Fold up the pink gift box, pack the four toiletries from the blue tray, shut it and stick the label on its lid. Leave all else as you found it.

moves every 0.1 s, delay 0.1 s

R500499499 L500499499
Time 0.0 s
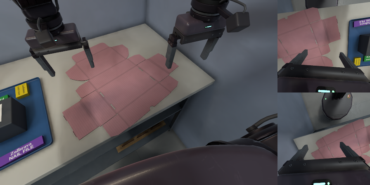C554 R536565324500600500405500469110e595494275 L448574324500600500405500468110e412498258

R500498499 L500498499
R500494498e498493502 L499494498e500495501
R499488498e498487502 L499488498e500488501
R499482498e498482502 L499482498e500483502
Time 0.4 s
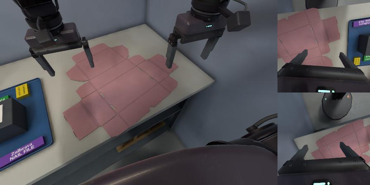C555 R536565324500600500405500469110e595495274 L448573324500600500405500468110e412499258

R500478498e498479501 L500478498e501481502
R500473499e497477500 L500474499e503478501
R499474499e496477500 L500475499e503478501
R499478499e497478501 L499478499e501480501
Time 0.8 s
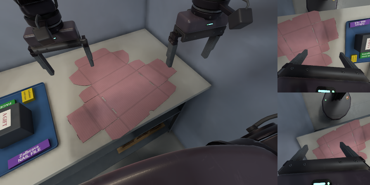C554 R536563324500600500405500469110e594495274 L448572324500600500405500468110e412498258

R499480499e498480502 L499480499e501481502
R500481499e499481502 L499481499e500481502
R500480498e499480502 L500480498e500481502
R500479498e498479502 L500479498e501480501
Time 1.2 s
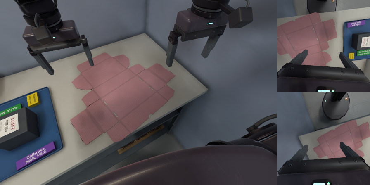C555 R536564324500600500405500469110e594494274 L448572324500600500405500468110e412498257

R499478498e498479502 L500479498e501480501
R499478498e498479502 L499479498e501480502
R499479499e498479502 L499479499e501480502
R499480499e498479502 L499480499e501481502
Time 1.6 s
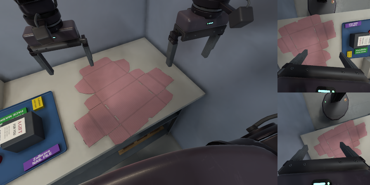C554 R536563324500600500405500469110e594494274 L448572324500600500405500468110e412498257

R500481499e498480502 L500481499e500481502
R500479498e498479502 L500480498e501481501
R500479498e498480502 L500480498e501481501
R499480498e498480502 L499480498e501481502
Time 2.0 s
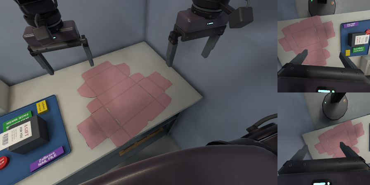C555 R536563324500600500405500469110e594494274 L448572324500600500405500468110e412498257

R499482498e499480503 L499481498e500482502
R499485499e500481504 L499485499e499483503
R500490499e500487504 L499491499e499488503
hold
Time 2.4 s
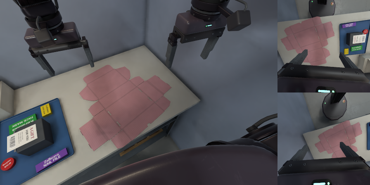C554 R536565324500600500405500468110e595495274 L448573324500600500405500468110e412499258

hold
hold
R499498498 L500498498
hold
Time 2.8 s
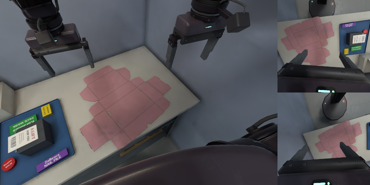C555 R536565324500600500405500469110e595494275 L448574324500600500405500468110e411498258

hold
L499501499500502500500
L498506501500506500500
L497512502500511500500
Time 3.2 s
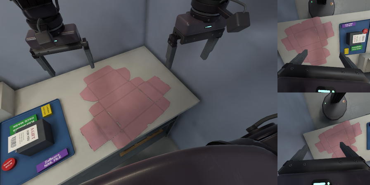C554 R536565324500600500405500469110e595494275 L448574324500600500404500471110e412498258

L496518503500517501500e498510510
L495524504499522501500e497514514
L495529505499526500500e496516515
L495533505499529500500e496518515
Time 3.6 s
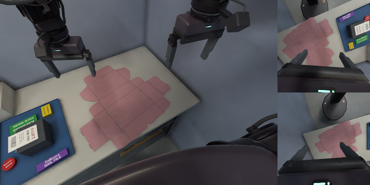C554 R536565324500600500405500469110e595494275 L446584327499600499400499499110e410502261

L495537504499532501500e496521516
L496539502499534501500e497521516
L497540501499534500500e497522515
L498540500499534500500e496523514
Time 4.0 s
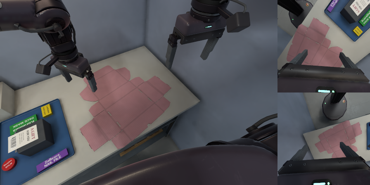C555 R536565324500600500405500469110e595494274 L444601329497600497412499547110e408510268

L498538498499533500500e497522512
L499535497499530499500e498521511
L499531496499527499500e498519509
L499526496499523500500e499517508
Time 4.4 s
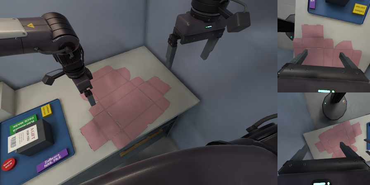C555 R536565324500600500405500469110e595494274 L444617329497600497444501583110e407520273

L500521496499518500500e499514506
L500514497500512499500e499510504
L500507497500507500500e499506502
L500502498e501503502
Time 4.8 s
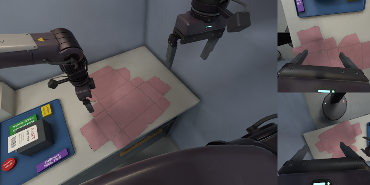C555 R536565324500600500405500469110e595494274 L444626328496600496465502594110e406525275

Le501501501
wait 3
L499499498
L499499497
hold
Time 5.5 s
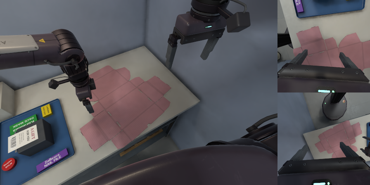C555 R536565324500600500405500469110e595494274 L444626327496600496467502594110e406526275

hold
hold
L499499499 B502504502
B507514506
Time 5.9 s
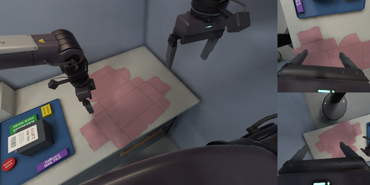C555 R536565324500600500405500469110e595494274 L444626327495600496466502594110e406526275

B512524510
B514527511
L494501499 B510519508
hold
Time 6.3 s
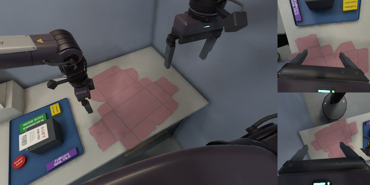C555 R535565324500600500405500469110e596494274 L443626327496600496466502594110e407526275

hold
hold
hold
hold
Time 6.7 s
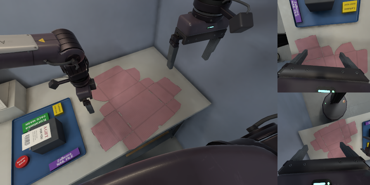C554 R536565323499600500405500469110e594495274 L444625327495600497467501594110e404526275

hold
hold
hold
hold
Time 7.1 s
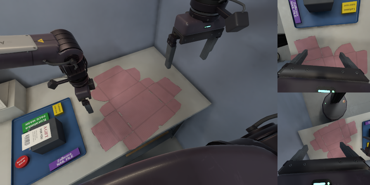C555 R536565324500600500405500468110e596494274 L444626327496600496466502594110e407526275

hold
hold
R500500500
R501500502500500501500
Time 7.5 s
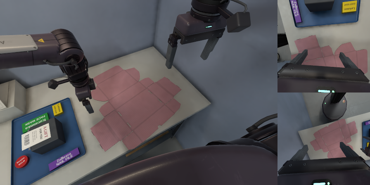C554 R536565324500600500405500469110e594494275 L444626327495600496466502594110e405526275

R504499502501500502500 L498500499
R509499502501500503500e507504496
R512500503501500504500e509505495
R513502504501500505500e511508495
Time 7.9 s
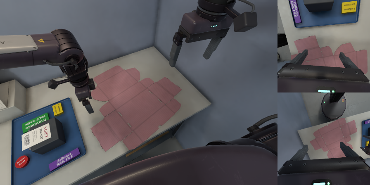C555 R539565325496600501405497469110e598496273 L444626327496600496466502594110e406526275

R514503505501500506500e513511495
R515504506501499506500e515513494
R516506506501498507500e516515494
R516509505501498508500e518518494
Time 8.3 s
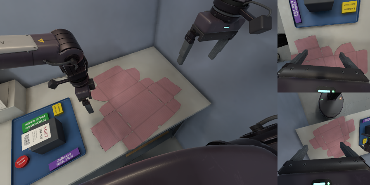C555 R546567328487599502406488467110e604501270 L444626327496600496466502594110e406526275

R515512505501497509500e518521495
R513515504501496509500e518524496
R510517503502495510500e518528498
R505520502502494510500e517529500
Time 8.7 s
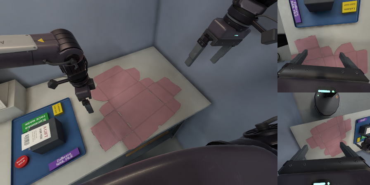C555 R552573331472596502411475462110e613511267 L444626327496600496466502594110e405526275

R501523501502492511500
R496526500501490511500
R490527499502489511500e509533509
R483528498503488511500e508538512
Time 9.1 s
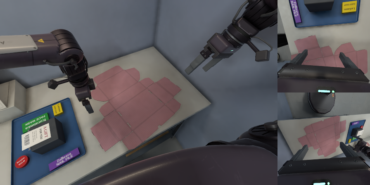C555 R552585332456590499422461450110e620525267 L443626327496600496466502594110e405526275

R477527498504485510500e505539518
R472526497505483510500e501539522
R467524497506481510500e496537526
R462522497508479508500
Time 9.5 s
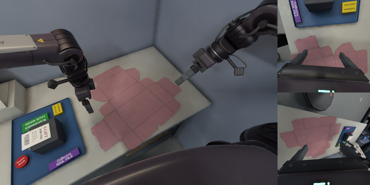C555 R541597332443582492444454431110e623541273 L443626327496600496466502594110e405526275

R459521495509478507500e489531531
R458519493510477506500e485525533
R458517491511476504500e481516536
R459516489512475502500e477511536
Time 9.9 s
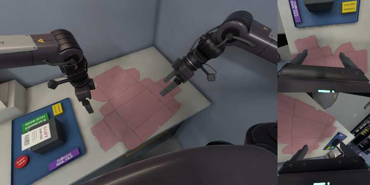C555 R523606330439577482477461411110e618554286 L443626327495600496466502594110e405526275

R462515488512475501500e475505535
R467516488512474500500e473501533
R472515489513474498500e471496532
R477515490514475496500e470490530
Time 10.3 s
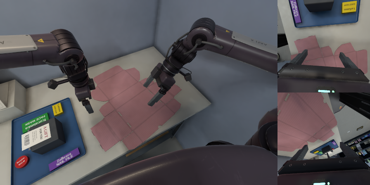C555 R508613326448581474515479404110e608557301 L444626327495600496466502594110e406526275

R483515492514476495500e471485526
R488514495514477494500e472482524
R494513499514478493500e473482520
R498511502513479493500e473477516
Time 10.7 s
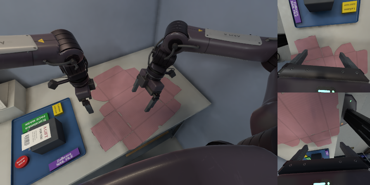C555 R501620324464590475549496413110e596551312 L444626327496600496466502594110e406526275

R502510504512481492500e475476513
R506508507512483492500e478478509
R508507510511485492500e478479507
R509505511510487492500e479480506
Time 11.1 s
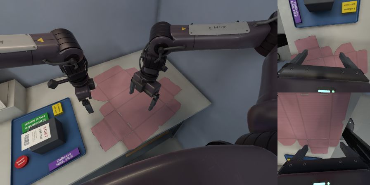C555 R503624327482597485572503430110e586540318 L444625327496600496466502594110e406525275

R509503511509488492500e481482505
R509501510508490493500e484485503
R509500509506492494500e487487501
R508500507505494495500e488490501
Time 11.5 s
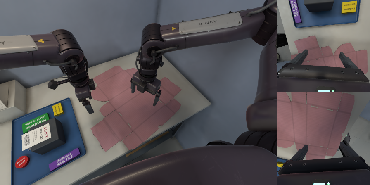C555 R507626332495600495583502444110e579533319 L444626327496600496466502594110e406526275

R506499506504496496500e491492501
R503499503503497498500e493495501
R501499501
hold
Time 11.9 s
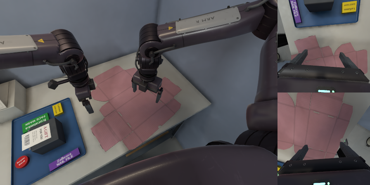C555 R509626335499600500586500449110e576529319 L444626327496600496466502594110e406526275

R500499499500500499500
hold
R500499498500500500500
R503505509500500500460 L500505498500500500460
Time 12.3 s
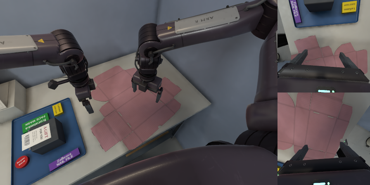C555 R509626335500600500586500449110e575529319 L444626327496600496466502594110e406526275

R508515528501500500460 L500515498500500500460
R512522541501500499460 L500522499500500500460
R513523546 L500524500
R513523546 L500524499500500500460
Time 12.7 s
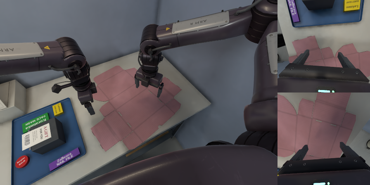C555 R513634349501600500586499449105e574532321 L444633327496600496466502594091e406529276

R514523544502500499460e487521508 L500523498501500500460
R514522543502500499460 L501522498501500500460
R513522544502500499460 L501522498500500500460
R513522545502499499460e476525508 L500523498500500499460
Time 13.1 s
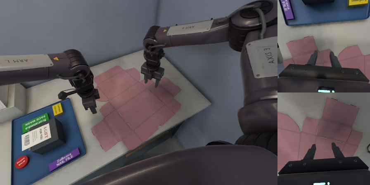C555 R519644369502600501586499449047e569540324 L444644327495600496466502594034e407536279

R513523545501499499460 L499524499
R512523542 L499523498
R511520538 L500520498
R509517533502500500500e455532498 L500517498
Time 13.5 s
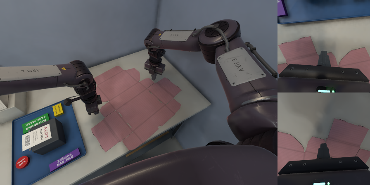C555 R525656388504600501587498450000e556551326 L444655326496600496466502594000e408543280

R504515518e465528497 L501516499e508511504
R498512504e479523494 L501515499
R499512497e485520495 L501513500
R500512496 L500512499
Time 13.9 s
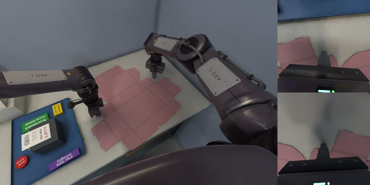C555 R527662396503600502587498450000e544561325 L445662327496600496466502594000e410546282

R500507497 L500507499
hold
L500503499500499500500
R500503496500500499500
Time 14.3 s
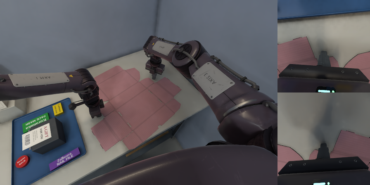C554 R527664397503600503587499450000e541565325 L445664328496600497466502594000e411549283

hold
hold
R495503493 L504502503
R491501490 L507501505
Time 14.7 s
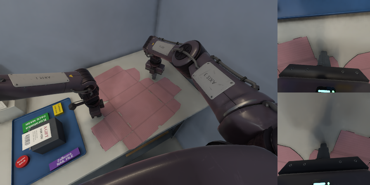C554 R527664397504600503586498450000e541565325 L445664328496600497466502594000e411549283

R491499490e501501499 L508499506
R496498493e500503499 L504497503
R496497492e500501499 L500497499
R493497489 L497497495
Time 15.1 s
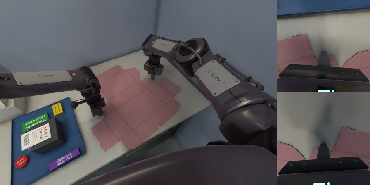C555 R525663394505600503586497450000e543563325 L446663328496600496465502594000e413549283

R491498487 L496497494
R492499488 L495498494
R496501493 L495500494
R501502498 L495502495
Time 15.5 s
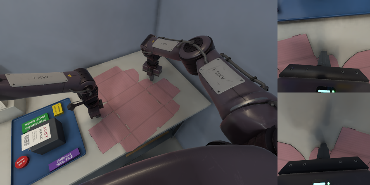C555 R522663392505600504586498450000e545562326 L444663326496600496465502594000e410548282

R503501499 L496502496
hold
hold
R501501496 L502501501
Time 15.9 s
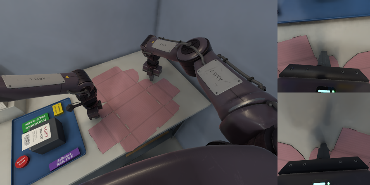C555 R522663393504600503587498450000e544563326 L443664325497600497466502594000e408548282

R499501494 L504500503
R498499494 L505499504500501500500
R498497494 L503497501
R498495494499500501500 L503494501501500499500
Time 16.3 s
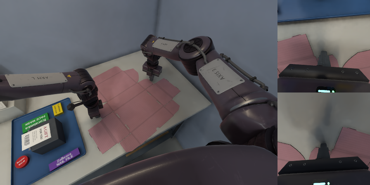C555 R522663392505600503586498450000e545562325 L443663326496600496466502594000e410548282

R497492494498500502500 L503491501502500498500
R496489493497500503500 L504489501503500496500
R495486493497500504500 L505487502504500496500
R493485491 L506485504
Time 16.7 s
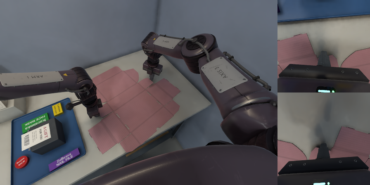C555 R522660391502600501586499449000e547561326 L444660326498600498466501594000e408547280

R492485490 L508484506e505490502
R489483488 L511482508
R486483486 L514481510
R481485481 L519483515
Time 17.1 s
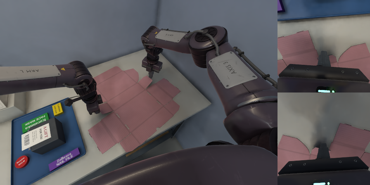C555 R520652390501600501586500449000e551556327 L446653328498600499465500594000e408542281

R478488478 L523487518501501498500
R475495476497499502500 L528493522502501497500
R476498479497500503500 L526499521502500497500
R475502478497500503500 L526502520503500496500
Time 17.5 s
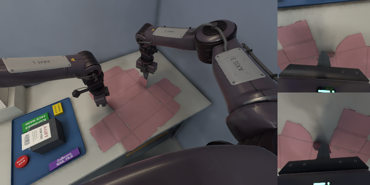C555 R510648381499600499586500450000e553552327 L456648336501600500466500594000e415541284

R476506477497500503500 L524507518504500496500
R478513479498500503500 L521514516504500497500
R481518482498500503500 L517519513503500497500
R487522486 L513522509e519518506
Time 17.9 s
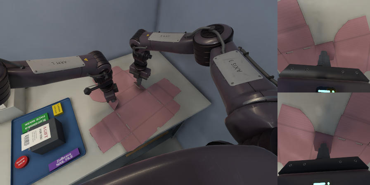C555 R500653373495600495586502450000e552554327 L466653344505600505466497594000e422546287

R491522491 L508522506e519516505
R495517494 L504517503
R499506497 L500507499
R505486502 L494484494
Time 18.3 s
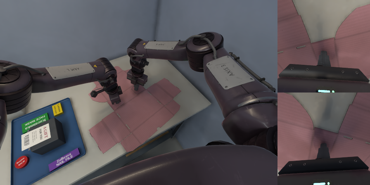C555 R496661370494600494586503450000e549559326 L469661347507600505466497594000e429553289

R512469508 L488467489
R523464515501500499500 L479464479499500501500
R533472516502500498500 L475473468497500503500
R542486510503500497500e520488499 L481487460497500503500e476484488
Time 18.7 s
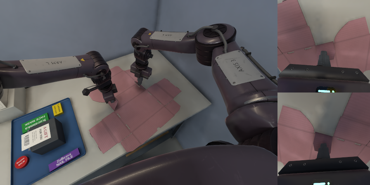C555 R504650375495600495586502450000e554554326 L463649340505600504466498594000e420545286

R546499501503500496500 L490498455497500503500
R546505493502500497500 L497504453497500503500
R543506488502500498500 L503506454498500503500
R540506482502500498500 L510507456498500502500
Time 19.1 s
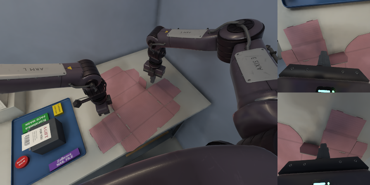C555 R524649375499600499586500450000e567550325 L459649322501600501466500594000e410541281

R538507476501500498500 L515508457498500502500e503504502
R537508473501500498500 L518509457e506505504
R536509472 L520509458499500501500e507508505
R535509471501500499500 L520509459499500501500e511510507
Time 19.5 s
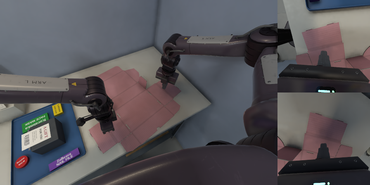C555 R540653365502600501587499450000e585550319 L466653303498600499466500594000e409542281

R536509471501500499500 L520510459499500501500
R535508471501500499500 L520510459498500501500
R533509472501500498500 L519509461
R520505483 L511504476
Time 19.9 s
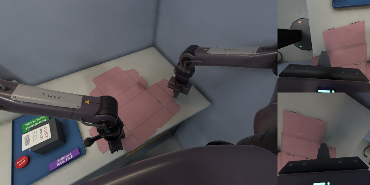C555 R556658353503600503586499450000e600551309 L475658286496600497466502594000e414548285

L503501491
hold
hold
hold
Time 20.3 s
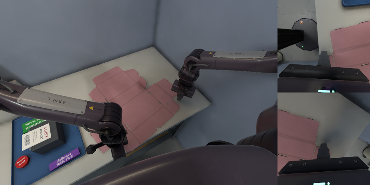C555 R559659351504600503587498450000e604552305 L476659282497600497466502594000e416550286

hold
R501498497
R500497497
hold
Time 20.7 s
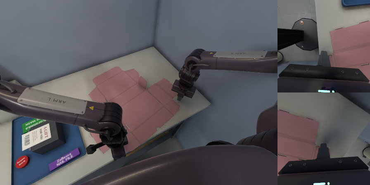C555 R560659350504600503587498450000e604552305 L477659282496600497466502594000e416550286

hold
hold
hold
R501506498500501500500 L502506500
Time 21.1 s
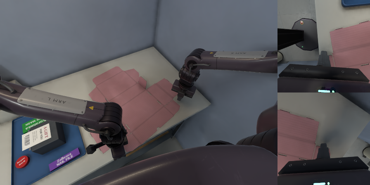C555 R559658350504600503587498450000e604551305 L477659282497600497466502594000e416550286

R502512498 L504513502
R502513499 L503514501500501500500
R500510499 L501510501e506504502
R495505495e495500505 L503505502
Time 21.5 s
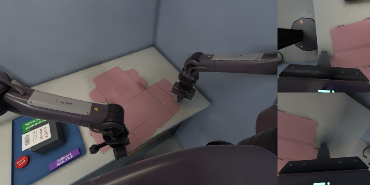C555 R560663350504600503586498449000e603553306 L478663282496600496467502594000e418553286

R492500492 L507500505
R493498493 L506499504
R496496496 L504497502
R496494497499499502500 L504494502
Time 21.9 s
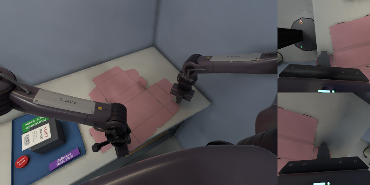C555 R559663349505600504586498449000e603552307 L479664284495600496467502594000e421553287

R496492496498499503500 L504491502503500497500
R495489495497500503500 L504489502504500496500
R494487494497500504500 L504487503504500496500
R492486493 L506486505
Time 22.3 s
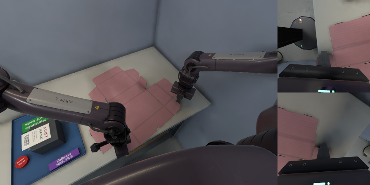C555 R558660349502600502586499449000e604552305 L479660284498600498467501594000e419552287

R490485491498499502500 L509484507
R488483489 L512482509
R485483487 L515481512
R482485484 L518484515
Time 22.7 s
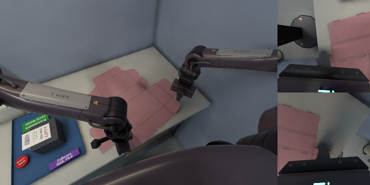C554 R555653347501600501586500449000e605550304 L482653287498600499467500594000e419548287

R477488480 L522487518
R475494478498500502500 L525493521502500497500
R475497479498500502500 L525497520502500496500e516499504
R475501478497500503500e492499508 L524503519503500497500
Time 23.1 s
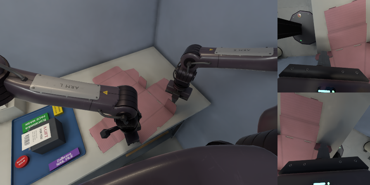C555 R546648339499600499586501449000e605549304 L492649295501600500467500594000e425546288

R475506478497500503500e490499510 L522507518503500497500
R478514480497500503500 L520514515503500496500
R482519484498500503500 L517519513503500497500
R487521488499500502500 L513522510502500498500
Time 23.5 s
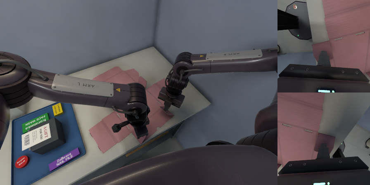C555 R536653330495600495586502449000e601550308 L502654302506600504467498594000e432548290

R491522491 L509522507
R495517495 L504516503
L500507500
R504484503 L494485494
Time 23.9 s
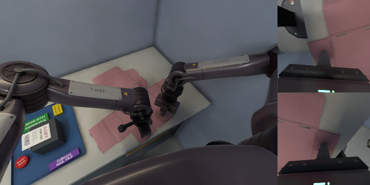C555 R533661328493600494586503449000e597554311 L505662305507600505467497594000e437555291

R511467509 L487467489
R519464520501500499500 L476464483499500502500
R525473528502500497500 L466474478498500503500e472480493
R527487534503500496500e501492499 L459488478497500503500e470485491
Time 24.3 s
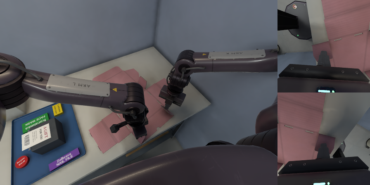C555 R539649334494600495586503449000e602550307 L498650300505600505467497594000e430548290

R526499539503500496500e494494505 L454499480496500504500e470492490
R523505542503500496500e491497509 L452505483497500504500e468496488
R520508542503500497500e486501513 L453508487497500503500e468498486
R516509543503499497500 L453509490498500503500e469497485
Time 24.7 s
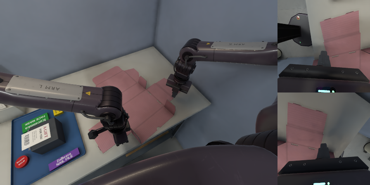C555 R550649352500600499586500449000e601548307 L478649292500600500467500594000e416543285

R513510544 L453511493498500502500e470499483
R512510544502500498500 L452512495498500502500e470500481
R511510544503500497500 L452511495498500502500e472500480
R511511545 L453511495499500502500e472506478
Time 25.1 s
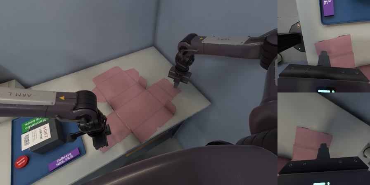C555 R557654372503600502586498449000e593549314 L457654290497600497467502594000e402543277

R510510542502500498500 L455511495499500502500e473511477
R506505525 L472507496e482509484
L491501498
L500499499500500501500
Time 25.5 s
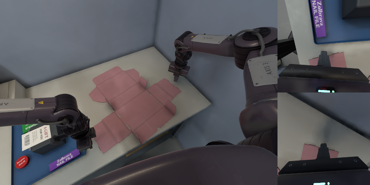C555 R561658386505600503586497450000e580553321 L443659289496600495467503594000e391546267

hold
hold
hold
hold
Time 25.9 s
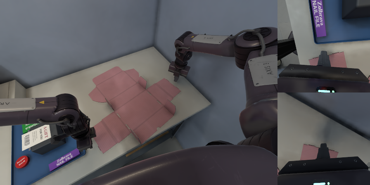C555 R561658386505600504586497450000e580553321 L442658289494600495467503594000e391546268

R498499498
R498500498 L499500499
hold
hold
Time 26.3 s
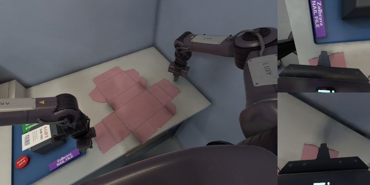C555 R560658386505600504586497450000e580553321 L442659289495600495467503594000e391546268

hold
R498505498 L500506500
R497512497 L501512501e502515503
R498513497 L501513500e500517501
R498509498 L501510500e499514500
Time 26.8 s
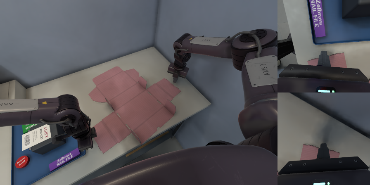C555 R560661386505600504586497449000e579555322 L443661290494600495467503594000e391549269

R496504495 L504505502
R493500492 L507501503
R494499493 L507500504
R497498496 L503498502
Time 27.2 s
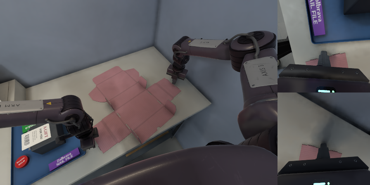C555 R558663385506600504586497449000e579556322 L444663291494600495467503594000e393552270

R496495497 L503496503
R495492496 L503493503
R494488494499500502500 L505489503503500497500
R493487493497500504500 L506486503504500496500
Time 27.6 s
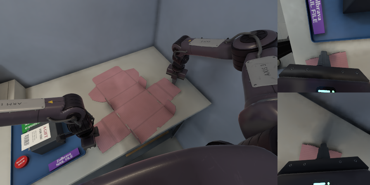C555 R558662384506600505586497449000e580555321 L444662291493600494467503594000e393552270

R493491494 L506490503
hold
hold
hold
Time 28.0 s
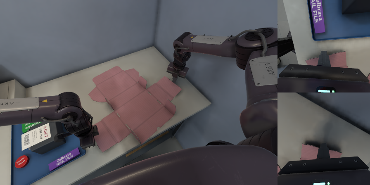C555 R558658384504600503586498448000e581553321 L445659292496600496466502594000e391550269

R492492493498499503500 L505491505503500496500
R489484490497499504500 L508484507504500495500
R486481487497499504500 L511480509
R483482485 L515480511
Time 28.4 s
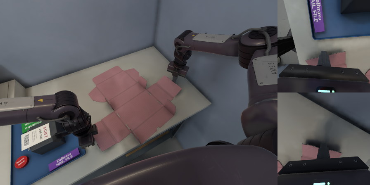C555 R557655383502600502586499449000e582552320 L446656292498600498466501594000e389548267

R481484483 L519482515
R478485481 L521483517502500498500e513491512
R475480479496500504500 L525478520504500495500e510489508
R473473477494500506500 L527473522506501493500e505489503
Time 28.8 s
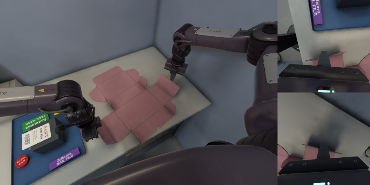C554 R550646378500600501586500449000e586548319 L452647298499600500466500594000e393544271

R469472473493500508500 L531473525507500492500e505492504
R465477468492500509500 L534478526507500491500e508497507
R463487467493500508500 L536487528507500491500e513501511
R463497468494500507500 L537497530507500493500
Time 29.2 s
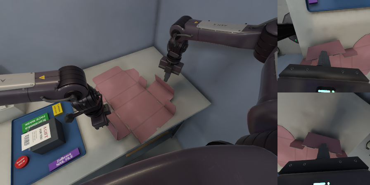C555 R536636367489599491586505449000e588545317 L465637308510599508466496594000e396541272

R465503470496500505500e495503503 L534504528504500496500
R473505477 L527505522
R498498497500499500500 L502498501500500500500
R523491518501499498500 L475492478499500501500
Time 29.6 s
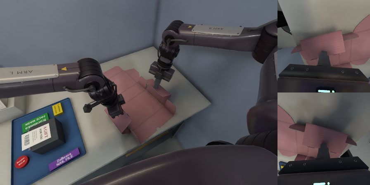C555 R522637355482597486585508448000e587546317 L480637321517598514466493594000e406543280

R535491529504500496500 L461492467497500503500
R538496531505500494500 L458497464495500506500e477490480
R540503532506500493500 L459502465494500507500
R538503530506500493500 L465506466494500507500
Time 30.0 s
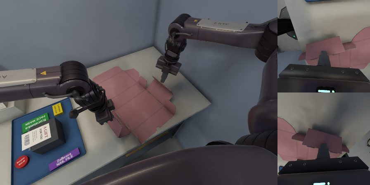C554 R536634366488599490586505449000e588544317 L467634310512599510466495594000e396540272

R529490520506501493500 L485509461495500506500
R515476506506502493540e500484498 L506510455496500505500
R496478489504504495540e500481497 L519511454497498504500
R480487477502506498540e498488499 L526510460497496503500
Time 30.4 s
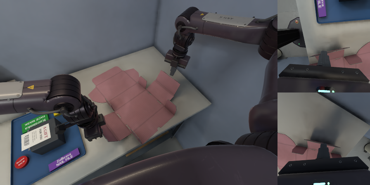C555 R548630374498600498586501448000e589541315 L460638292504600502466499594000e393541269

R469496470500508499540 L534510469498492502500
R463499467500508499540e492497504 L541511478499489501500
R463503466500508500540e488493505 L544511485500489500500e547506528
R464505467500508500540 L545509492500489500500e550499524
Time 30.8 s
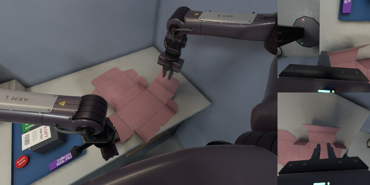C555 R535627363500600500579500439030e588537316 L474643279500600500456500590000e407546281

R466510467499507500540 L545508500500490500500e548504518
R466516468499506500530e483508510 L546508507500491499500e544511514
R467522471500506500500e478509512 L546507513500491499500
R467527473500506500500e477510512 L542506514500492500500
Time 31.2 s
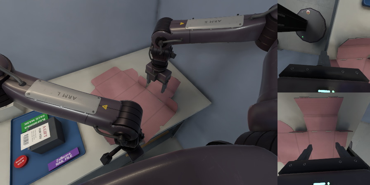C555 R520631349500600500572500431087e582537319 L494646279500600500442500582000e428548289

R469531473500505500500 L525504508500495500500
R470529474500505500500 L508501502
R473531477500504500500
R479533482500503501500 L498499498
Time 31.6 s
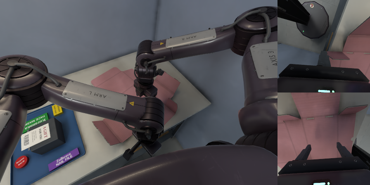C555 R506645338500600499566499425088e570544324 L506649283500600499436500577000e440551291

R488535489500502501500
R496535495
R500528497
R500518499501500500500
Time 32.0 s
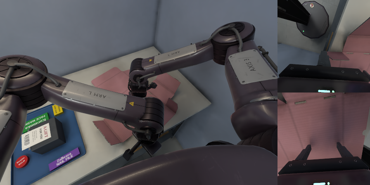C555 R501661333500600499564499423088e564553326 L507649283500600500436500577000e440551291

R500512498
hold
hold
hold
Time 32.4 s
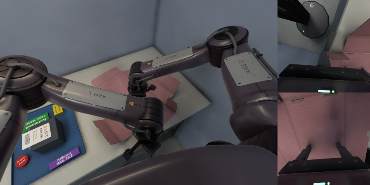C554 R500663335500600501564500423087e562555327 L506649284500600500436500577000e440551292

hold
hold
L499499501
R500512498
hold
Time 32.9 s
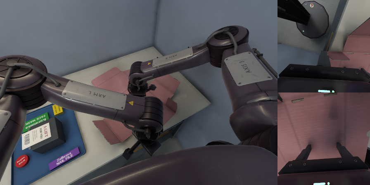C554 R500663335500600500564500423087e562555327 L506649284500600500436500577000e439551292

hold
L505505507500497500500
L510510513500494500500
L505507511
L497500507
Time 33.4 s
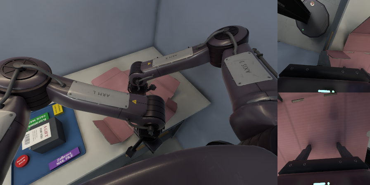C554 R500663335500600500564500423087e562555327 L509651287500600500433500574000e442553292

L493493507
L492488507
L488484511
L485482515e486483498
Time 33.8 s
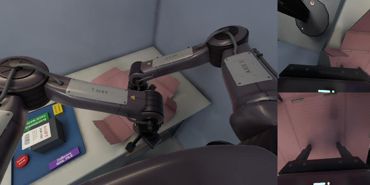C554 R500663335500600500564500423087e562555327 L507649290500600500432500574000e439552292

L481484519e487475497
L478487522e487475496
L477493523
L478500522
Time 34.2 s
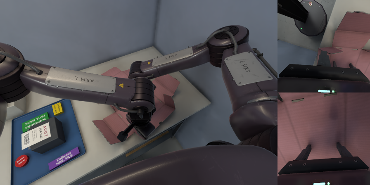C554 R500662335500600500564500423087e562555327 L500642297500600499432501574000e433542291

L479504521
L480507520
L481510518
L484511515
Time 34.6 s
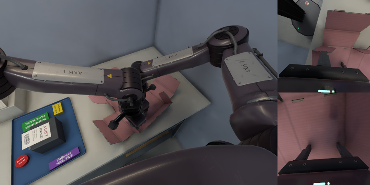C554 R500662335500600500564500423087e562555327 L492641306500600500432500574000e428541290

L497503500
L512492485
L522489476e514495503
L523489475501499500500e516494503
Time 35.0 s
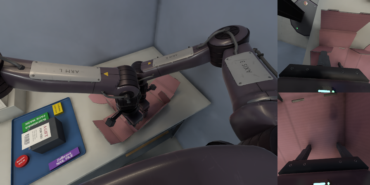C554 R500662335500600500564500423087e563555327 L492641307500600500432500573000e427541289

L503486495502499502500
L479483520503500503500
L466489534504500503500
L462499537503500503500
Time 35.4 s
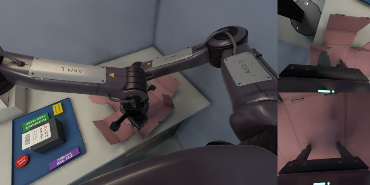C554 R500663335500600500564500423087e561555327 L493635305497600503432496573000e428537289

L463503539503500503500e487494495
L463503539503500503500
L463503539504500504500
L463504538504500504500
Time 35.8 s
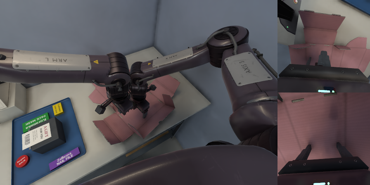C554 R500663334500600500564500423087e562555327 L477635322493599508432489573000e423535287

L463504538504500503500
L464506537504500503500
L467513534503500503500
L472522530503500502500
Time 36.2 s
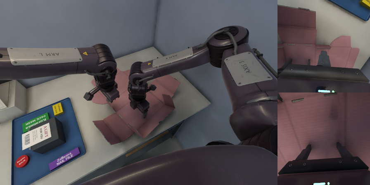C554 R500663334500600500564500423087e562555327 L461637339487598513433482572000e420536286

L477532525503500502500
L481537520503500502500
L490525511
L498508503
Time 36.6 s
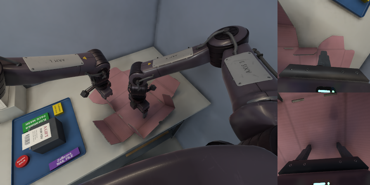C554 R500663334500600500564500423087e562555327 L450650351484597517433477571000e422545288

hold
hold
L499501500
hold
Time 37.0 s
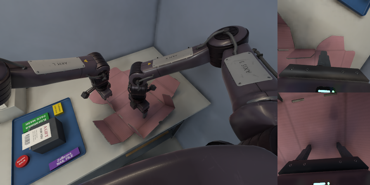C554 R500663334500600500564500423087e562555327 L450652352484597518434476571000e423546289

L502504497
L506510493
L508511492
L507505493
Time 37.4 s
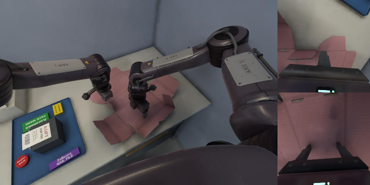C554 R500663334500600500564500423087e562555327 L451654350484597518433476571000e423548289

L506497494501500501500
L505491494
L507486491501501501500
L510481489501501501500e500486499
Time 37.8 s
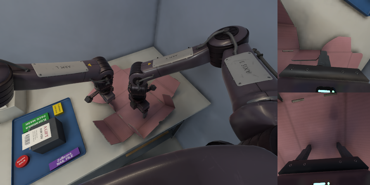C554 R500663334500600500564500423087e563555327 L454653348483597519434475570000e423547289

L513479486502500503500e504482499
L516480483504500504500
L520484479506500505500
L522488477506500505500
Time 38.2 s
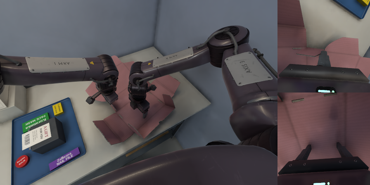C554 R500663334500600500564500423087e563555327 L459645342479595523435468569000e424540288

L524493476505500505500
L523499477505500505500
L523504478505500505500
L522508479504500504500
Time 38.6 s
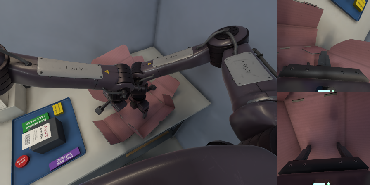C554 R500663334500600500564500423087e562555327 L468641333470590532439456566000e431538290

L516511484503500503500e525508504
L506514493
R503508498499498500500 L499512500
R507501499499495500500 L496509502
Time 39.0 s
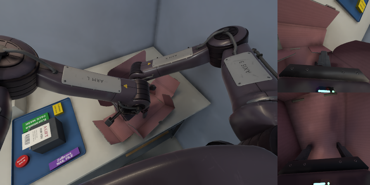C554 R500663335500600500564500423087e562555327 L474645327466586537441449563000e440541292

R511485499500494500483
R511463501500497500500
R509450501
R510450501
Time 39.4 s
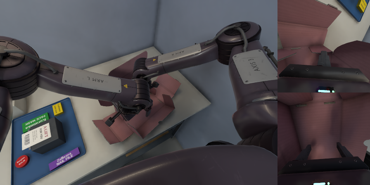C554 R504655334499600500568500427088e568550325 L474645326466587537441450563000e440541291

R517459504
R526470508
R536482511
R544491513e534496483
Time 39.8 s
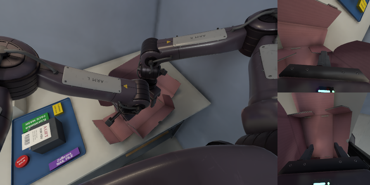C554 R512637336500600500568501427071e579542322 L474645327466586537441450563000e440541291

R548497514e536497480
R547500514
R538507512
R524516508
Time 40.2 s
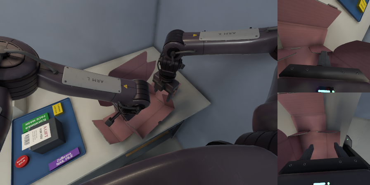C554 R532635342499600500568500427071e594541313 L474645327466586537441450563000e440541291

R511517503
R503509501
hold
hold
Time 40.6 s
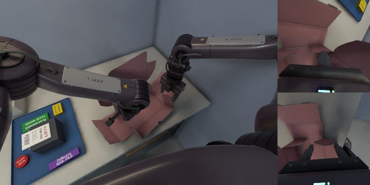C554 R539641345500600500568500427071e598544311 L474645326466586537441450563000e440541291

R499500499
hold
hold
R499500500
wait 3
R497502504
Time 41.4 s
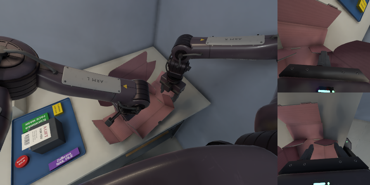C554 R539641345500600500568500427071e598544311 L474645327466586537441450563000e440541291

R494503509500501500494
R490502511
R488500511500500500490
R487501511
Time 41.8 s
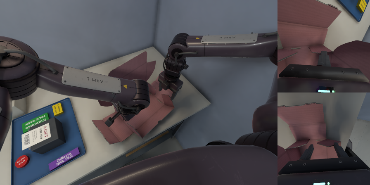C554 R537642349500600499567499426064e595544313 L474645327466586537441450563000e440541291

R487504511501500500495
R486506512
R486507512
R487509511e485500508
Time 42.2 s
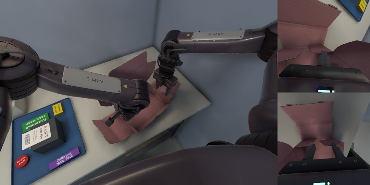C554 R531642354501600500568499426056e588544317 L474645327466586537441450563000e440541291

R487510511
R489510509
R492510507
R495510504
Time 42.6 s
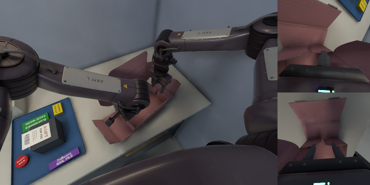C554 R526644359501600500568499426056e581544321 L474645327466586537441450563000e440541291

R497509502
R499508500
hold
hold
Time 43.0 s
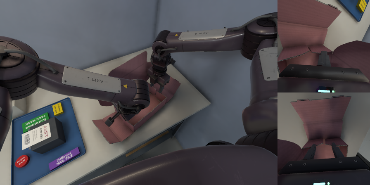C554 R525645361500600500568500426054e579545322 L474645327466586537441449563000e440541292

L498500500
L499492496498502500530e499492499
L501483480492511499500e494474495
L501478462486520499540e482465491
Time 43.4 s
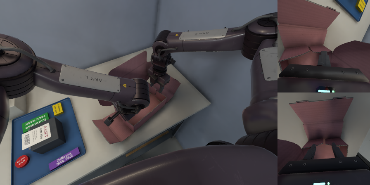C554 R525645360500600500568500426055e580545322 L474642325467587536443451567000e440540291

L490483452484529503540e474472489
L478489452485535507540e471478488
L472493456486538508530e471480486
L470495460486539508500
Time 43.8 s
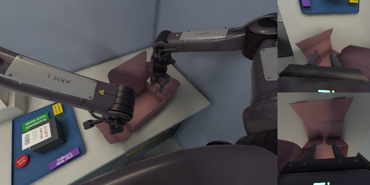C554 R525645360500600501568501426055e580545322 L469636305476593529484467593048e430527286

L469499466486539508500
L469501473487539507500
L468504481487539505500e464490478
L469508486487537504500e462500478
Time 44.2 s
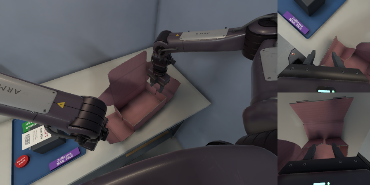C554 R525645360500600501568501426055e580545322 L455635292481596523543487589056e416520279

L477516492490528503500e462519486
L484525497494518501500e470536494
L491533502497509501500e478544501
L496536503e490541506
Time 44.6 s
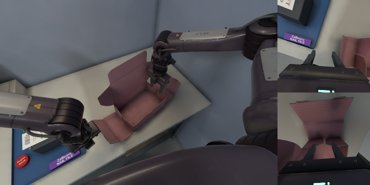C554 R525645361500600501567501426055e581545322 L446644289485598517573499568056e401527273

L498523502
L500507501
hold
L500500500
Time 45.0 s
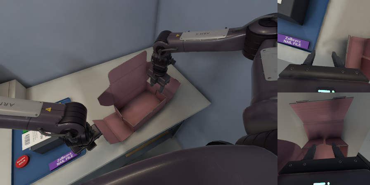C554 R525645360500600501567501426055e581545322 L446652290485597516574500567056e398538275

L501499502
L510493510
L520488518
L526495523
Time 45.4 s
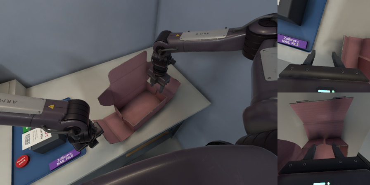C554 R526645361500600501567501426055e581545322 L449650293485597516574500567056e400538276

L527504525501500501500
L522498520503500502500
R500508499 L515485514505500504500
L514480513505500505500
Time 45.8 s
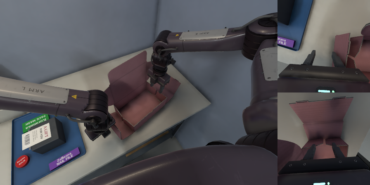C554 R525645360500600500567500426055e580545322 L459648302482597519574500568056e410539282

L517482515505500505500e529489510
L520485518505500504500e533487509
L522489520505500504500e536483507
L522494520503500503500e534490506
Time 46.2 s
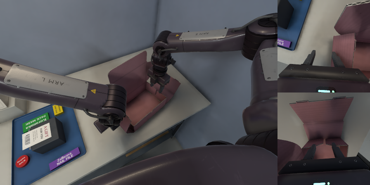C554 R525645361500600501567501426055e580545322 L466641309475593526574500568056e423534287

L522498520
L519501518
L516505515
L515509514501501499500
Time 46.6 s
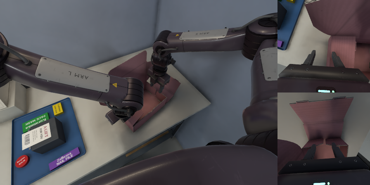C554 R525645361500600501567501426055e580545322 L475640317473592528573501568055e435532289

L514515514501501500496e513517505
L513522514
L510528513500500500484
L502526506
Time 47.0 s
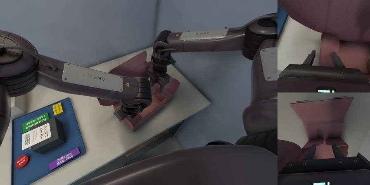C554 R525645361500600501567501426055e580545322 L482647323473592529574500567056e442538291

L494521497500500499477e496518502
L492518493500500499500e491515501
L493515494500500499496
L493510494
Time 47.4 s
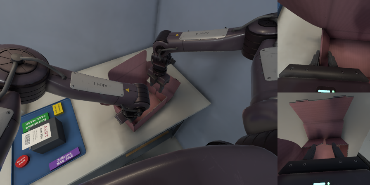C554 R525645361500600501567501426055e580545322 L481655323474592529574499567025e442546292

L493507494
L494505496500500501475
hold
hold
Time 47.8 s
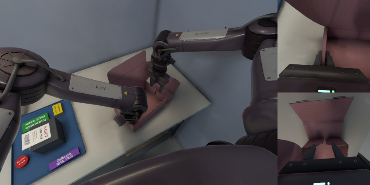C554 R525645361499600501567501426055e580545322 L479658321474592529574499567010e441547292

hold
hold
hold
L498500499
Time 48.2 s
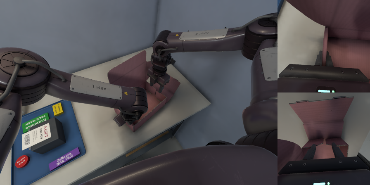C554 R525645361499600501567501426055e580545322 L479658321474592529574500567008e441547292

hold
L498503499500500500505
L498509499
L498514499e496517501
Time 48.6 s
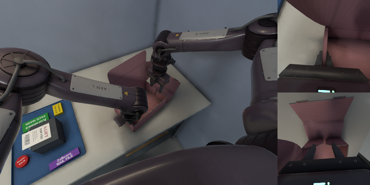C554 R525645361499600501567501426055e580545322 L479658321474592529574500567008e441547292

L497518500e496520500
L497520500e498518500
L497518501
L496519501
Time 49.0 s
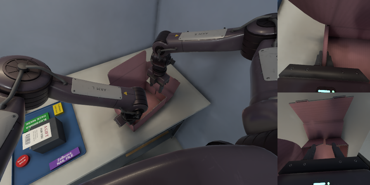C554 R525645361500600501567501426055e579545323 L479660322474592528574500567009e440552293

L496519502501500501505
L495518502
L494517503503500502500
L494516503503500503520
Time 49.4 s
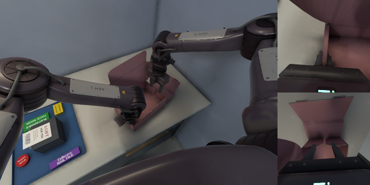C554 R525645362500600501567501426055e579545323 L479661322476594526574500567009e438553293

hold
hold
hold
L493505502504499505500
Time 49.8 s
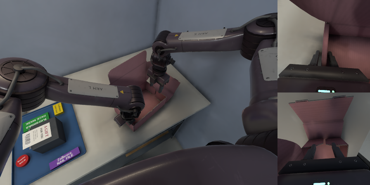C554 R525645362500600501567501426055e579545323 L480662322478594525574499567029e437553293

L495487500503499504500
L499469497501499502500
L506457492496500496500
L507459488492500494500e482473495
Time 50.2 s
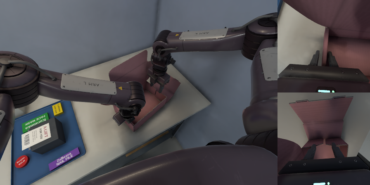C554 R525645360500600501568501426054e580545321 L480653320478595524574500568029e436549291

L503467487489500495500e489473495
L500479487488500497500e496478496
L497495489489499500500e503489499
L495508492492499502500e508497501
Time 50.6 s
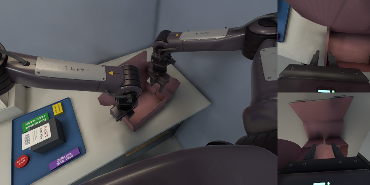C554 R525645360500600501567501426054e580545322 L481640315485598508574506567029e431538289

L496515496e509502502
L498515498e505505502
L497513498
L497513498
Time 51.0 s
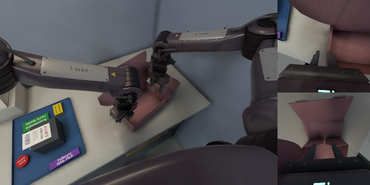C554 R525646361500600501567501426055e580545322 L480643314484599504573509568029e433537290

hold
hold
R500500499 L498510498
R500493500500500501476 L498508499
R500488503509497508500 L498507499
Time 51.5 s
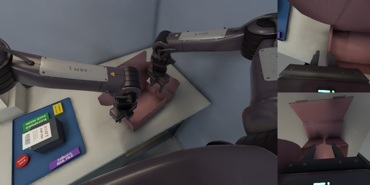C554 R525645361500600500567500426056e580545322 L481643314484599504573509567029e432537290

R501485505519493516500
R507485506521489517500
R514485510519484512503
R527489517514475502500
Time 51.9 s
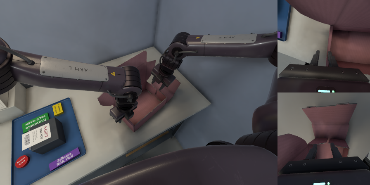C554 R526639363481596521572528436039e598545311 L480643313484599503573510567029e433537289

R538492522510466493500
R542493525508462488500
R542495526507461487500e499492500
R536497527506460487500e493494507
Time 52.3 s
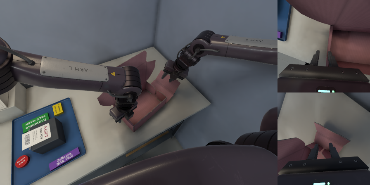C554 R542635372475593526593530481043e607546302 L480643313484599503573510567029e432537289

R529500528506460486500e485497515
R522504529505460486500e478497521
R515507529504462487500e471499525
R509516522502471490500e472505523
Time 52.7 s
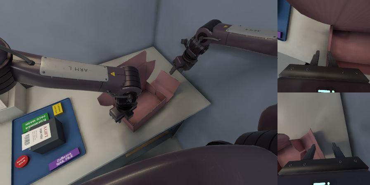C554 R555636384480596520590510541056e601544308 L480643313484599503573510567029e432537289

R504524515501481493500
R499532508501491497500
R496536503501497499500
R497523500
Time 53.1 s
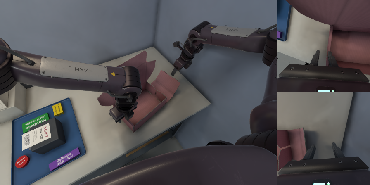C554 R558646392484597516574501568056e591547315 L480643313484599503573510567029e432537289

R498507499
hold
R500499499
R498498498
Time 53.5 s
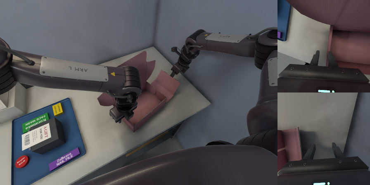C554 R557652392485597516573500568056e590550317 L480643313484599503573510567029e432537289

R489493490
R480489481
R474495476
R473503474501500501500
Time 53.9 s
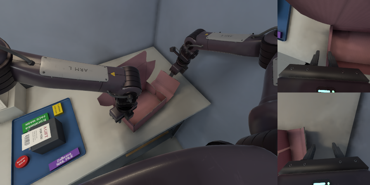C554 R553649388485597517573500568056e592548315 L480643313484599503573510567029e432537289

R478497479503500503500
R484486485504500504500
R485481486505500505500
R483482484505500505500
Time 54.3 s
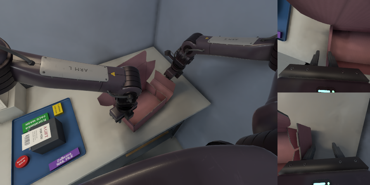C554 R544648380482596520573500568056e597548311 L480643313484599503573510567029e432537289

R480485482505500505500
R478489480504500504500e507497493
R478494479502500503500
R478498479
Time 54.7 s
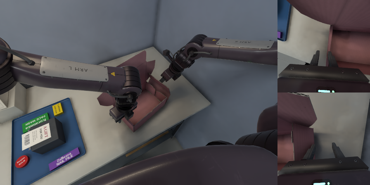C554 R535640372475593528574500568056e603547306 L480643313484599503573510567029e432537289

R480502481500500500500
R483505484
R483509484
R483515484499499500497
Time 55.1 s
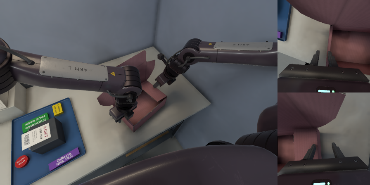C554 R527640365474592529574499567056e602547307 L480643313483599503573510567028e432536289

R483523486
R486529489500500500484
R494527496
R503522503500500500483
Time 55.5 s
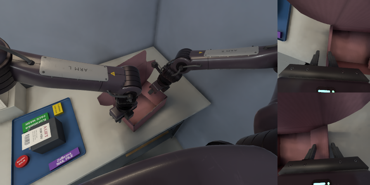C554 R520649359473592529573500568044e599550311 L480643314484599504573510567029e432537289

R506519505
R505517503
R506511504
R506508504
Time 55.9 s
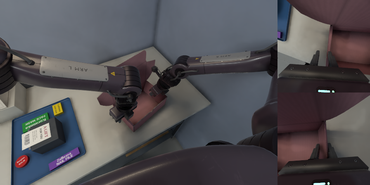C554 R521656361473592529573500568027e597553312 L480643314484599504573510567029e432537290

hold
hold
hold
R503502502500500498473
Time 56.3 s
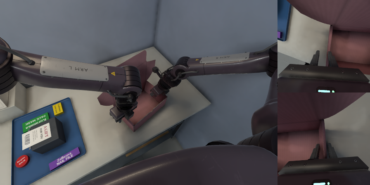C554 R522657362472592528573501568027e598553312 L481643314484599504573510567029e433537290

hold
hold
hold
hold
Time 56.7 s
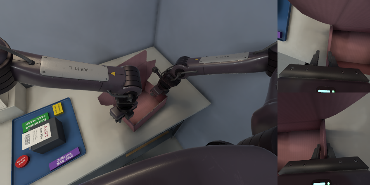C554 R523657362473592528573500568017e597553312 L481643314484599504573509567029e433537290

hold
hold
R500501498500500500500
hold
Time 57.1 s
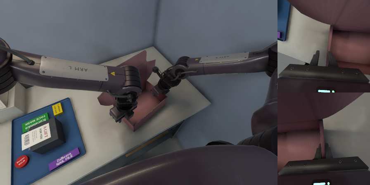C554 R523658362474592529574500568009e597553312 L481643314484599504573510567029e432536289

hold
hold
hold
R499507498500499500505e495499504
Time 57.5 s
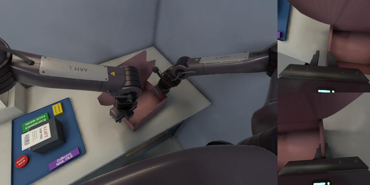C554 R523658362474592529574500567009e597553311 L481643313484599504573509567029e432536289

R499512498e492502505
R499517499
R499520499
R499520499
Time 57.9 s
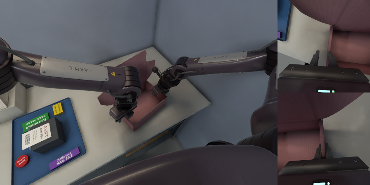C554 R523659363474592530574499567010e596553314 L480643314484599504573509568029e432537290

R499520499
R499521499
R499522500500499501505
hold
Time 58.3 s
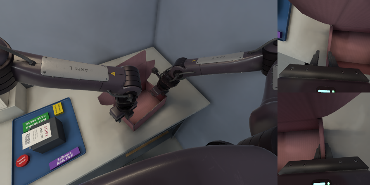C554 R523660364475592529574499567010e594554315 L480643315484599504573509568029e432537291

R498520500501499501520
hold
hold
R496516502503500504500
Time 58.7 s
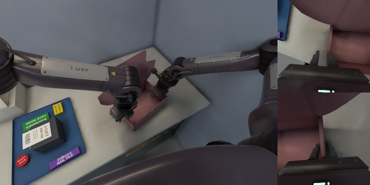C554 R523661363477594526574499568030e593554316 L480643315484599504573509568029e433537291

R497513502
R498496501503500504500
R501478499502500502500
R504461494499500498500
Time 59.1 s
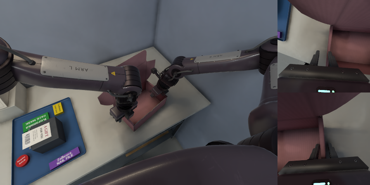C554 R523660362477594525574500568030e594553315 L481643314484599504573509567029e433537290

R508456489494500493500
R510462492493500490500
R511473497495500489500
R511488501498501489500e485488509
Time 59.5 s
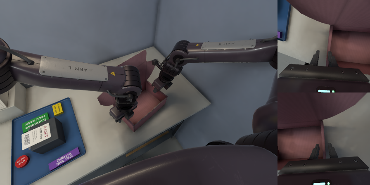C554 R527644359485597518573498568030e596546313 L480643314484599504573509567029e432536289

R510502504500501490500
R506512504501500494500
R502516501
R501515500
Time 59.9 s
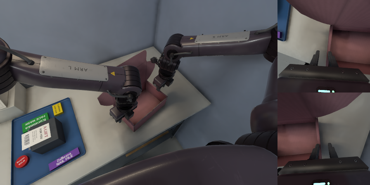C554 R531643360498599517573490568030e591543316 L481643314484599504573509567029e432537289

hold
hold
hold
R501504500 L498500499
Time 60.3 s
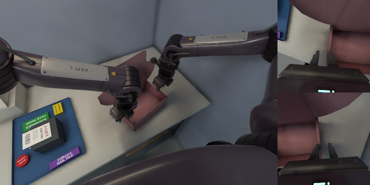C554 R531643361497599517573490568030e591544317 L481643315484599504573509568029e433537291

R501495500501500499497 L499494500500500501500
R504489501500498501500 L503493505505500500500
R507487501499496502500 L507497507511500499500
R510487501498496503500 L507505504510500499500
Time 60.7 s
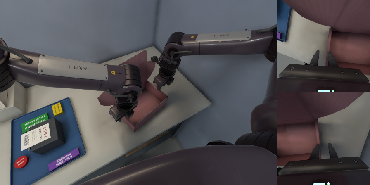C555 R532641359497599516572491569028e592542313 L481641314484598506573508568029e433535287

R510488503498496503500 L504512501506500499500
R510491504498496502500 L500518502
R509492505498496502500 L499520501
R505495503498497502500 L499513500
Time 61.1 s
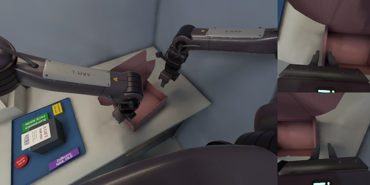C554 R536636362492599512568496573027e596542311 L483646317485598516573500568029e433538289

hold
hold
L499499498500500500470
hold
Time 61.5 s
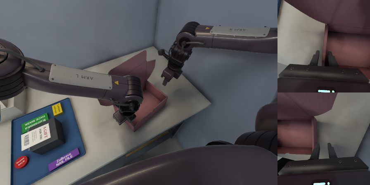C555 R538635362490599510566499575027e598542309 L483649316485598516573500568029e434540289

hold
hold
L500500498
hold
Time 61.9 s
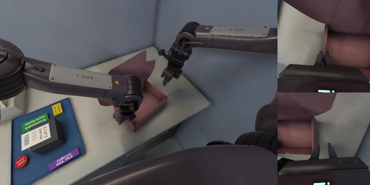C555 R538635362490599510566499575027e598542310 L483649317485598516573500568009e434540289

hold
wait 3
R500498498 L500501498
L500501497
hold
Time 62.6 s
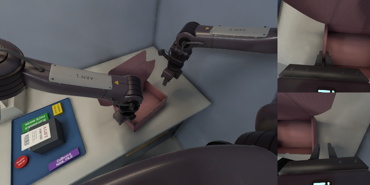C555 R538635362490599510566499575027e598542310 L483649316485598516573500568009e434540289

hold
hold
R491488504500488501500 L491501500500502500500
R482476509500476503500e487488508 L482501502500504500500e489494497
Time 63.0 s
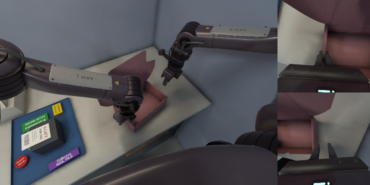C555 R538634362490599509564499577027e598542310 L483649316485598516573500568009e434540290

R475471510500474504500e484486509 L472501503500505501500
R472472509500475504500e480487511 L466501504500506501500
R470472508500476503500 L461501506500507500500
R469472507500477504500 L458501507500508500500
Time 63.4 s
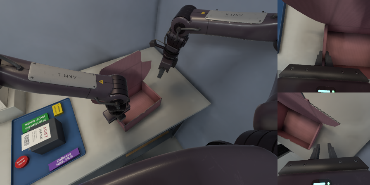C555 R527623367481598504529502596027e592536313 L471650318486598517579500561009e426537287

R469472506500477504500 L457501507500509500500
R471472506501477504500 L458501507500509501500e464506485
R473472507501476504500 L461501506500507501500e463515484
R477473507500475504500 L465501506500506501500e470512485
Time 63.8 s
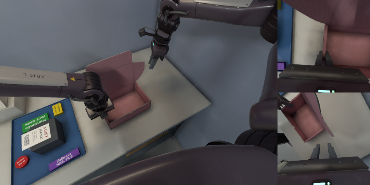C555 R514610371476597497494502600027e582530317 L454649322489598519587500550009e411535281

R482472508501474504500 L471501505500506501500e480504488
R487474509501475503500 L479501503500504500521e486504491
R493483506501484502500 L488501500500502501500e491507495
Le497505499
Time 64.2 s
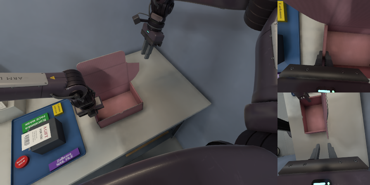C555 R507599375474596488458500591027e569524319 L443649325491598520590499544009e401538275

L499501499
hold
hold
hold
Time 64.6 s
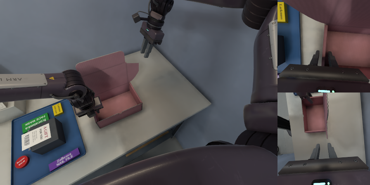C555 R507599375473596487456500590027e567523319 L443650324490597520590500543029e400539275

hold
hold
hold
R501500497 L500498499
hold
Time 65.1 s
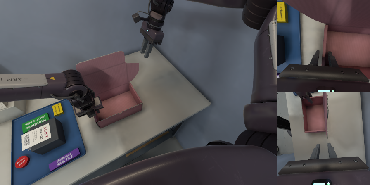C555 R507599375473596488456500590027e567523319 L443650324490597520590500543029e400539275

L500499499
hold
hold
L495479496
L488462492499499499536
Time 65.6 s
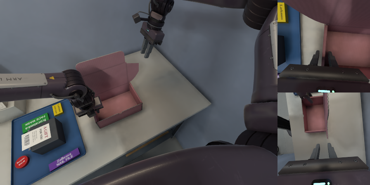C555 R507599375473596488457500590027e567523319 L443650325490597520590500543029e400539275

L474468486498498499500
L460485480497498498500
L451496483497498498500e469506466
L449502490497498498500e474511470
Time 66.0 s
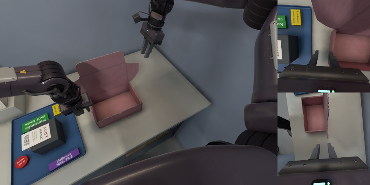C555 R507599375473596488457500590027e567523319 L432638319491598517589500545042e390532264

L450506500496498498500e482514479
L452508509497498499500e490517490
L454511519497498499500e498513501
L454513526498498499500
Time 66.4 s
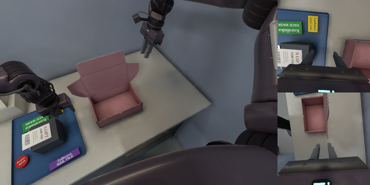C555 R507599375474596488457500590027e568523320 L410640320494599512588500548065e382538253

L454514530498498499500
L458513529498498499500
L475507517
L492501505
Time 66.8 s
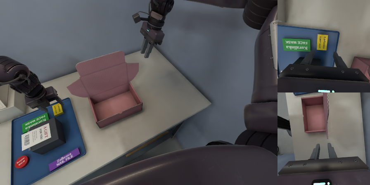C555 R507599375474596488457500590027e568523319 L390646332496600508586500550065e385543260

hold
hold
hold
hold
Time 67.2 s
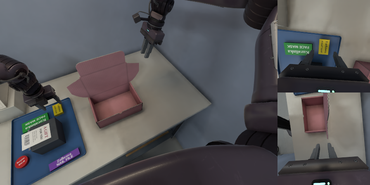C555 R507599375473596488457500590027e568523319 L388647334496600508586500551065e386544261

L501500500
L502500499
hold
hold
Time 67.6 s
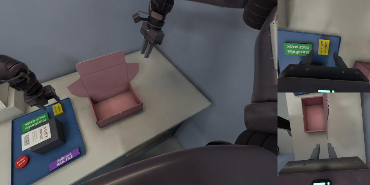C555 R507599375474596488457500590027e568523319 L388647334495600508586500551065e386544261

hold
hold
L500518499500501500500
L500535498
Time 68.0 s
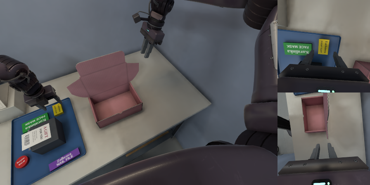C555 R507599375473596488457500590027e568523319 L388647334495600508586500551065e386544261

L500535498
L501525499
L501513498500500500500
hold
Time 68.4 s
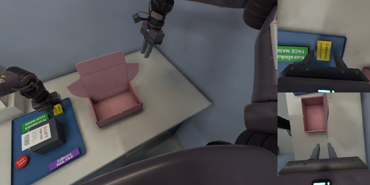C555 R507599375474596488457500590027e568523319 L388661334496600508587500550065e388551264

hold
L500499499500500500460
L500499500500500500460
L501499499500500500460
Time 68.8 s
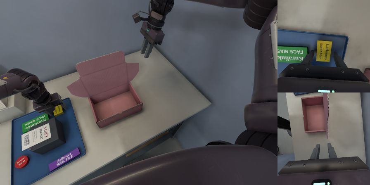C555 R507599375473596488457500590027e568523319 L388662334496600508587500550065e388552264

hold
hold
L500499499500500500460
L500499499500500500490
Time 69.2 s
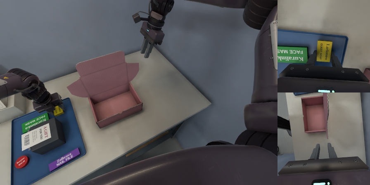C555 R507599375474596488457500590027e568523319 L388662334496600507587500550044e388552264

L500499499500500500490
L500499499500500501490
hold
L501499498
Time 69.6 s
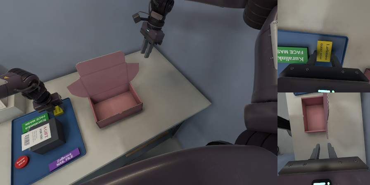C555 R507599375474596488457500590027e568523319 L388662334495600507587500550044e388552265

hold
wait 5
L500499498
hold
hold
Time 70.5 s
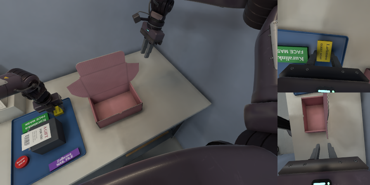C555 R507599375473596488457500590027e568523319 L388662333495600507587501550044e388552264

hold
L501472499
L502447498e494470491
L507443493e495468490
L515454487
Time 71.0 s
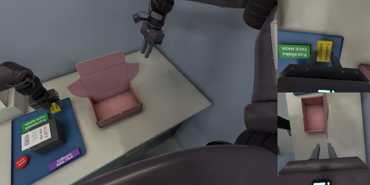C555 R507599375474596487457500590027e568523319 L389651333495600508587500550044e386545261

L524466481
L532478475500501499500
L541489470
L547496468
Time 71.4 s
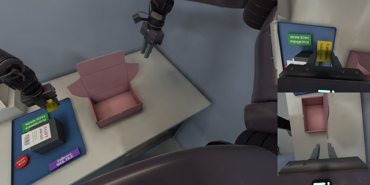C555 R507599375473596488457500590027e568523319 L398636326495600508587500549044e382537254

L550500472
L551500480499501500500e509499515
L552501490e516497525
L553501499500501500500e521500531
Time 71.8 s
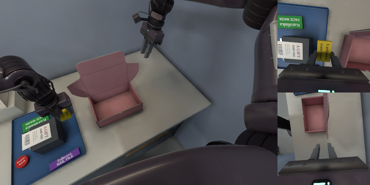C555 R507599375474596488457500590027e568523320 L419635314496600508587500549044e382537254

L552501507e527502535
L552501515500501500500e532502537
L552501523e541504540
L553501528500502500500e544504537
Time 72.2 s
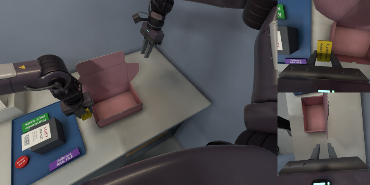C555 R507599375474596488457500590027e567523319 L442636317495600507588501547044e394536269

L553501530
L552501531501501499500
L551502531501501499500
L548506529
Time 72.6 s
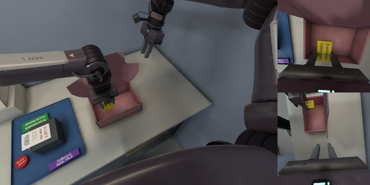C555 R507599375473596488457500590027e567523319 L466637330496600507589501546044e414539283

L540515523501501500500
L529526517
L516538510501501500500
L506544504
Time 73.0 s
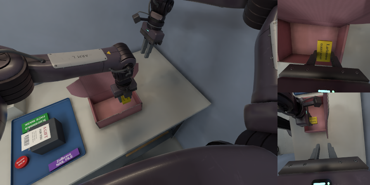C555 R507599375473596488457500590027e567523319 L484644341496600507589501545044e435546290

L501539501
L499529499501500500510
L498516498
hold
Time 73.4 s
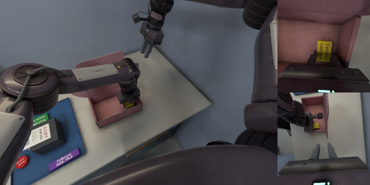C555 R507599375473596488457500590027e567523319 L486660342496600507590501544044e442557290

hold
hold
hold
L499499499
hold
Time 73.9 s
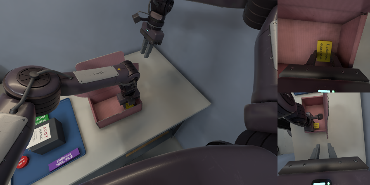C555 R507599375473596488457500590027e567523319 L486662343496600508590501544044e442558290

hold
hold
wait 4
L498499498
hold
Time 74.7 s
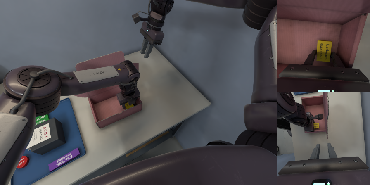C555 R507599375473596488457500590027e567523319 L486662343496600508590501544054e442558290

hold
hold
L499475498e497484501
L497451497500499500500e489468502
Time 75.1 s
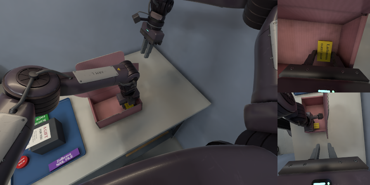C555 R507599375473596488457500590027e567523319 L486661342496600507590501544054e442558290

L492448492500495500500
L486458484500490500491
L477470477500484500500e473479494
L470480470500479501500e470478491
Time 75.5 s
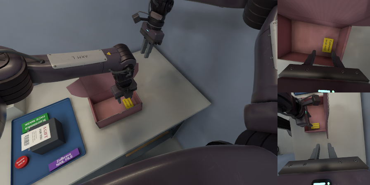C555 R507599375473596488457500590027e567523319 L481640338495600508584500554054e433545290

L464490463500474501500e467481488
L459496457500471501500e463488485
L457498455500470501500e463488482
L457498456499469501500e465489480
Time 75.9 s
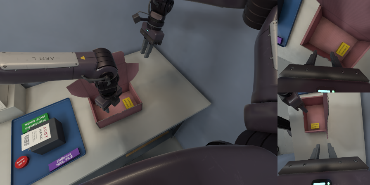C555 R507599375473596487457500590027e567523319 L465636322491599506557500582045e417536284

L458498456499469501500e465496478
L458499456500469502500e466494475
L458498456500469502500e468491472
L458498456499470501500e466494467
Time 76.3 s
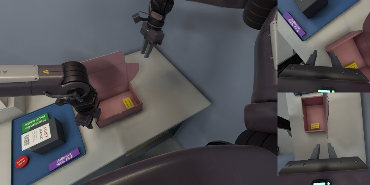C555 R507599375473596487457500590027e567523319 L447636304487599501513501599045e401532273

L458500456500470501500
L458501456500469502500
L459502456499469502500
L462503459500472501500
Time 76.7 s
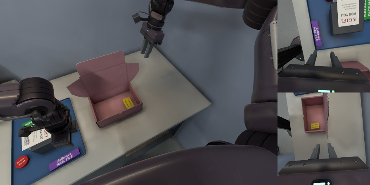C555 R507599375473596488457500590027e567523320 L428636285487599495466500594045e385532257

L478502474500483501500
L493500490
hold
hold
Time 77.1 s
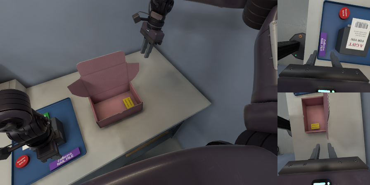C554 R507599375474596488457500590027e568523320 L420637277487599492447500585045e377535243

R501500499
hold
L501499499
hold
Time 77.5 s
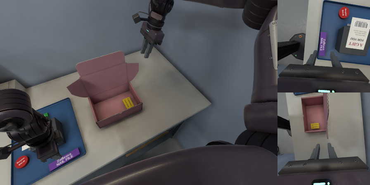C555 R507599375474596488457500590027e567523320 L420637276487599492447500585045e377535243

hold
hold
L501519491e501506506
L501537483500499500500
L500543480
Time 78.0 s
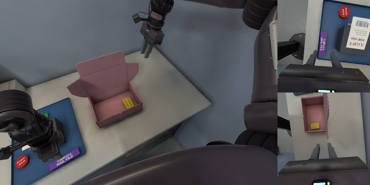C555 R507599375473596488457500590027e567523320 L420640275487599492447500585045e377536244

L500540481e496532499
L500527487e496527496
L500514495e498516498
R501499499500500500500 L500508499e499510499
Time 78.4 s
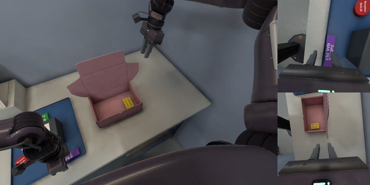C555 R507599375474596487457500590027e567523320 L420656268487599491446500584045e376547244

L501507500e500509500
L499503503
L497500506
L496500507
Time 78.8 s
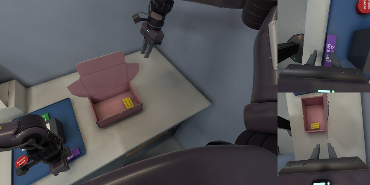C555 R507599375474596487457500590027e567523320 L420660269487599491446500584045e375551244

L497499507
L498495504
L500490503500500500503
L501489514
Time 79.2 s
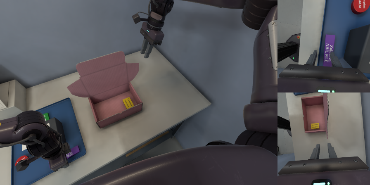C555 R507599375474596487457500590027e567523320 L418659272487599492446500584045e375550244

L502491525
L502495519
L501498507
hold
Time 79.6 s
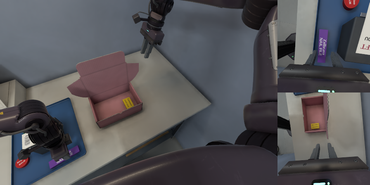C555 R507599375474596487457500590027e567523320 L419655280487599491446500584048e377549248

R500498497
hold
hold
hold
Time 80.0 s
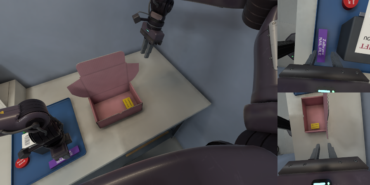C555 R507599375474596487457500590027e567523320 L419655280487599492446500584048e377549248

hold
hold
L501506498500500500497
L501512497
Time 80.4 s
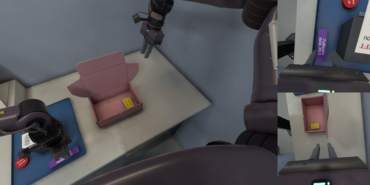C555 R507599375474596487457500590027e567523320 L419655280487599491446500584048e377549248

L501515497500499500500
L501514498
L501508498
hold
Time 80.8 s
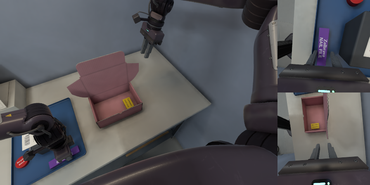C555 R507599375474596487457500590027e567523320 L419661279487599491446501584045e378552250

hold
L500499499501500501460
L500499500501500501460
L500499499500500500468
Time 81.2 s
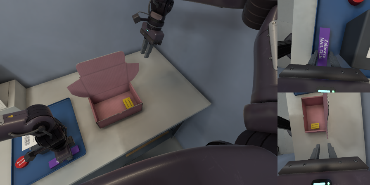C555 R507599375474596487457500590027e567523320 L419662279487599492446500584031e378552250

hold
hold
hold
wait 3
L504475504500503500500e502485503
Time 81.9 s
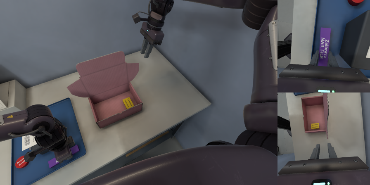C555 R507599375474596487457500590027e567523320 L419662279487599492446500584030e378552250

L509451510500508500500
L517449518500516500500
L525460526500522500500e518472526
L530470534499528501500e529471538
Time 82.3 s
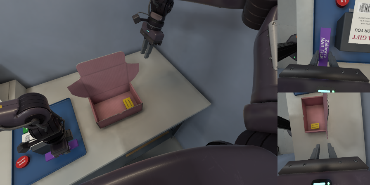C555 R507599375474596487457500590027e567523320 L423647284486599494457500590030e379544251

L533479538499531501500e532477538
L535487539500532500500e532487534
L535493539501533499500e533494531
L535498539501533499500e534497529
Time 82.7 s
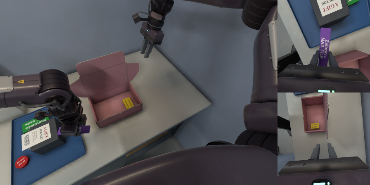C555 R507599375474596487457500590027e567523319 L437637300484599500501500600030e392534266

L535500539501533500500
L536501540501533500500
L536501540500533499500
L535502539500533499500
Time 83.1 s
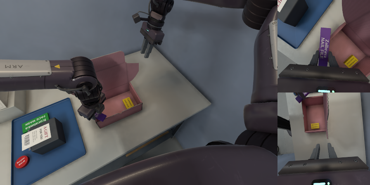C555 R507599375474596487457500590027e567523320 L453637318486599508550500587030e408533278

L532505536501531500500
L527514530501526500500
L521525523501520499500
L512537513501513499500
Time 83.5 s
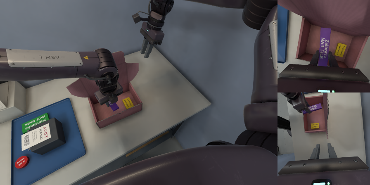C555 R507599375473596487457500590027e567523319 L467640334491599512583501555030e422535285

L504544506501506500500
L500541501501502500500
L499531499501501500511
L498517498
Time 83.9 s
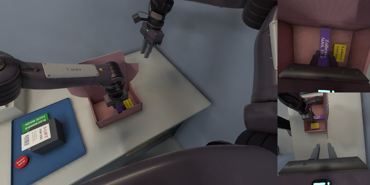C555 R507599375474596487457500590027e567523319 L471657338493599514590500544030e429547289

hold
hold
L499499498
hold
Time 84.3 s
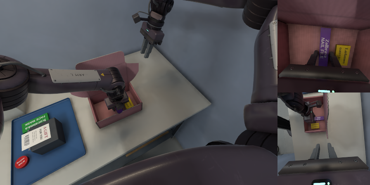C555 R507599375473596487457500590027e567523319 L471662338493599514590500544041e429549289

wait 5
L498499499
hold
hold
L500499498
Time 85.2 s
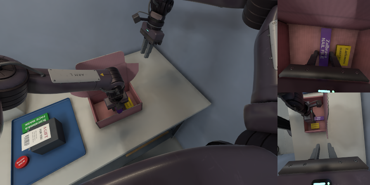C555 R507599375474596487457500590027e567523319 L471662338493599514590500544041e429549289

L500495498
L499473498500499500500
L496452496500498500500
L489449491500494500500
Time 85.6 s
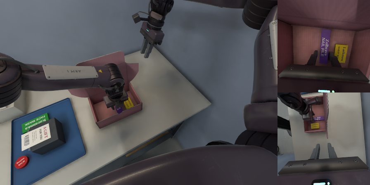C555 R507599375473596487457500590027e567523319 L471654338493599514590500545041e428546288

L480458485500489500537e478475489
L469471478499483500500e472481486
L461482472499478499500e465488482
L453490466500474500500
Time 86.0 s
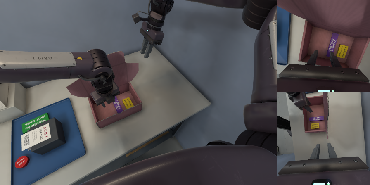C555 R507599375473596487457500590027e567523319 L460638331490599512579500562041e417535284

L449496463500471500500
L447498465500470500500
L446498469499471500500
L446498476499472500500e469501470
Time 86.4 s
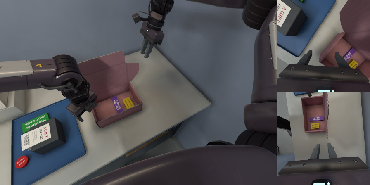C555 R507599375474596487457500590027e567523319 L438636316487599508545499589078e398533272

L445499482499473500500e473501470
L444499489500474500500e478503473
L443500495500475500500e483504477
L442501501500476500500
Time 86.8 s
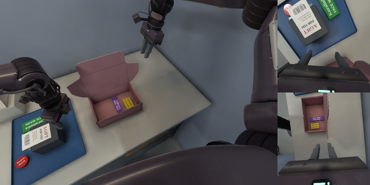C555 R507599375474596487457500590027e567523320 L413636310485599501505499600078e385534258

L441501507500476500500
L441501511499477501500
L441501513499478501500
L441500515500478500500
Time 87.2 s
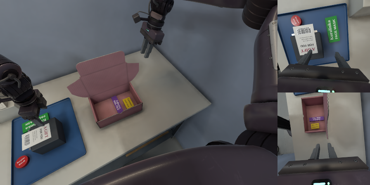C555 R507599375474596487457500590027e567523320 L387637314486599495469500595078e381537252

L445500513501479500500e508508516
L467499508501487501500e508504514
L490498502
L501498499
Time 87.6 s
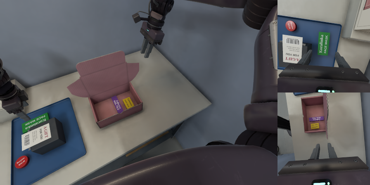C555 R507599375474596487457500590027e568523319 L368637319488599492447500585078e383539255

hold
hold
hold
L502500500
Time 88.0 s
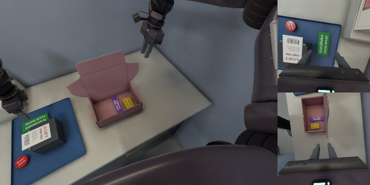C555 R507599375474596487457500590027e567523320 L368637319487599492447500585078e383539256

L503500500
hold
hold
hold
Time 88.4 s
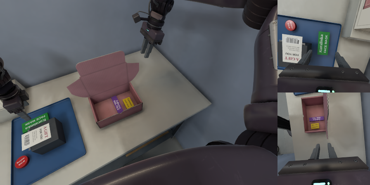C555 R507599375474596487457500590027e567523319 L369637320487599492447500585078e383539256

L500520498
L500541497
L499547497500499500500
L499540498
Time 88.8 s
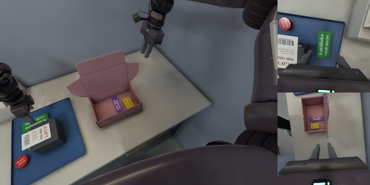C555 R507599375474596487457500590027e567523320 L369648319488599492447500585078e383544258

L501531498500500500500
L501522498
L501510499
L501502499
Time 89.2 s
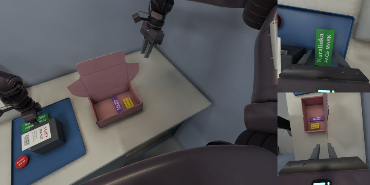C555 R507599375474596487457500590027e568523319 L368661319488599492447501584078e385553261

hold
L501499498500500500460
L501499498500500500460
L501499499500500500460
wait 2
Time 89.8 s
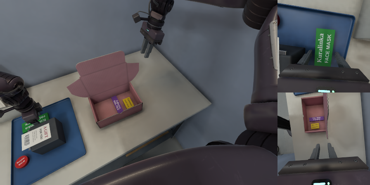C555 R507599375474596487457500590027e567523319 L369662319488599492447500585074e386553261

L500499498500500500460
L500499498500500500490
L501499498500500500490
L501499499500500500490
hold
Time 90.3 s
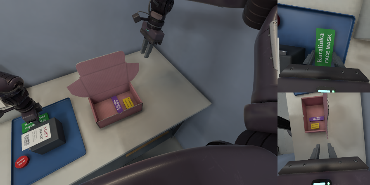C555 R507599375474596487457500590027e567523319 L368662319488599492447501585057e385553261

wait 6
L501498498
hold
hold
hold
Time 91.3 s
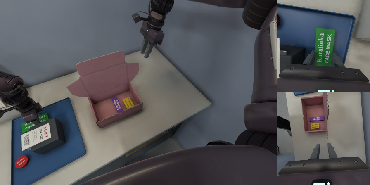C555 R507599375474596487457500590027e567523319 L368661319488599492447501585057e385553261

L501473498
L502448498
L508444497501503500500
L517453494500508500500
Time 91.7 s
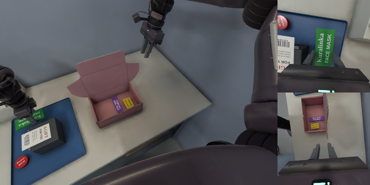C555 R507599375474596487457500590027e568523319 L369648318488599492447500585057e383547257

L528466492499513500500
L538478490499517500500
L548489488500521500500
L556496486500525500500
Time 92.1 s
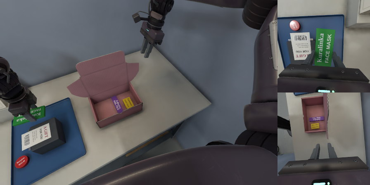C555 R507599375474596487457500590027e567523319 L383635315486599495467500594057e380539251

L559499486500527500500
L559500488500527500500
L557501493500527500500e512495519
L556501499499528499500
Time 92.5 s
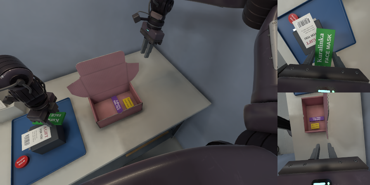C555 R507599375474596487457500590027e567523320 L408635310485599501508500600057e380537252

L554501506499529499500
L552502511500529500500
L550502517500530500500
L548501523500530499500e530498531
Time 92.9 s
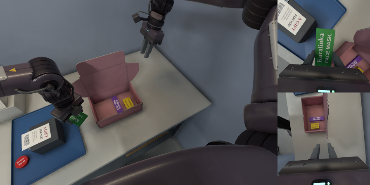C555 R507599375474596487457500590027e567523319 L431636313487599507550501586057e389536263

L545503527501530499500e534497530
L541507529501529500500e532504527
L533516525500523500500e528512523
L524527518500517500500e525515519
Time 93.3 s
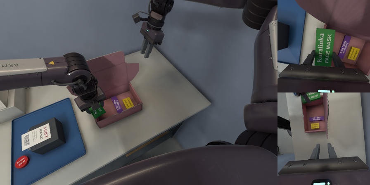C555 R507599375474596487457500590027e567523319 L451639325491599511583501556057e402536276

L514538510501511499500
L506543504501505499500
L501538500
L498529499501500500510
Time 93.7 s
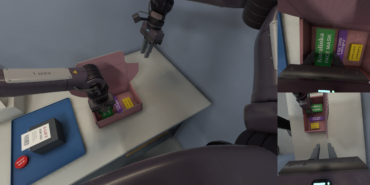C555 R507599375474596487457500590027e567523319 L456655330493599512590501544057e411545282

L499515498501500500509
L499504498
L499499499
hold
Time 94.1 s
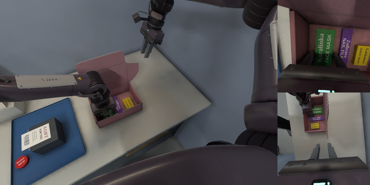C555 R507599375473596487457500590027e567523319 L456661330494599513590500544067e412550283

hold
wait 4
L498499499
hold
hold
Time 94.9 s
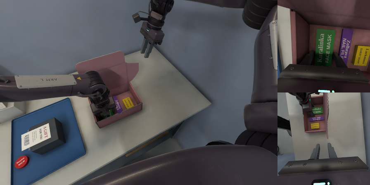C555 R507599375474596487457500590027e567523319 L456661330494599513590500544066e412550283

hold
L500474499
L499449498e493468494
L494444494500502500500
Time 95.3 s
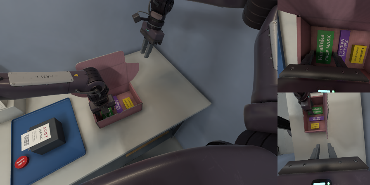C555 R507599375474596487457500590027e567523319 L456654330494599513590500544066e411547282

L487452489500504500506
L478463483499507500500
L469474477499511500500
L460486472499514500500
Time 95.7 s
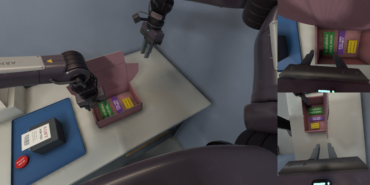C555 R507599375473596487457500590027e567523319 L449635325495599514593500536066e403533275

L453495467499516500500
L451499464499517500500e465495455
L452502464499517500500e466506452
L453504464499517500500e465523446
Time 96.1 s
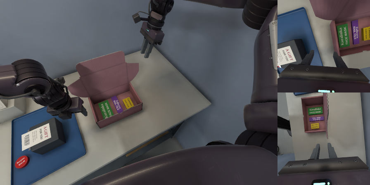C555 R507599375474596487457500590027e567523319 L429633311498599513599501512066e386529257

L452507464498517500500e470528444
L451509465499517501500e478525443
L452511465499517501500e485522444
L452512465499517500500e492523447
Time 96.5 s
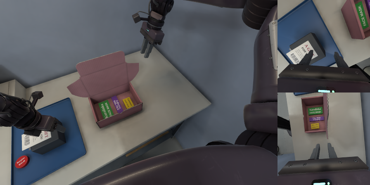C555 R507599375474596487457500590027e567523320 L407636296501599512599501486072e373540231

L452513465499517500500
L452513464499517501500
L453513465499517501500
L453514465499518500500
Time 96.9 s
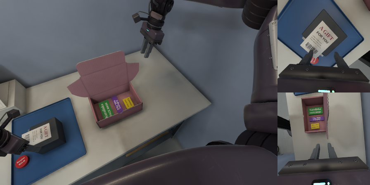C554 R507599375474596487457500590027e567523320 L385642281504599510592500461072e371549207

L457512468499517500500
L474507480499510501500
L492501493
hold
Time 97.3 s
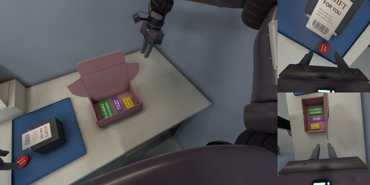C554 R507599376474596487457500590027e567523320 L371647271506599508583500444072e373553196

hold
hold
hold
L502499499
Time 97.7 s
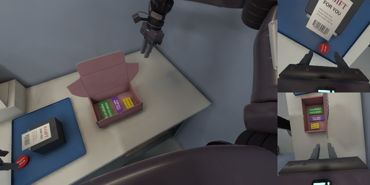C555 R507599375474596487457500590027e567523320 L370647270505600508583500444072e373553195

L503499500
hold
hold
hold
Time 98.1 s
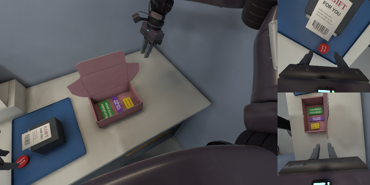C554 R507599376474596487457500590027e567523320 L371647271505600508583500444072e373553195

hold
L501518499
L501536499
R501500499 L501535499
L501525500
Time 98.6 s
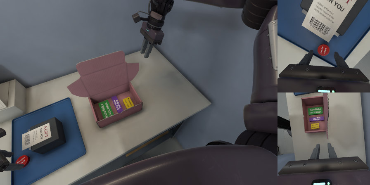C554 R507599376474596487457500590027e567523320 L371655271505600508583500444072e372553199

L501513499
hold
hold
L502498499500500500460
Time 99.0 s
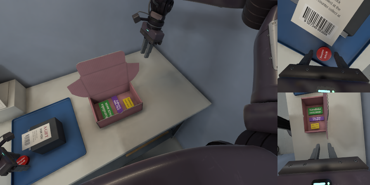C555 R507599375474596487457500590027e567523320 L371662270505600508583500444072e372553202

L501499500500500500460
L501499500500501500460
L501499499500501501460
L501499499500500501460
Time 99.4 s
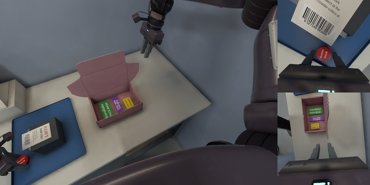C554 R507599375474596487457500590027e567523320 L371662271506600508583500444055e372553202

L501499499500499500490
L501499499500500500490
L501499500500500500490
hold
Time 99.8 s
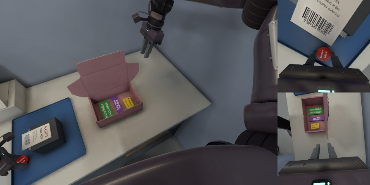C554 R507599375474596487457500590027e567523320 L371662271505600508583500444048e372553202

hold
hold
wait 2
L502473499
L503448500
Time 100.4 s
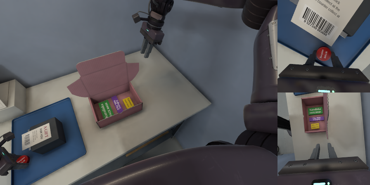C555 R507599375474596487457500590027e567523320 L371661270505600507583500444048e372553202

L508444504500498500500
L515453508500495500500
L524465516500492500500
L533477522499489500500
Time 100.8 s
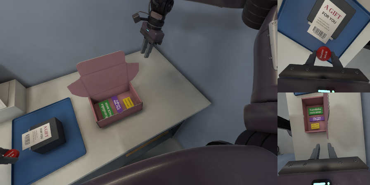C554 R507599376474596487457500590027e567523320 L375639274504600509586501449048e373552196

L542488529499486500500
L548496532500484500500
L551499533501483500500
L552500533501482500500
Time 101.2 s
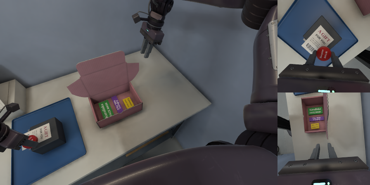C555 R507599375474596487457500590027e567523320 L394635286502600509595500469048e371549210

L551500533500482500500
L551500534500482499500
L551500534501482499500
L551501534501482500500e524497562
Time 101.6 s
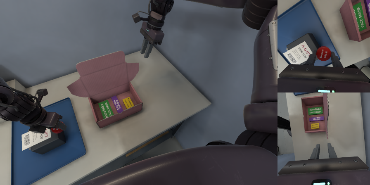C555 R507599375474596487457500590027e567523320 L416635301500600509600500496048e373546235

L551501533500483500500e531493562
L551501533500483500500e537492558
L550502533501482500500e542497553
L548504531501483500500e544499546
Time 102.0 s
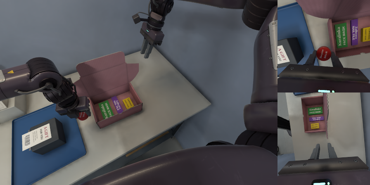C555 R507599375474596487457500590027e567523320 L439637316498600508598500522048e386544261

L541512526501486500500e544500539
L532522520500489500500
L520532513501492500500
L511538507501495500500
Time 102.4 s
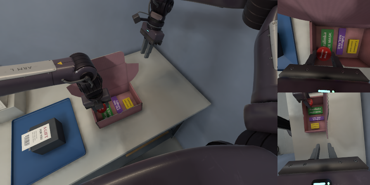C555 R507599375473596487457500590027e567523319 L455644327496600508591501541048e404545278

L503536502
L500528499501500499511
L499515498
L499504498
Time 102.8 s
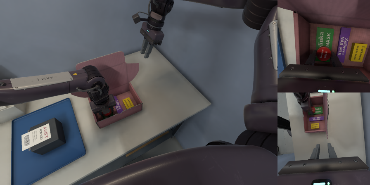C555 R507599375474596487457500590027e567523319 L457658329496600508590500544048e409554281

hold
hold
hold
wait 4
L498500498
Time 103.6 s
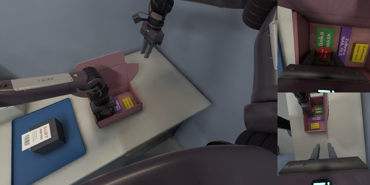C555 R507599375474596487457500590027e567523319 L457659329496600509590500544059e409555281

hold
hold
hold
R486513503 L502473492
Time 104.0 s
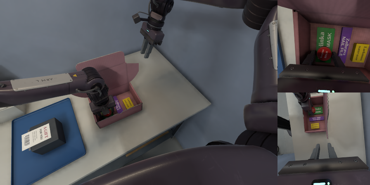C555 R507599375474596487457500590027e567523319 L457659329496600509590500544059e409555281

R474524507499500499500 L503449485499498498500
R479518504 L496444481497494493500
L488449478495489487465e465474472
L479453475493482480500e454482457
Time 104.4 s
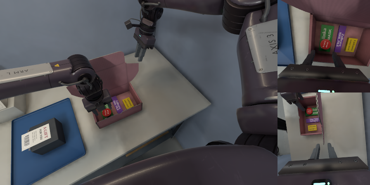C555 R500606377475596486456502590027e558527322 L456640322503600506587495550059e402547276

L472456474491477474500
L468459479490474470500
L469462486489473468500
R500501499 L473464498489473467500
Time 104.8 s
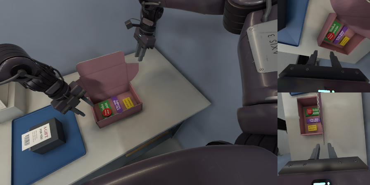C555 R500606378474596486457501590027e559527323 L444621314540591501557474578034e380544253

L478466509489473467500
L484468520488472467500
L488469529488472467500
L489470536489472467500
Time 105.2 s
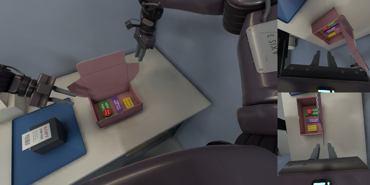C555 R500606378474596486457501590027e559527323 L436606320577563513506473596024e373551235

L489471540490472468500
L488475544491476472500
L488481544493481478500
L493489528496489487500
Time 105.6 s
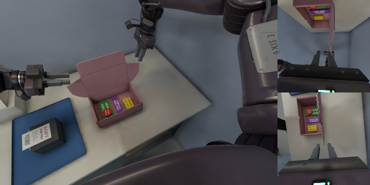C555 R500606378474596487457501590027e559527323 L431595338588530537463495593024e373561231

hold
L501498500
hold
hold
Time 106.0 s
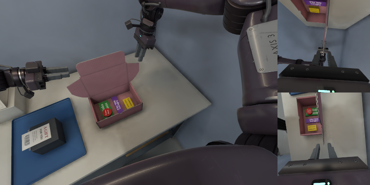C555 R500606378474596486457501590027e559527322 L429593343588524542457500590024e373565232

hold
R502500500 L501500501
L502500501e501498505
R502499499 Le501497503
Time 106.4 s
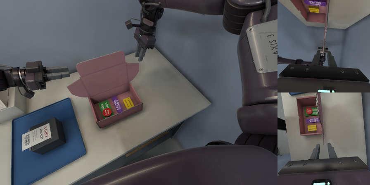C555 R500606378474596486457501590027e559527322 L429594343587524542457500590024e374565233

L502499498
hold
hold
R498511496 L513503506
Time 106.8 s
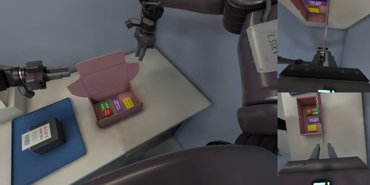C555 R500606378474596486457501590027e559527322 L430593343587524542457500590024e373564233

R495522494501499501500 L525506512500499500500
R496523495 L525505511
R497517496500500500495 L518503507500500500476
R498509496 L510501502
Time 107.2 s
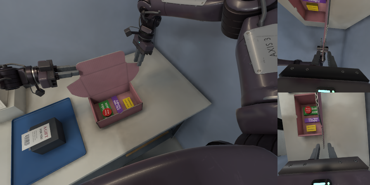C555 R498614376474596487456500590027e560530323 L438596347587524543456500590024e375566236

L503500499
R501499498501500501495
hold
R501499499500500500495
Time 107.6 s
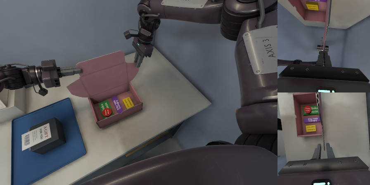C555 R498615376474596487456500590018e561532324 L439596348587524542456500590002e376567238

hold
R501500498500500500497
R501500498
R501499499500500500497
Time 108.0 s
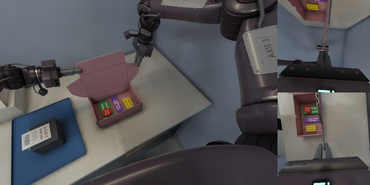C555 R498616376474596487456500590009e560532324 L439596348587524542456500590002e375567238

R501499499
R501499498500500500497
hold
hold
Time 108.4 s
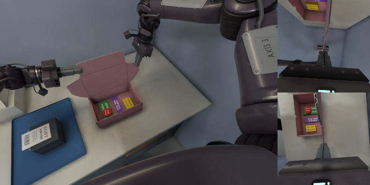C555 R498615376474596487456500590002e560532324 L439596348587524542456500590002e375567238

R501499498500500500505 L501499498502500501500
L503500495513500507500
L505501491526500513500
L506503488537500518500
L507506487544500522500
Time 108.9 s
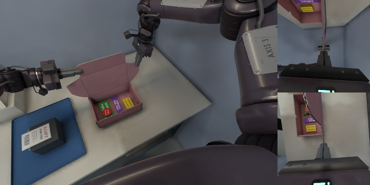C555 R498615376474596487456500590002e560531323 L440596346585524547457478588002e374567234

L506509488547500523500
L506512489548500524500e499504487
L505514492548500524500e501506495
L504515495547499524500
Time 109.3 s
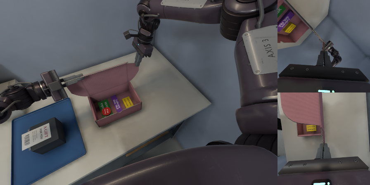C555 R498615376474596488456500590003e560532324 L442600341579513560476416549002e373568225

L502516497546499523500
R501499498 L501515500545500523500
L500514503543499522500
L500511503536499518500
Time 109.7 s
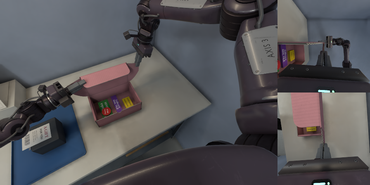C555 R498616376474596488456500590003e560532324 L443607340577494563508402482002e375574226

L501503501512499506500
L502495497485499493500
L503488496467500485500e493485491
L502485497459500480500e493483491
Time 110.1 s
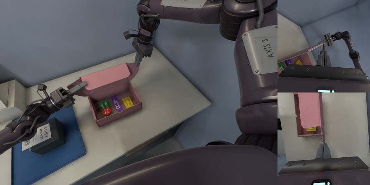C555 R498616376474596487456500590003e560532324 L443609340578490562517408464002e376577228

L501484499456500478500e495486494
L500485501459500480528e496487498
L500491501475500488500e498493501
hold
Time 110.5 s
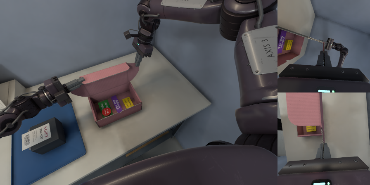C555 R498616376474596487456500590003e560532324 L443602340577507563487405527002e373569224

L501499499499500499500
hold
hold
hold
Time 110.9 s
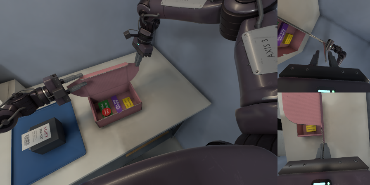C555 R498615376474596487456500590002e560532324 L443602341578509562483408535030e373569224

hold
L487498487503503504500
L474497477505507508496
L477498482510515516500
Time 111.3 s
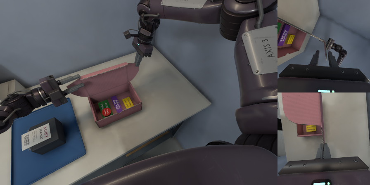C555 R498616376474596487456500590002e560532324 L439601337579511560488406532030e372567222

L489500493514522523500
L495501500516525526500
L496503501517526528500
L495503500517527529500
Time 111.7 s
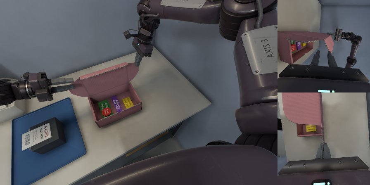C555 R498616376474596487456500590002e560532324 L433602334588529537527404509026e372561227

L493502500517527529500
L492502500517526529500e517454541
L491502501516526529500
L489502502516526529500
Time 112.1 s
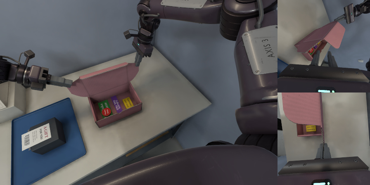C555 R498615376474596487456500590002e560532324 L430604335580559514560427468026e376544243

L489503502517527528500
L489503503517526528500
L488502504517526529500e521475518
L488501504517526529500e515485513
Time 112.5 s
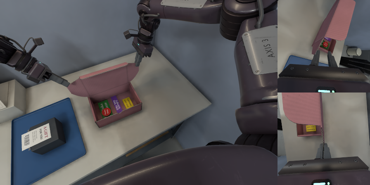C555 R498616376474596487456500590002e560532324 L424605336552585507562468428026e385526253

L489501504515524526500e511490509
L493500502509515516500e507495507
L498499500
hold
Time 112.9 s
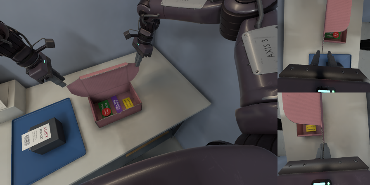C555 R498616376474596487456500590002e560532324 L420606338527596512543499410026e389521255

hold
L500500499500500500500
hold
L502505500
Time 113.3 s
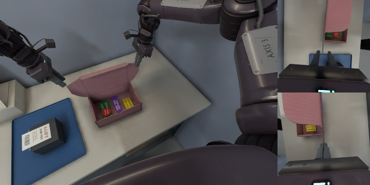C555 R498616376474596487456500590002e560532324 L420606338527596512543499410026e389521256

L505515502502501501500
L506521504
L506520503
L504513501500500500474
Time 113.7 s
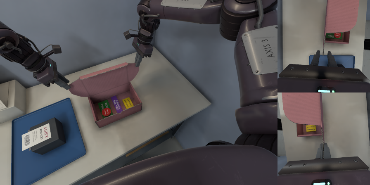C555 R498616376474596487456500590002e560532324 L422613340526596513542501409026e389524258

L502505499
hold
hold
hold
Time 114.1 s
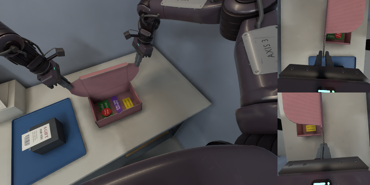C555 R498616376474596487456500590002e560532324 L422616340526596513542501409003e389526259

hold
R502500495500507500500 L502500496500494500500
R504500490501519501500 L505500492501483500500
R505500483502530501500 L510500487501470500500
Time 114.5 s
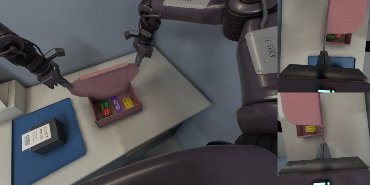C555 R498616375473596489464500593002e562532323 L423616340525596515549501413002e389526258

R504500477501540501500 L515500483501459499500
R500500475501546502500 L519500484501454499500e495505494
R496501475501549502500e520508494 L522501488501451499500e504501507
R491501477500550502500e503503499 L524501492501450499500e513500521
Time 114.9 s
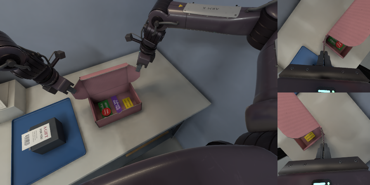C555 R499616366471595511525497597003e580536320 L429616334511595529591502458002e383528252

R487500479499549502500e488501505 L524500497501451498500e522498531
R485500483499546502500e477501509 L523500501501454498500
R484501485500543502500e468500511 L522501503502457499500
R489504486504532504500e480501507 L518503499506468500500
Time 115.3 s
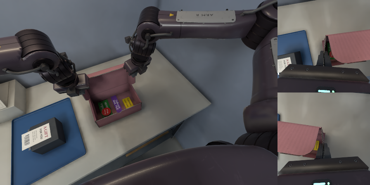C555 R493616358483594528584499555003e577537321 L439616333490594531596501530002e391527263

R498508484510516507500 L514507491512485503500e517494513
R506512482516504509500 L510512484517496507500e517492510
R509516481520499509500 L509516481520500510500
R509517483519497509500 L507517482519502510500
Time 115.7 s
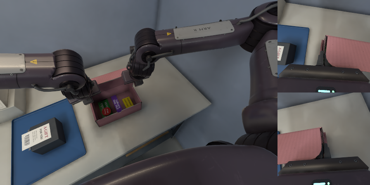C555 R493620352480584550593501536003e577539322 L444620329475585547587498549002e401525271

R507517487517497507500 L505516486517503509500e533508524
R505516489516497506500 L504516488515503509500e546506527
R505511492511498504500 L503511491510502506500e540505520
R504504495 L503504495504501503500
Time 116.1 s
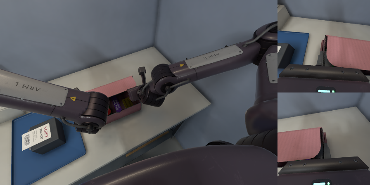C555 R496627347469565569592502540003e586548318 L446627323467566568589498545002e416528281

R500500498500500500500
R498500499
hold
hold
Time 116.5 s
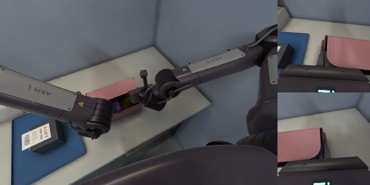C555 R496628346468564570592502540002e588548317 L446628323467564569589498545002e421528284

hold
hold
L499500498
hold
hold
R499499499500500500514
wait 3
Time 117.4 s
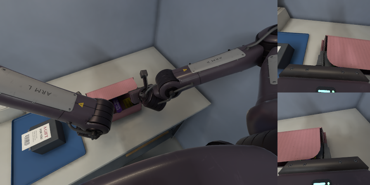C555 R496628346468564570592502540002e588548317 L446628323467564569590498545002e421528284

hold
hold
R500500498
R508492494497501500500
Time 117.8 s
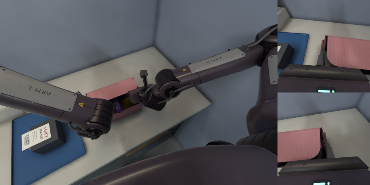C555 R496628346468564570592502540016e588548317 L446628323467564569590498545002e421528284

R521480487493502500500
R532476492486504502500
R539481506478508503500
R533479513474515503500e516483484
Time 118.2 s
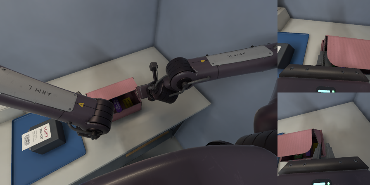C554 R507620344470574560593510535016e598546311 L446628323467564569589499545002e421528284

R519471512474523502500
R506463509474528499500e471468518
R498459505474531498500e462456518
R491460502476533498500e456449513
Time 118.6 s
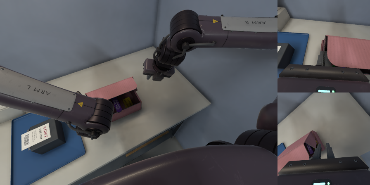C555 R514607349484592535598519494016e598536309 L446627323467564569589499545002e420528283

R484465498479532498540e453452508
R472475493484530499540e449459505
R459486488489529500540e444465504
R449494485492528499540e439471502
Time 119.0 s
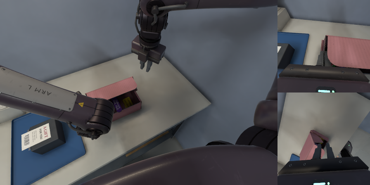C555 R505595348496599512583510445016e579516312 L446627323466564569589499545002e421528284

R445498483493527499540e439484503
R444500482494526499535e441496503
R444501482495526500500e442499499
R458500486496520500500
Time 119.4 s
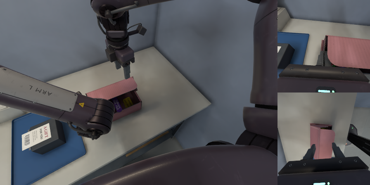C555 R481594341500600502554502416056e553508314 L446628323467564569589499545002e422528284

R482499493
R498499498
hold
hold
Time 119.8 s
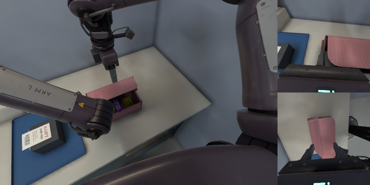C555 R473594338500600499543499410066e542508313 L446627323467564569590499545002e422528284

hold
hold
hold
R500504499
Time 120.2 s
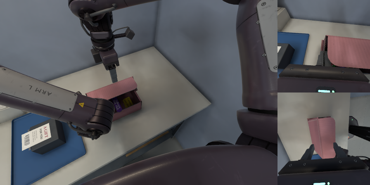C555 R473594338500600499543499410066e543508313 L446627323467564569589499545002e422528284

R501523499
R501542498500499500500
R500541498
R500529498 L501499499500500499514
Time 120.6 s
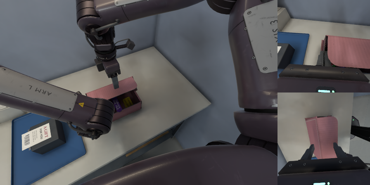C555 R473607338500600499544499410066e542513316 L446627323466564569589499545002e422528284

R500514498
L500500499
hold
hold
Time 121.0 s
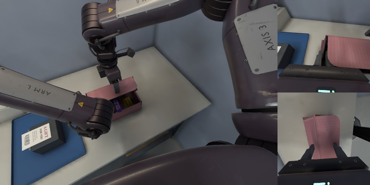C555 R473612338500600499544499410066e541518318 L446628323467565569589498545016e421528283

hold
L501498497
L503490487501500499500e511485498
L502485477501500499484e521473496
L492499479501500498500e512482496
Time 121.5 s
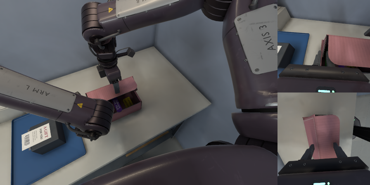C555 R473612338500600499544499410066e542517318 L447626320468565569589497545016e423525283

L483520489502501497500e495503500
L488533500e494521508
L498537506500501499500e501529511
L505532507
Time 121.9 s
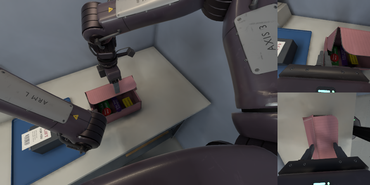C554 R473612338500600499544499410066e541518319 L442632316470564571590493544000e426525284

L506523504e499523506
L505511500e494513502
L502504498
hold
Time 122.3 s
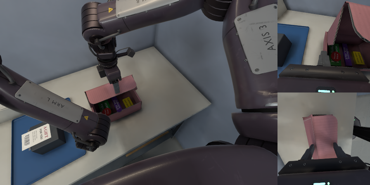C555 R473612338500600499544499410066e541518318 L443642319471564571590493543000e426535287

hold
hold
hold
R500500501
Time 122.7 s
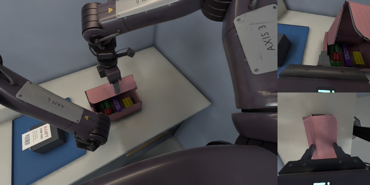C554 R473612338500600499544499410066e541518319 L443642319471563572590493543000e426536288

hold
hold
hold
R502508497
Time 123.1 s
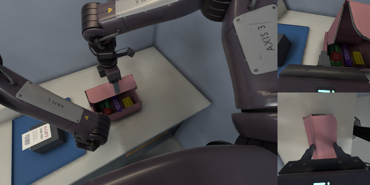C554 R473612339500600499544499410066e541518319 L443642319471563572590493543000e426536288

R503517495e498506502
R503523495
R502525497501499500500
R501526499505499502500
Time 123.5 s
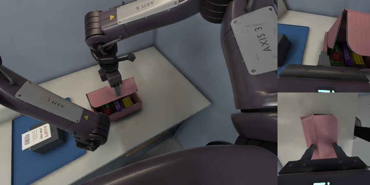C554 R474618338500600500544500410066e541520320 L443642319471563572590493543000e426535288

R501523500510500505495
R501520499515500508500
R501516498520500510500
R502515497521500510500e506503502
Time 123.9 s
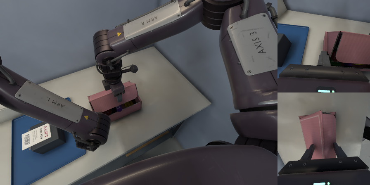C554 R474627337493599514544515412066e544524322 L443642319471563572590493543000e426535287

R502514497519500510495e501504502
R501513497516500509500
R502514496513500507496
R502512496509500504500
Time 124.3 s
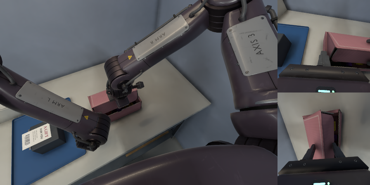C554 R475634336480589540540545420058e545526323 L443642319471563572590493543000e426536288

R502510495504500502505
R503508494495500497500
R504506492487500493510
R505505491483499491500
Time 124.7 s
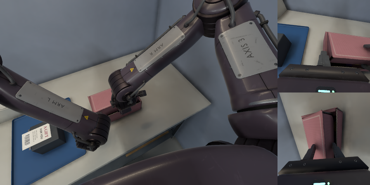C554 R475638334478586546538551423056e543529324 L443642319471563572590493543000e426536287

R505505490483499491500e500500500
R503504492484500492500e496501500
R503505493485500492500e496504501
R503506494486500493500e494507501
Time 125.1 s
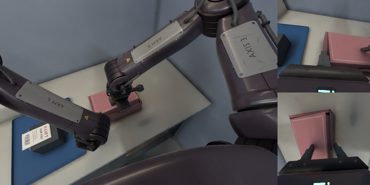C554 R477640331489597523543526414066e544529324 L443642319471563572590493543000e426536287

R502507495487500494500e492508501
R501509496489500495500
R501511497491500495500
R501508499495500497500
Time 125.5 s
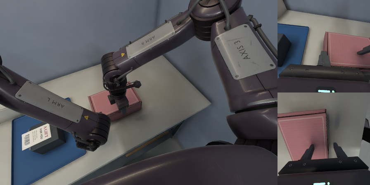C554 R478643329498600504545505411066e541532324 L443642319471563572590493543000e426535287

hold
hold
R501497499 L501496498
R501489500499500500495 L498488497498500499540
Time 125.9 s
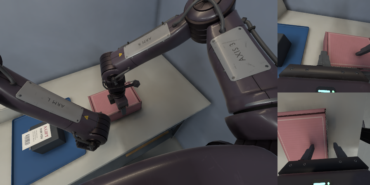C554 R478644329500600501545501411066e540533325 L443642320471563572590493543000e426536288

R504485509498500502500 L489483494495501496500
R508486518497500505500 L482482490491502492500
R509489522497500506500 L480481489490503489500
R509490522498500506500 L481484489490504489500e432477439
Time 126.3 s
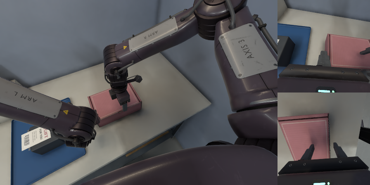C555 R480639333496600497545499411066e546531324 L439636317475570567590491543006e415523278

R508491521498500505495 L481489490491504490500e428504435
R507492520498500505500 L479493491492504491500e439518436
R508492519498500505495 L479494491492504492500e454520440
R510490522498501505500e515505501 L477495489492504491500e463523438
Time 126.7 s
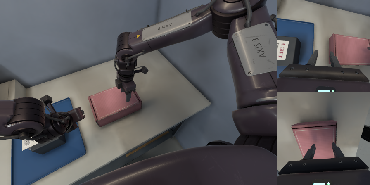C555 R483636342488599494545500411056e554530324 L430631313490581557590483540040e387520252

R513488527497500507495e517508501 L469497487490504489500e469530434
R515487532496500508500 L462499484489504488500e477536436
R516484537495500509495 L456500482488505487500e485541443
R516484538495500509500 L451501480487505486500e493535459
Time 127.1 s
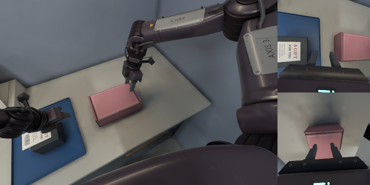C555 R488631355478597489545500411046e562532324 L416630308507589545589474537040e372533223

R511489525497500506495 L449501479487505485500e498524478
L450500480486505485500e498514498
R501500500501500501495 L451502478485506484500e498505517
L454505478484506482500
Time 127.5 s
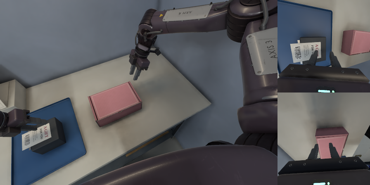C555 R493626366470594484545499411036e564533324 L394631300530592525585462536040e371546210

R501500499500500500497 L462506483486506483500
R501499499 L470507487487506485500
L474509487487505486500e514494576
L482504493492503491500e516496561
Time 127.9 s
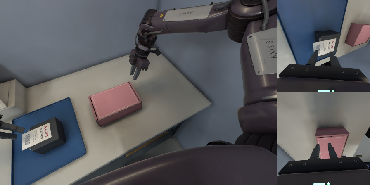C554 R493626366470594485545500411028e565533324 L376633292555583502576448539040e372544228

L493498499
hold
hold
hold
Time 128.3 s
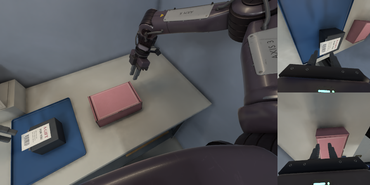C555 R493626365470594485545500411028e565532323 L371634290562578495573445541040e375542241

hold
hold
R502501500 L503500500
hold
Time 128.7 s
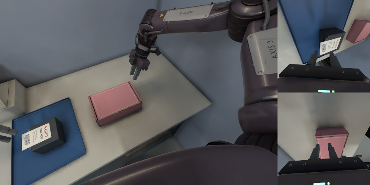C555 R493626365470594485545500411028e565533323 L371634290562579495573445541040e376542242

L503499499
hold
hold
L511511497
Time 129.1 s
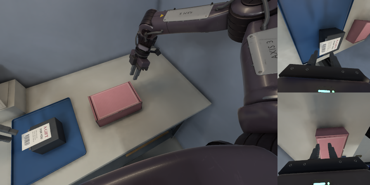C555 R493626365470594485545500411028e565533323 L371635290562579495573445541040e375543242

L520522496500501500500
L520521496
L515512498
L511497500
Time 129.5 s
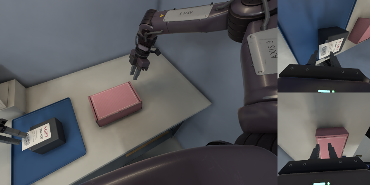C555 R493626365470594485545500411028e565533323 L377642289562579494574445540040e374546238

L508485502
L505486501
L503494500
hold
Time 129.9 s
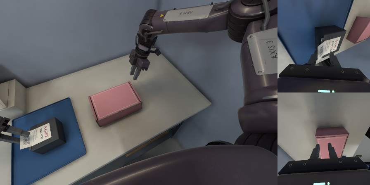C555 R493626365470594485545500411028e565533324 L380639290561579494574445540040e373545236

L501500499500500500460
hold
hold
hold
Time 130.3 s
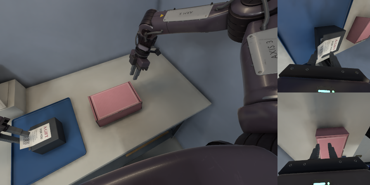C555 R493626365470594485545500411028e565533323 L380639290562579494574445540040e373545236

hold
hold
hold
hold
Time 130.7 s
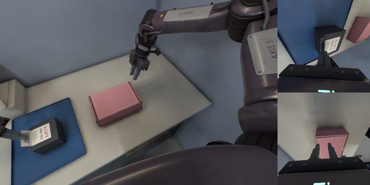C555 R493626365470594485545500411028e565533323 L380639290562579494574445540000e373545236

hold
hold
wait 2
L501498498
hold
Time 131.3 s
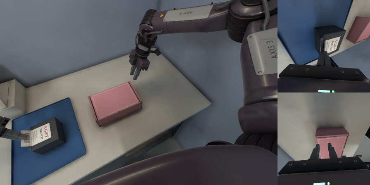C555 R493626365470594485545500411028e565533323 L380639290562579494574445540000e373545236

L501498498
hold
hold
L507489502
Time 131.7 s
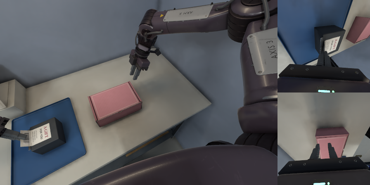C555 R493626365470594485545500411028e565533323 L380639290562579494573445540000e373545235

L513479506
L515475507
L515475506
L514474506
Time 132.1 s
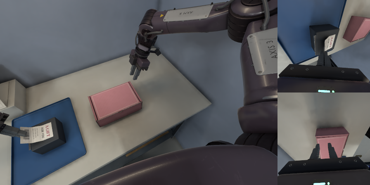C555 R493626365470594485545500411028e565533323 L384632292561579494574445540000e373542233

L514474506500499500500
L519474509500493503500
L527476514501486506500
L537483520502479508500
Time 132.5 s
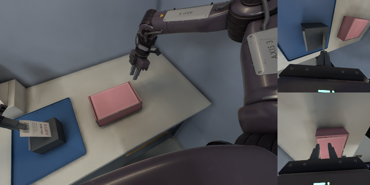C555 R493626365470594484545500411028e565533323 L390621295560580497573447543000e372540228

L546490525503473509500
L551495529504471507500e499505487
L553497531505472505500e499500500
L554499530506475504500e500498514
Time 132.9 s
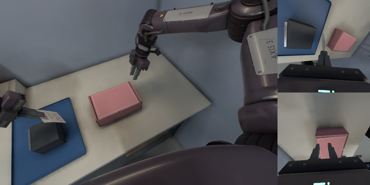C554 R493626366470594485545500411028e565533324 L409616306546586521559453566000e371543217

L555500529506477502500e503496529
L555499529507478501500
L555499528508478500500
L555499528509478498500
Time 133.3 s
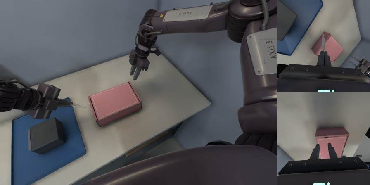C555 R493626366470594485545500411028e565533324 L432616319531585543534448579000e372542227

L554500529510477497500e522496563
L553503529512476496500e532498569
L551507528513476495500
L549514527516474493500
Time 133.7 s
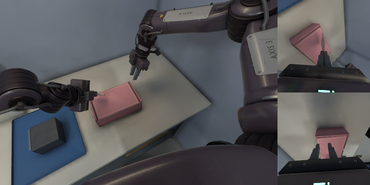C555 R493627366470594485545500411028e565533324 L455616332516576563503436576000e381540253

L546518525518474492500
L531513514512484494500
L512505503
L500501498501499500500
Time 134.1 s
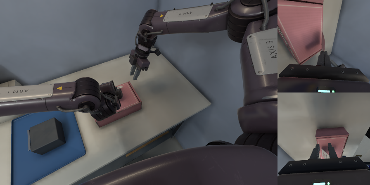C555 R493627365469594484545500411028e564533323 L473621342499560580473423557000e400552276

hold
hold
hold
hold
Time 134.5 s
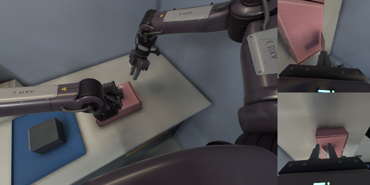C555 R493626365469594485545500411028e565533323 L474622342499559581472422556000e402553277

hold
L499500498
hold
hold
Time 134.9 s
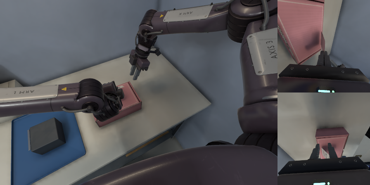C555 R493627365469594484545500411028e564533323 L474622342499559581472422557000e401553277

L500499499
hold
L500503499
L499510500
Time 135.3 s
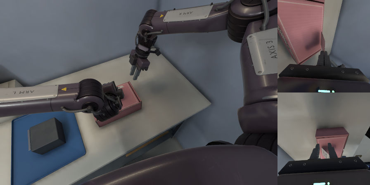C555 R493627365469594485545500411028e565533323 L474622342499559581472422557000e401553277

L500515498e503500502
L504515491e505502504
R491502493499501501500 L506514486
R474508483498501503500 L506515487
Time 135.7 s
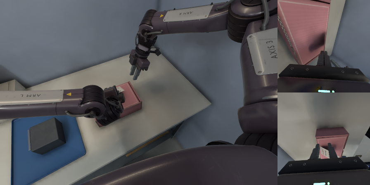C555 R492627365469594485545500411028e565533323 L474629340499559581472422556000e403554278

R460512474498500505500 L504516490
R455512472498500506500 L502515493
R458514474497501506500 L500513495
R464515478497501505500 L500509497
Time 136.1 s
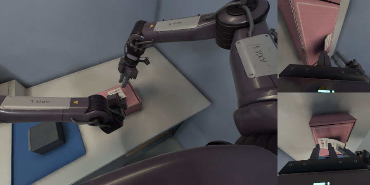C555 R475632355462591481544500410028e561539325 L476636337498559581472422556000e405557279

R475517484498501504500 L501505498
R488520491
R497520496e491510501
R499514498
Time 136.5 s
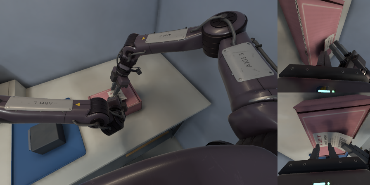C555 R466641350458588479543499410028e556546326 L476638337499559581472422556000e406557280

R499508499
R500507499501500500500 L500498499
hold
L500498499
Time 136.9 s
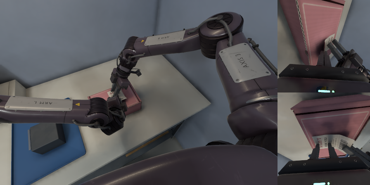C554 R466642350458588479544499410029e554547327 L476639337499559580472422557000e406557280

hold
hold
L500498499501500500518
hold
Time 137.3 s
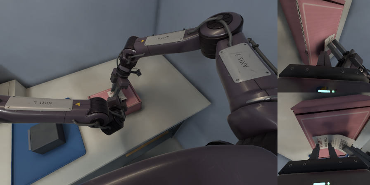C554 R466642350458588479544499410029e554547327 L476639337499559580472423557000e406557280

hold
hold
hold
hold
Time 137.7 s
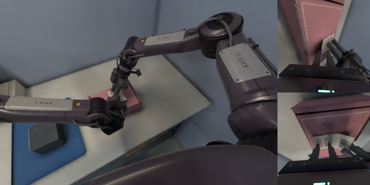C554 R466642350458588479544500410027e554547327 L476638337499559581472422556018e406557280

L498495492
L496486478e488506491
R500506498 L492479467500500500540e480513484
L484479464500500500540e475513477
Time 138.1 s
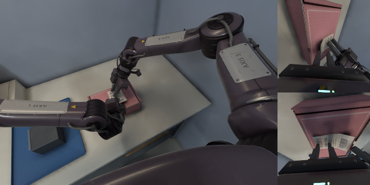C554 R466642350457588480544501410027e554547327 L475634331499559581472422556018e403558278

R500503498 L478481464500500500540e472511473
R501496499 L476482464500500500540e472511469
R503488494 L476482465500500500526e473514465
R508482485 L476482464e475515461
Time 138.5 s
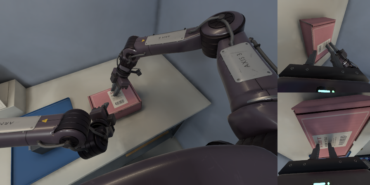C555 R466641350458588480543500410028e555546327 L466625315499559581472422557055e391564266

R513485476 L482485469e481512466
R514494472 L492491483500499501500e490504483
R512506478 Le498499497
R507516490 Le500499502
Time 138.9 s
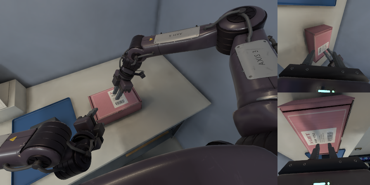C554 R471637341458588480543500410028e563544326 L459621306499559581472422556060e382570254

R502518498
R498513499
R498507498
hold
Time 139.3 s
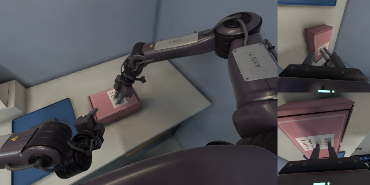C555 R471643339458588480543500410028e564547326 L459621306499559580472422557060e382570253

R501501497
R502492497
R502487498
R501489499
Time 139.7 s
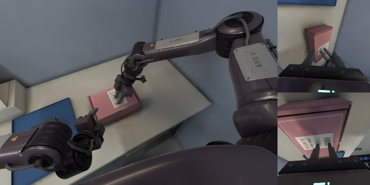C555 R472641339458588480543500410028e564546326 L459621306499559580472422557060e382570253

hold
hold
R500500500
hold
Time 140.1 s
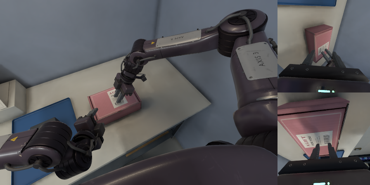C554 R472639339458588480543500410028e565545326 L459621306499559581472422557060e382570253

hold
L502498498e499501500
Le500503499
hold
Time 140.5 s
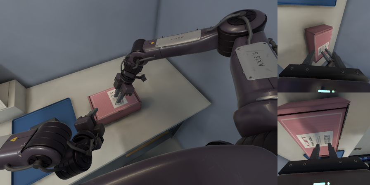C555 R472639339458588480543500410028e565545326 L459621306499559581472422557060e382571252

hold
hold
R516478504500500500532
R534458508
R547455509e539477485
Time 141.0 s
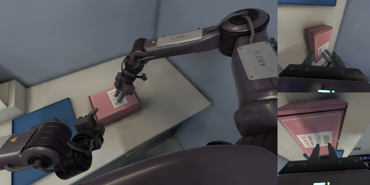C555 R475636339458589479544500410028e568543325 L460621306499559580472422557060e383571252

R554463506e542480481
R558467506e542485477 Le500498502
R555470505e537490477
R533482503
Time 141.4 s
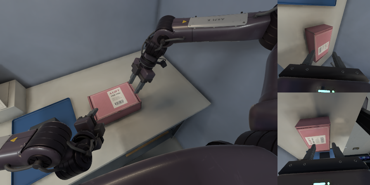C554 R497619343458588480543500410060e587534316 L459621306499559581472422557060e382571252

R511494500
hold
hold
hold
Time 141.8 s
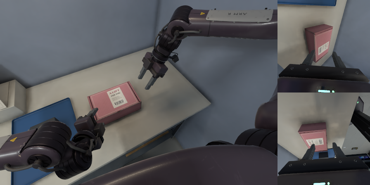C554 R505614344458588480543500410060e593533312 L459621306498559580473422557060e382572252

hold
R500498498
R500497497
hold
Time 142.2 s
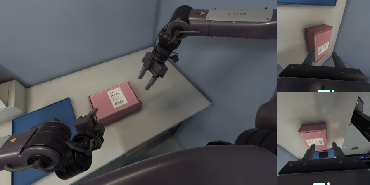C555 R505614344458588480543500410060e593533312 L459621306499559581473422557060e382572252

hold
hold
hold
hold
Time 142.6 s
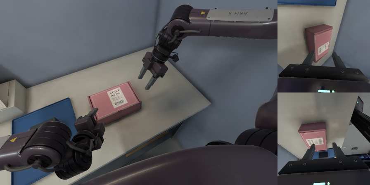C555 R505614344458588480543500410060e593533312 L459621306499559581472422557060e382572252

hold
hold
hold
hold
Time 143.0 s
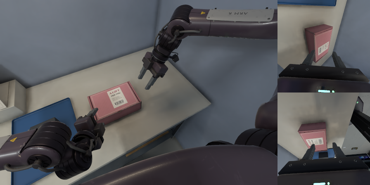C555 R505614344458588480543500410060e593533312 L459621306499559581472422557060e382572252

done
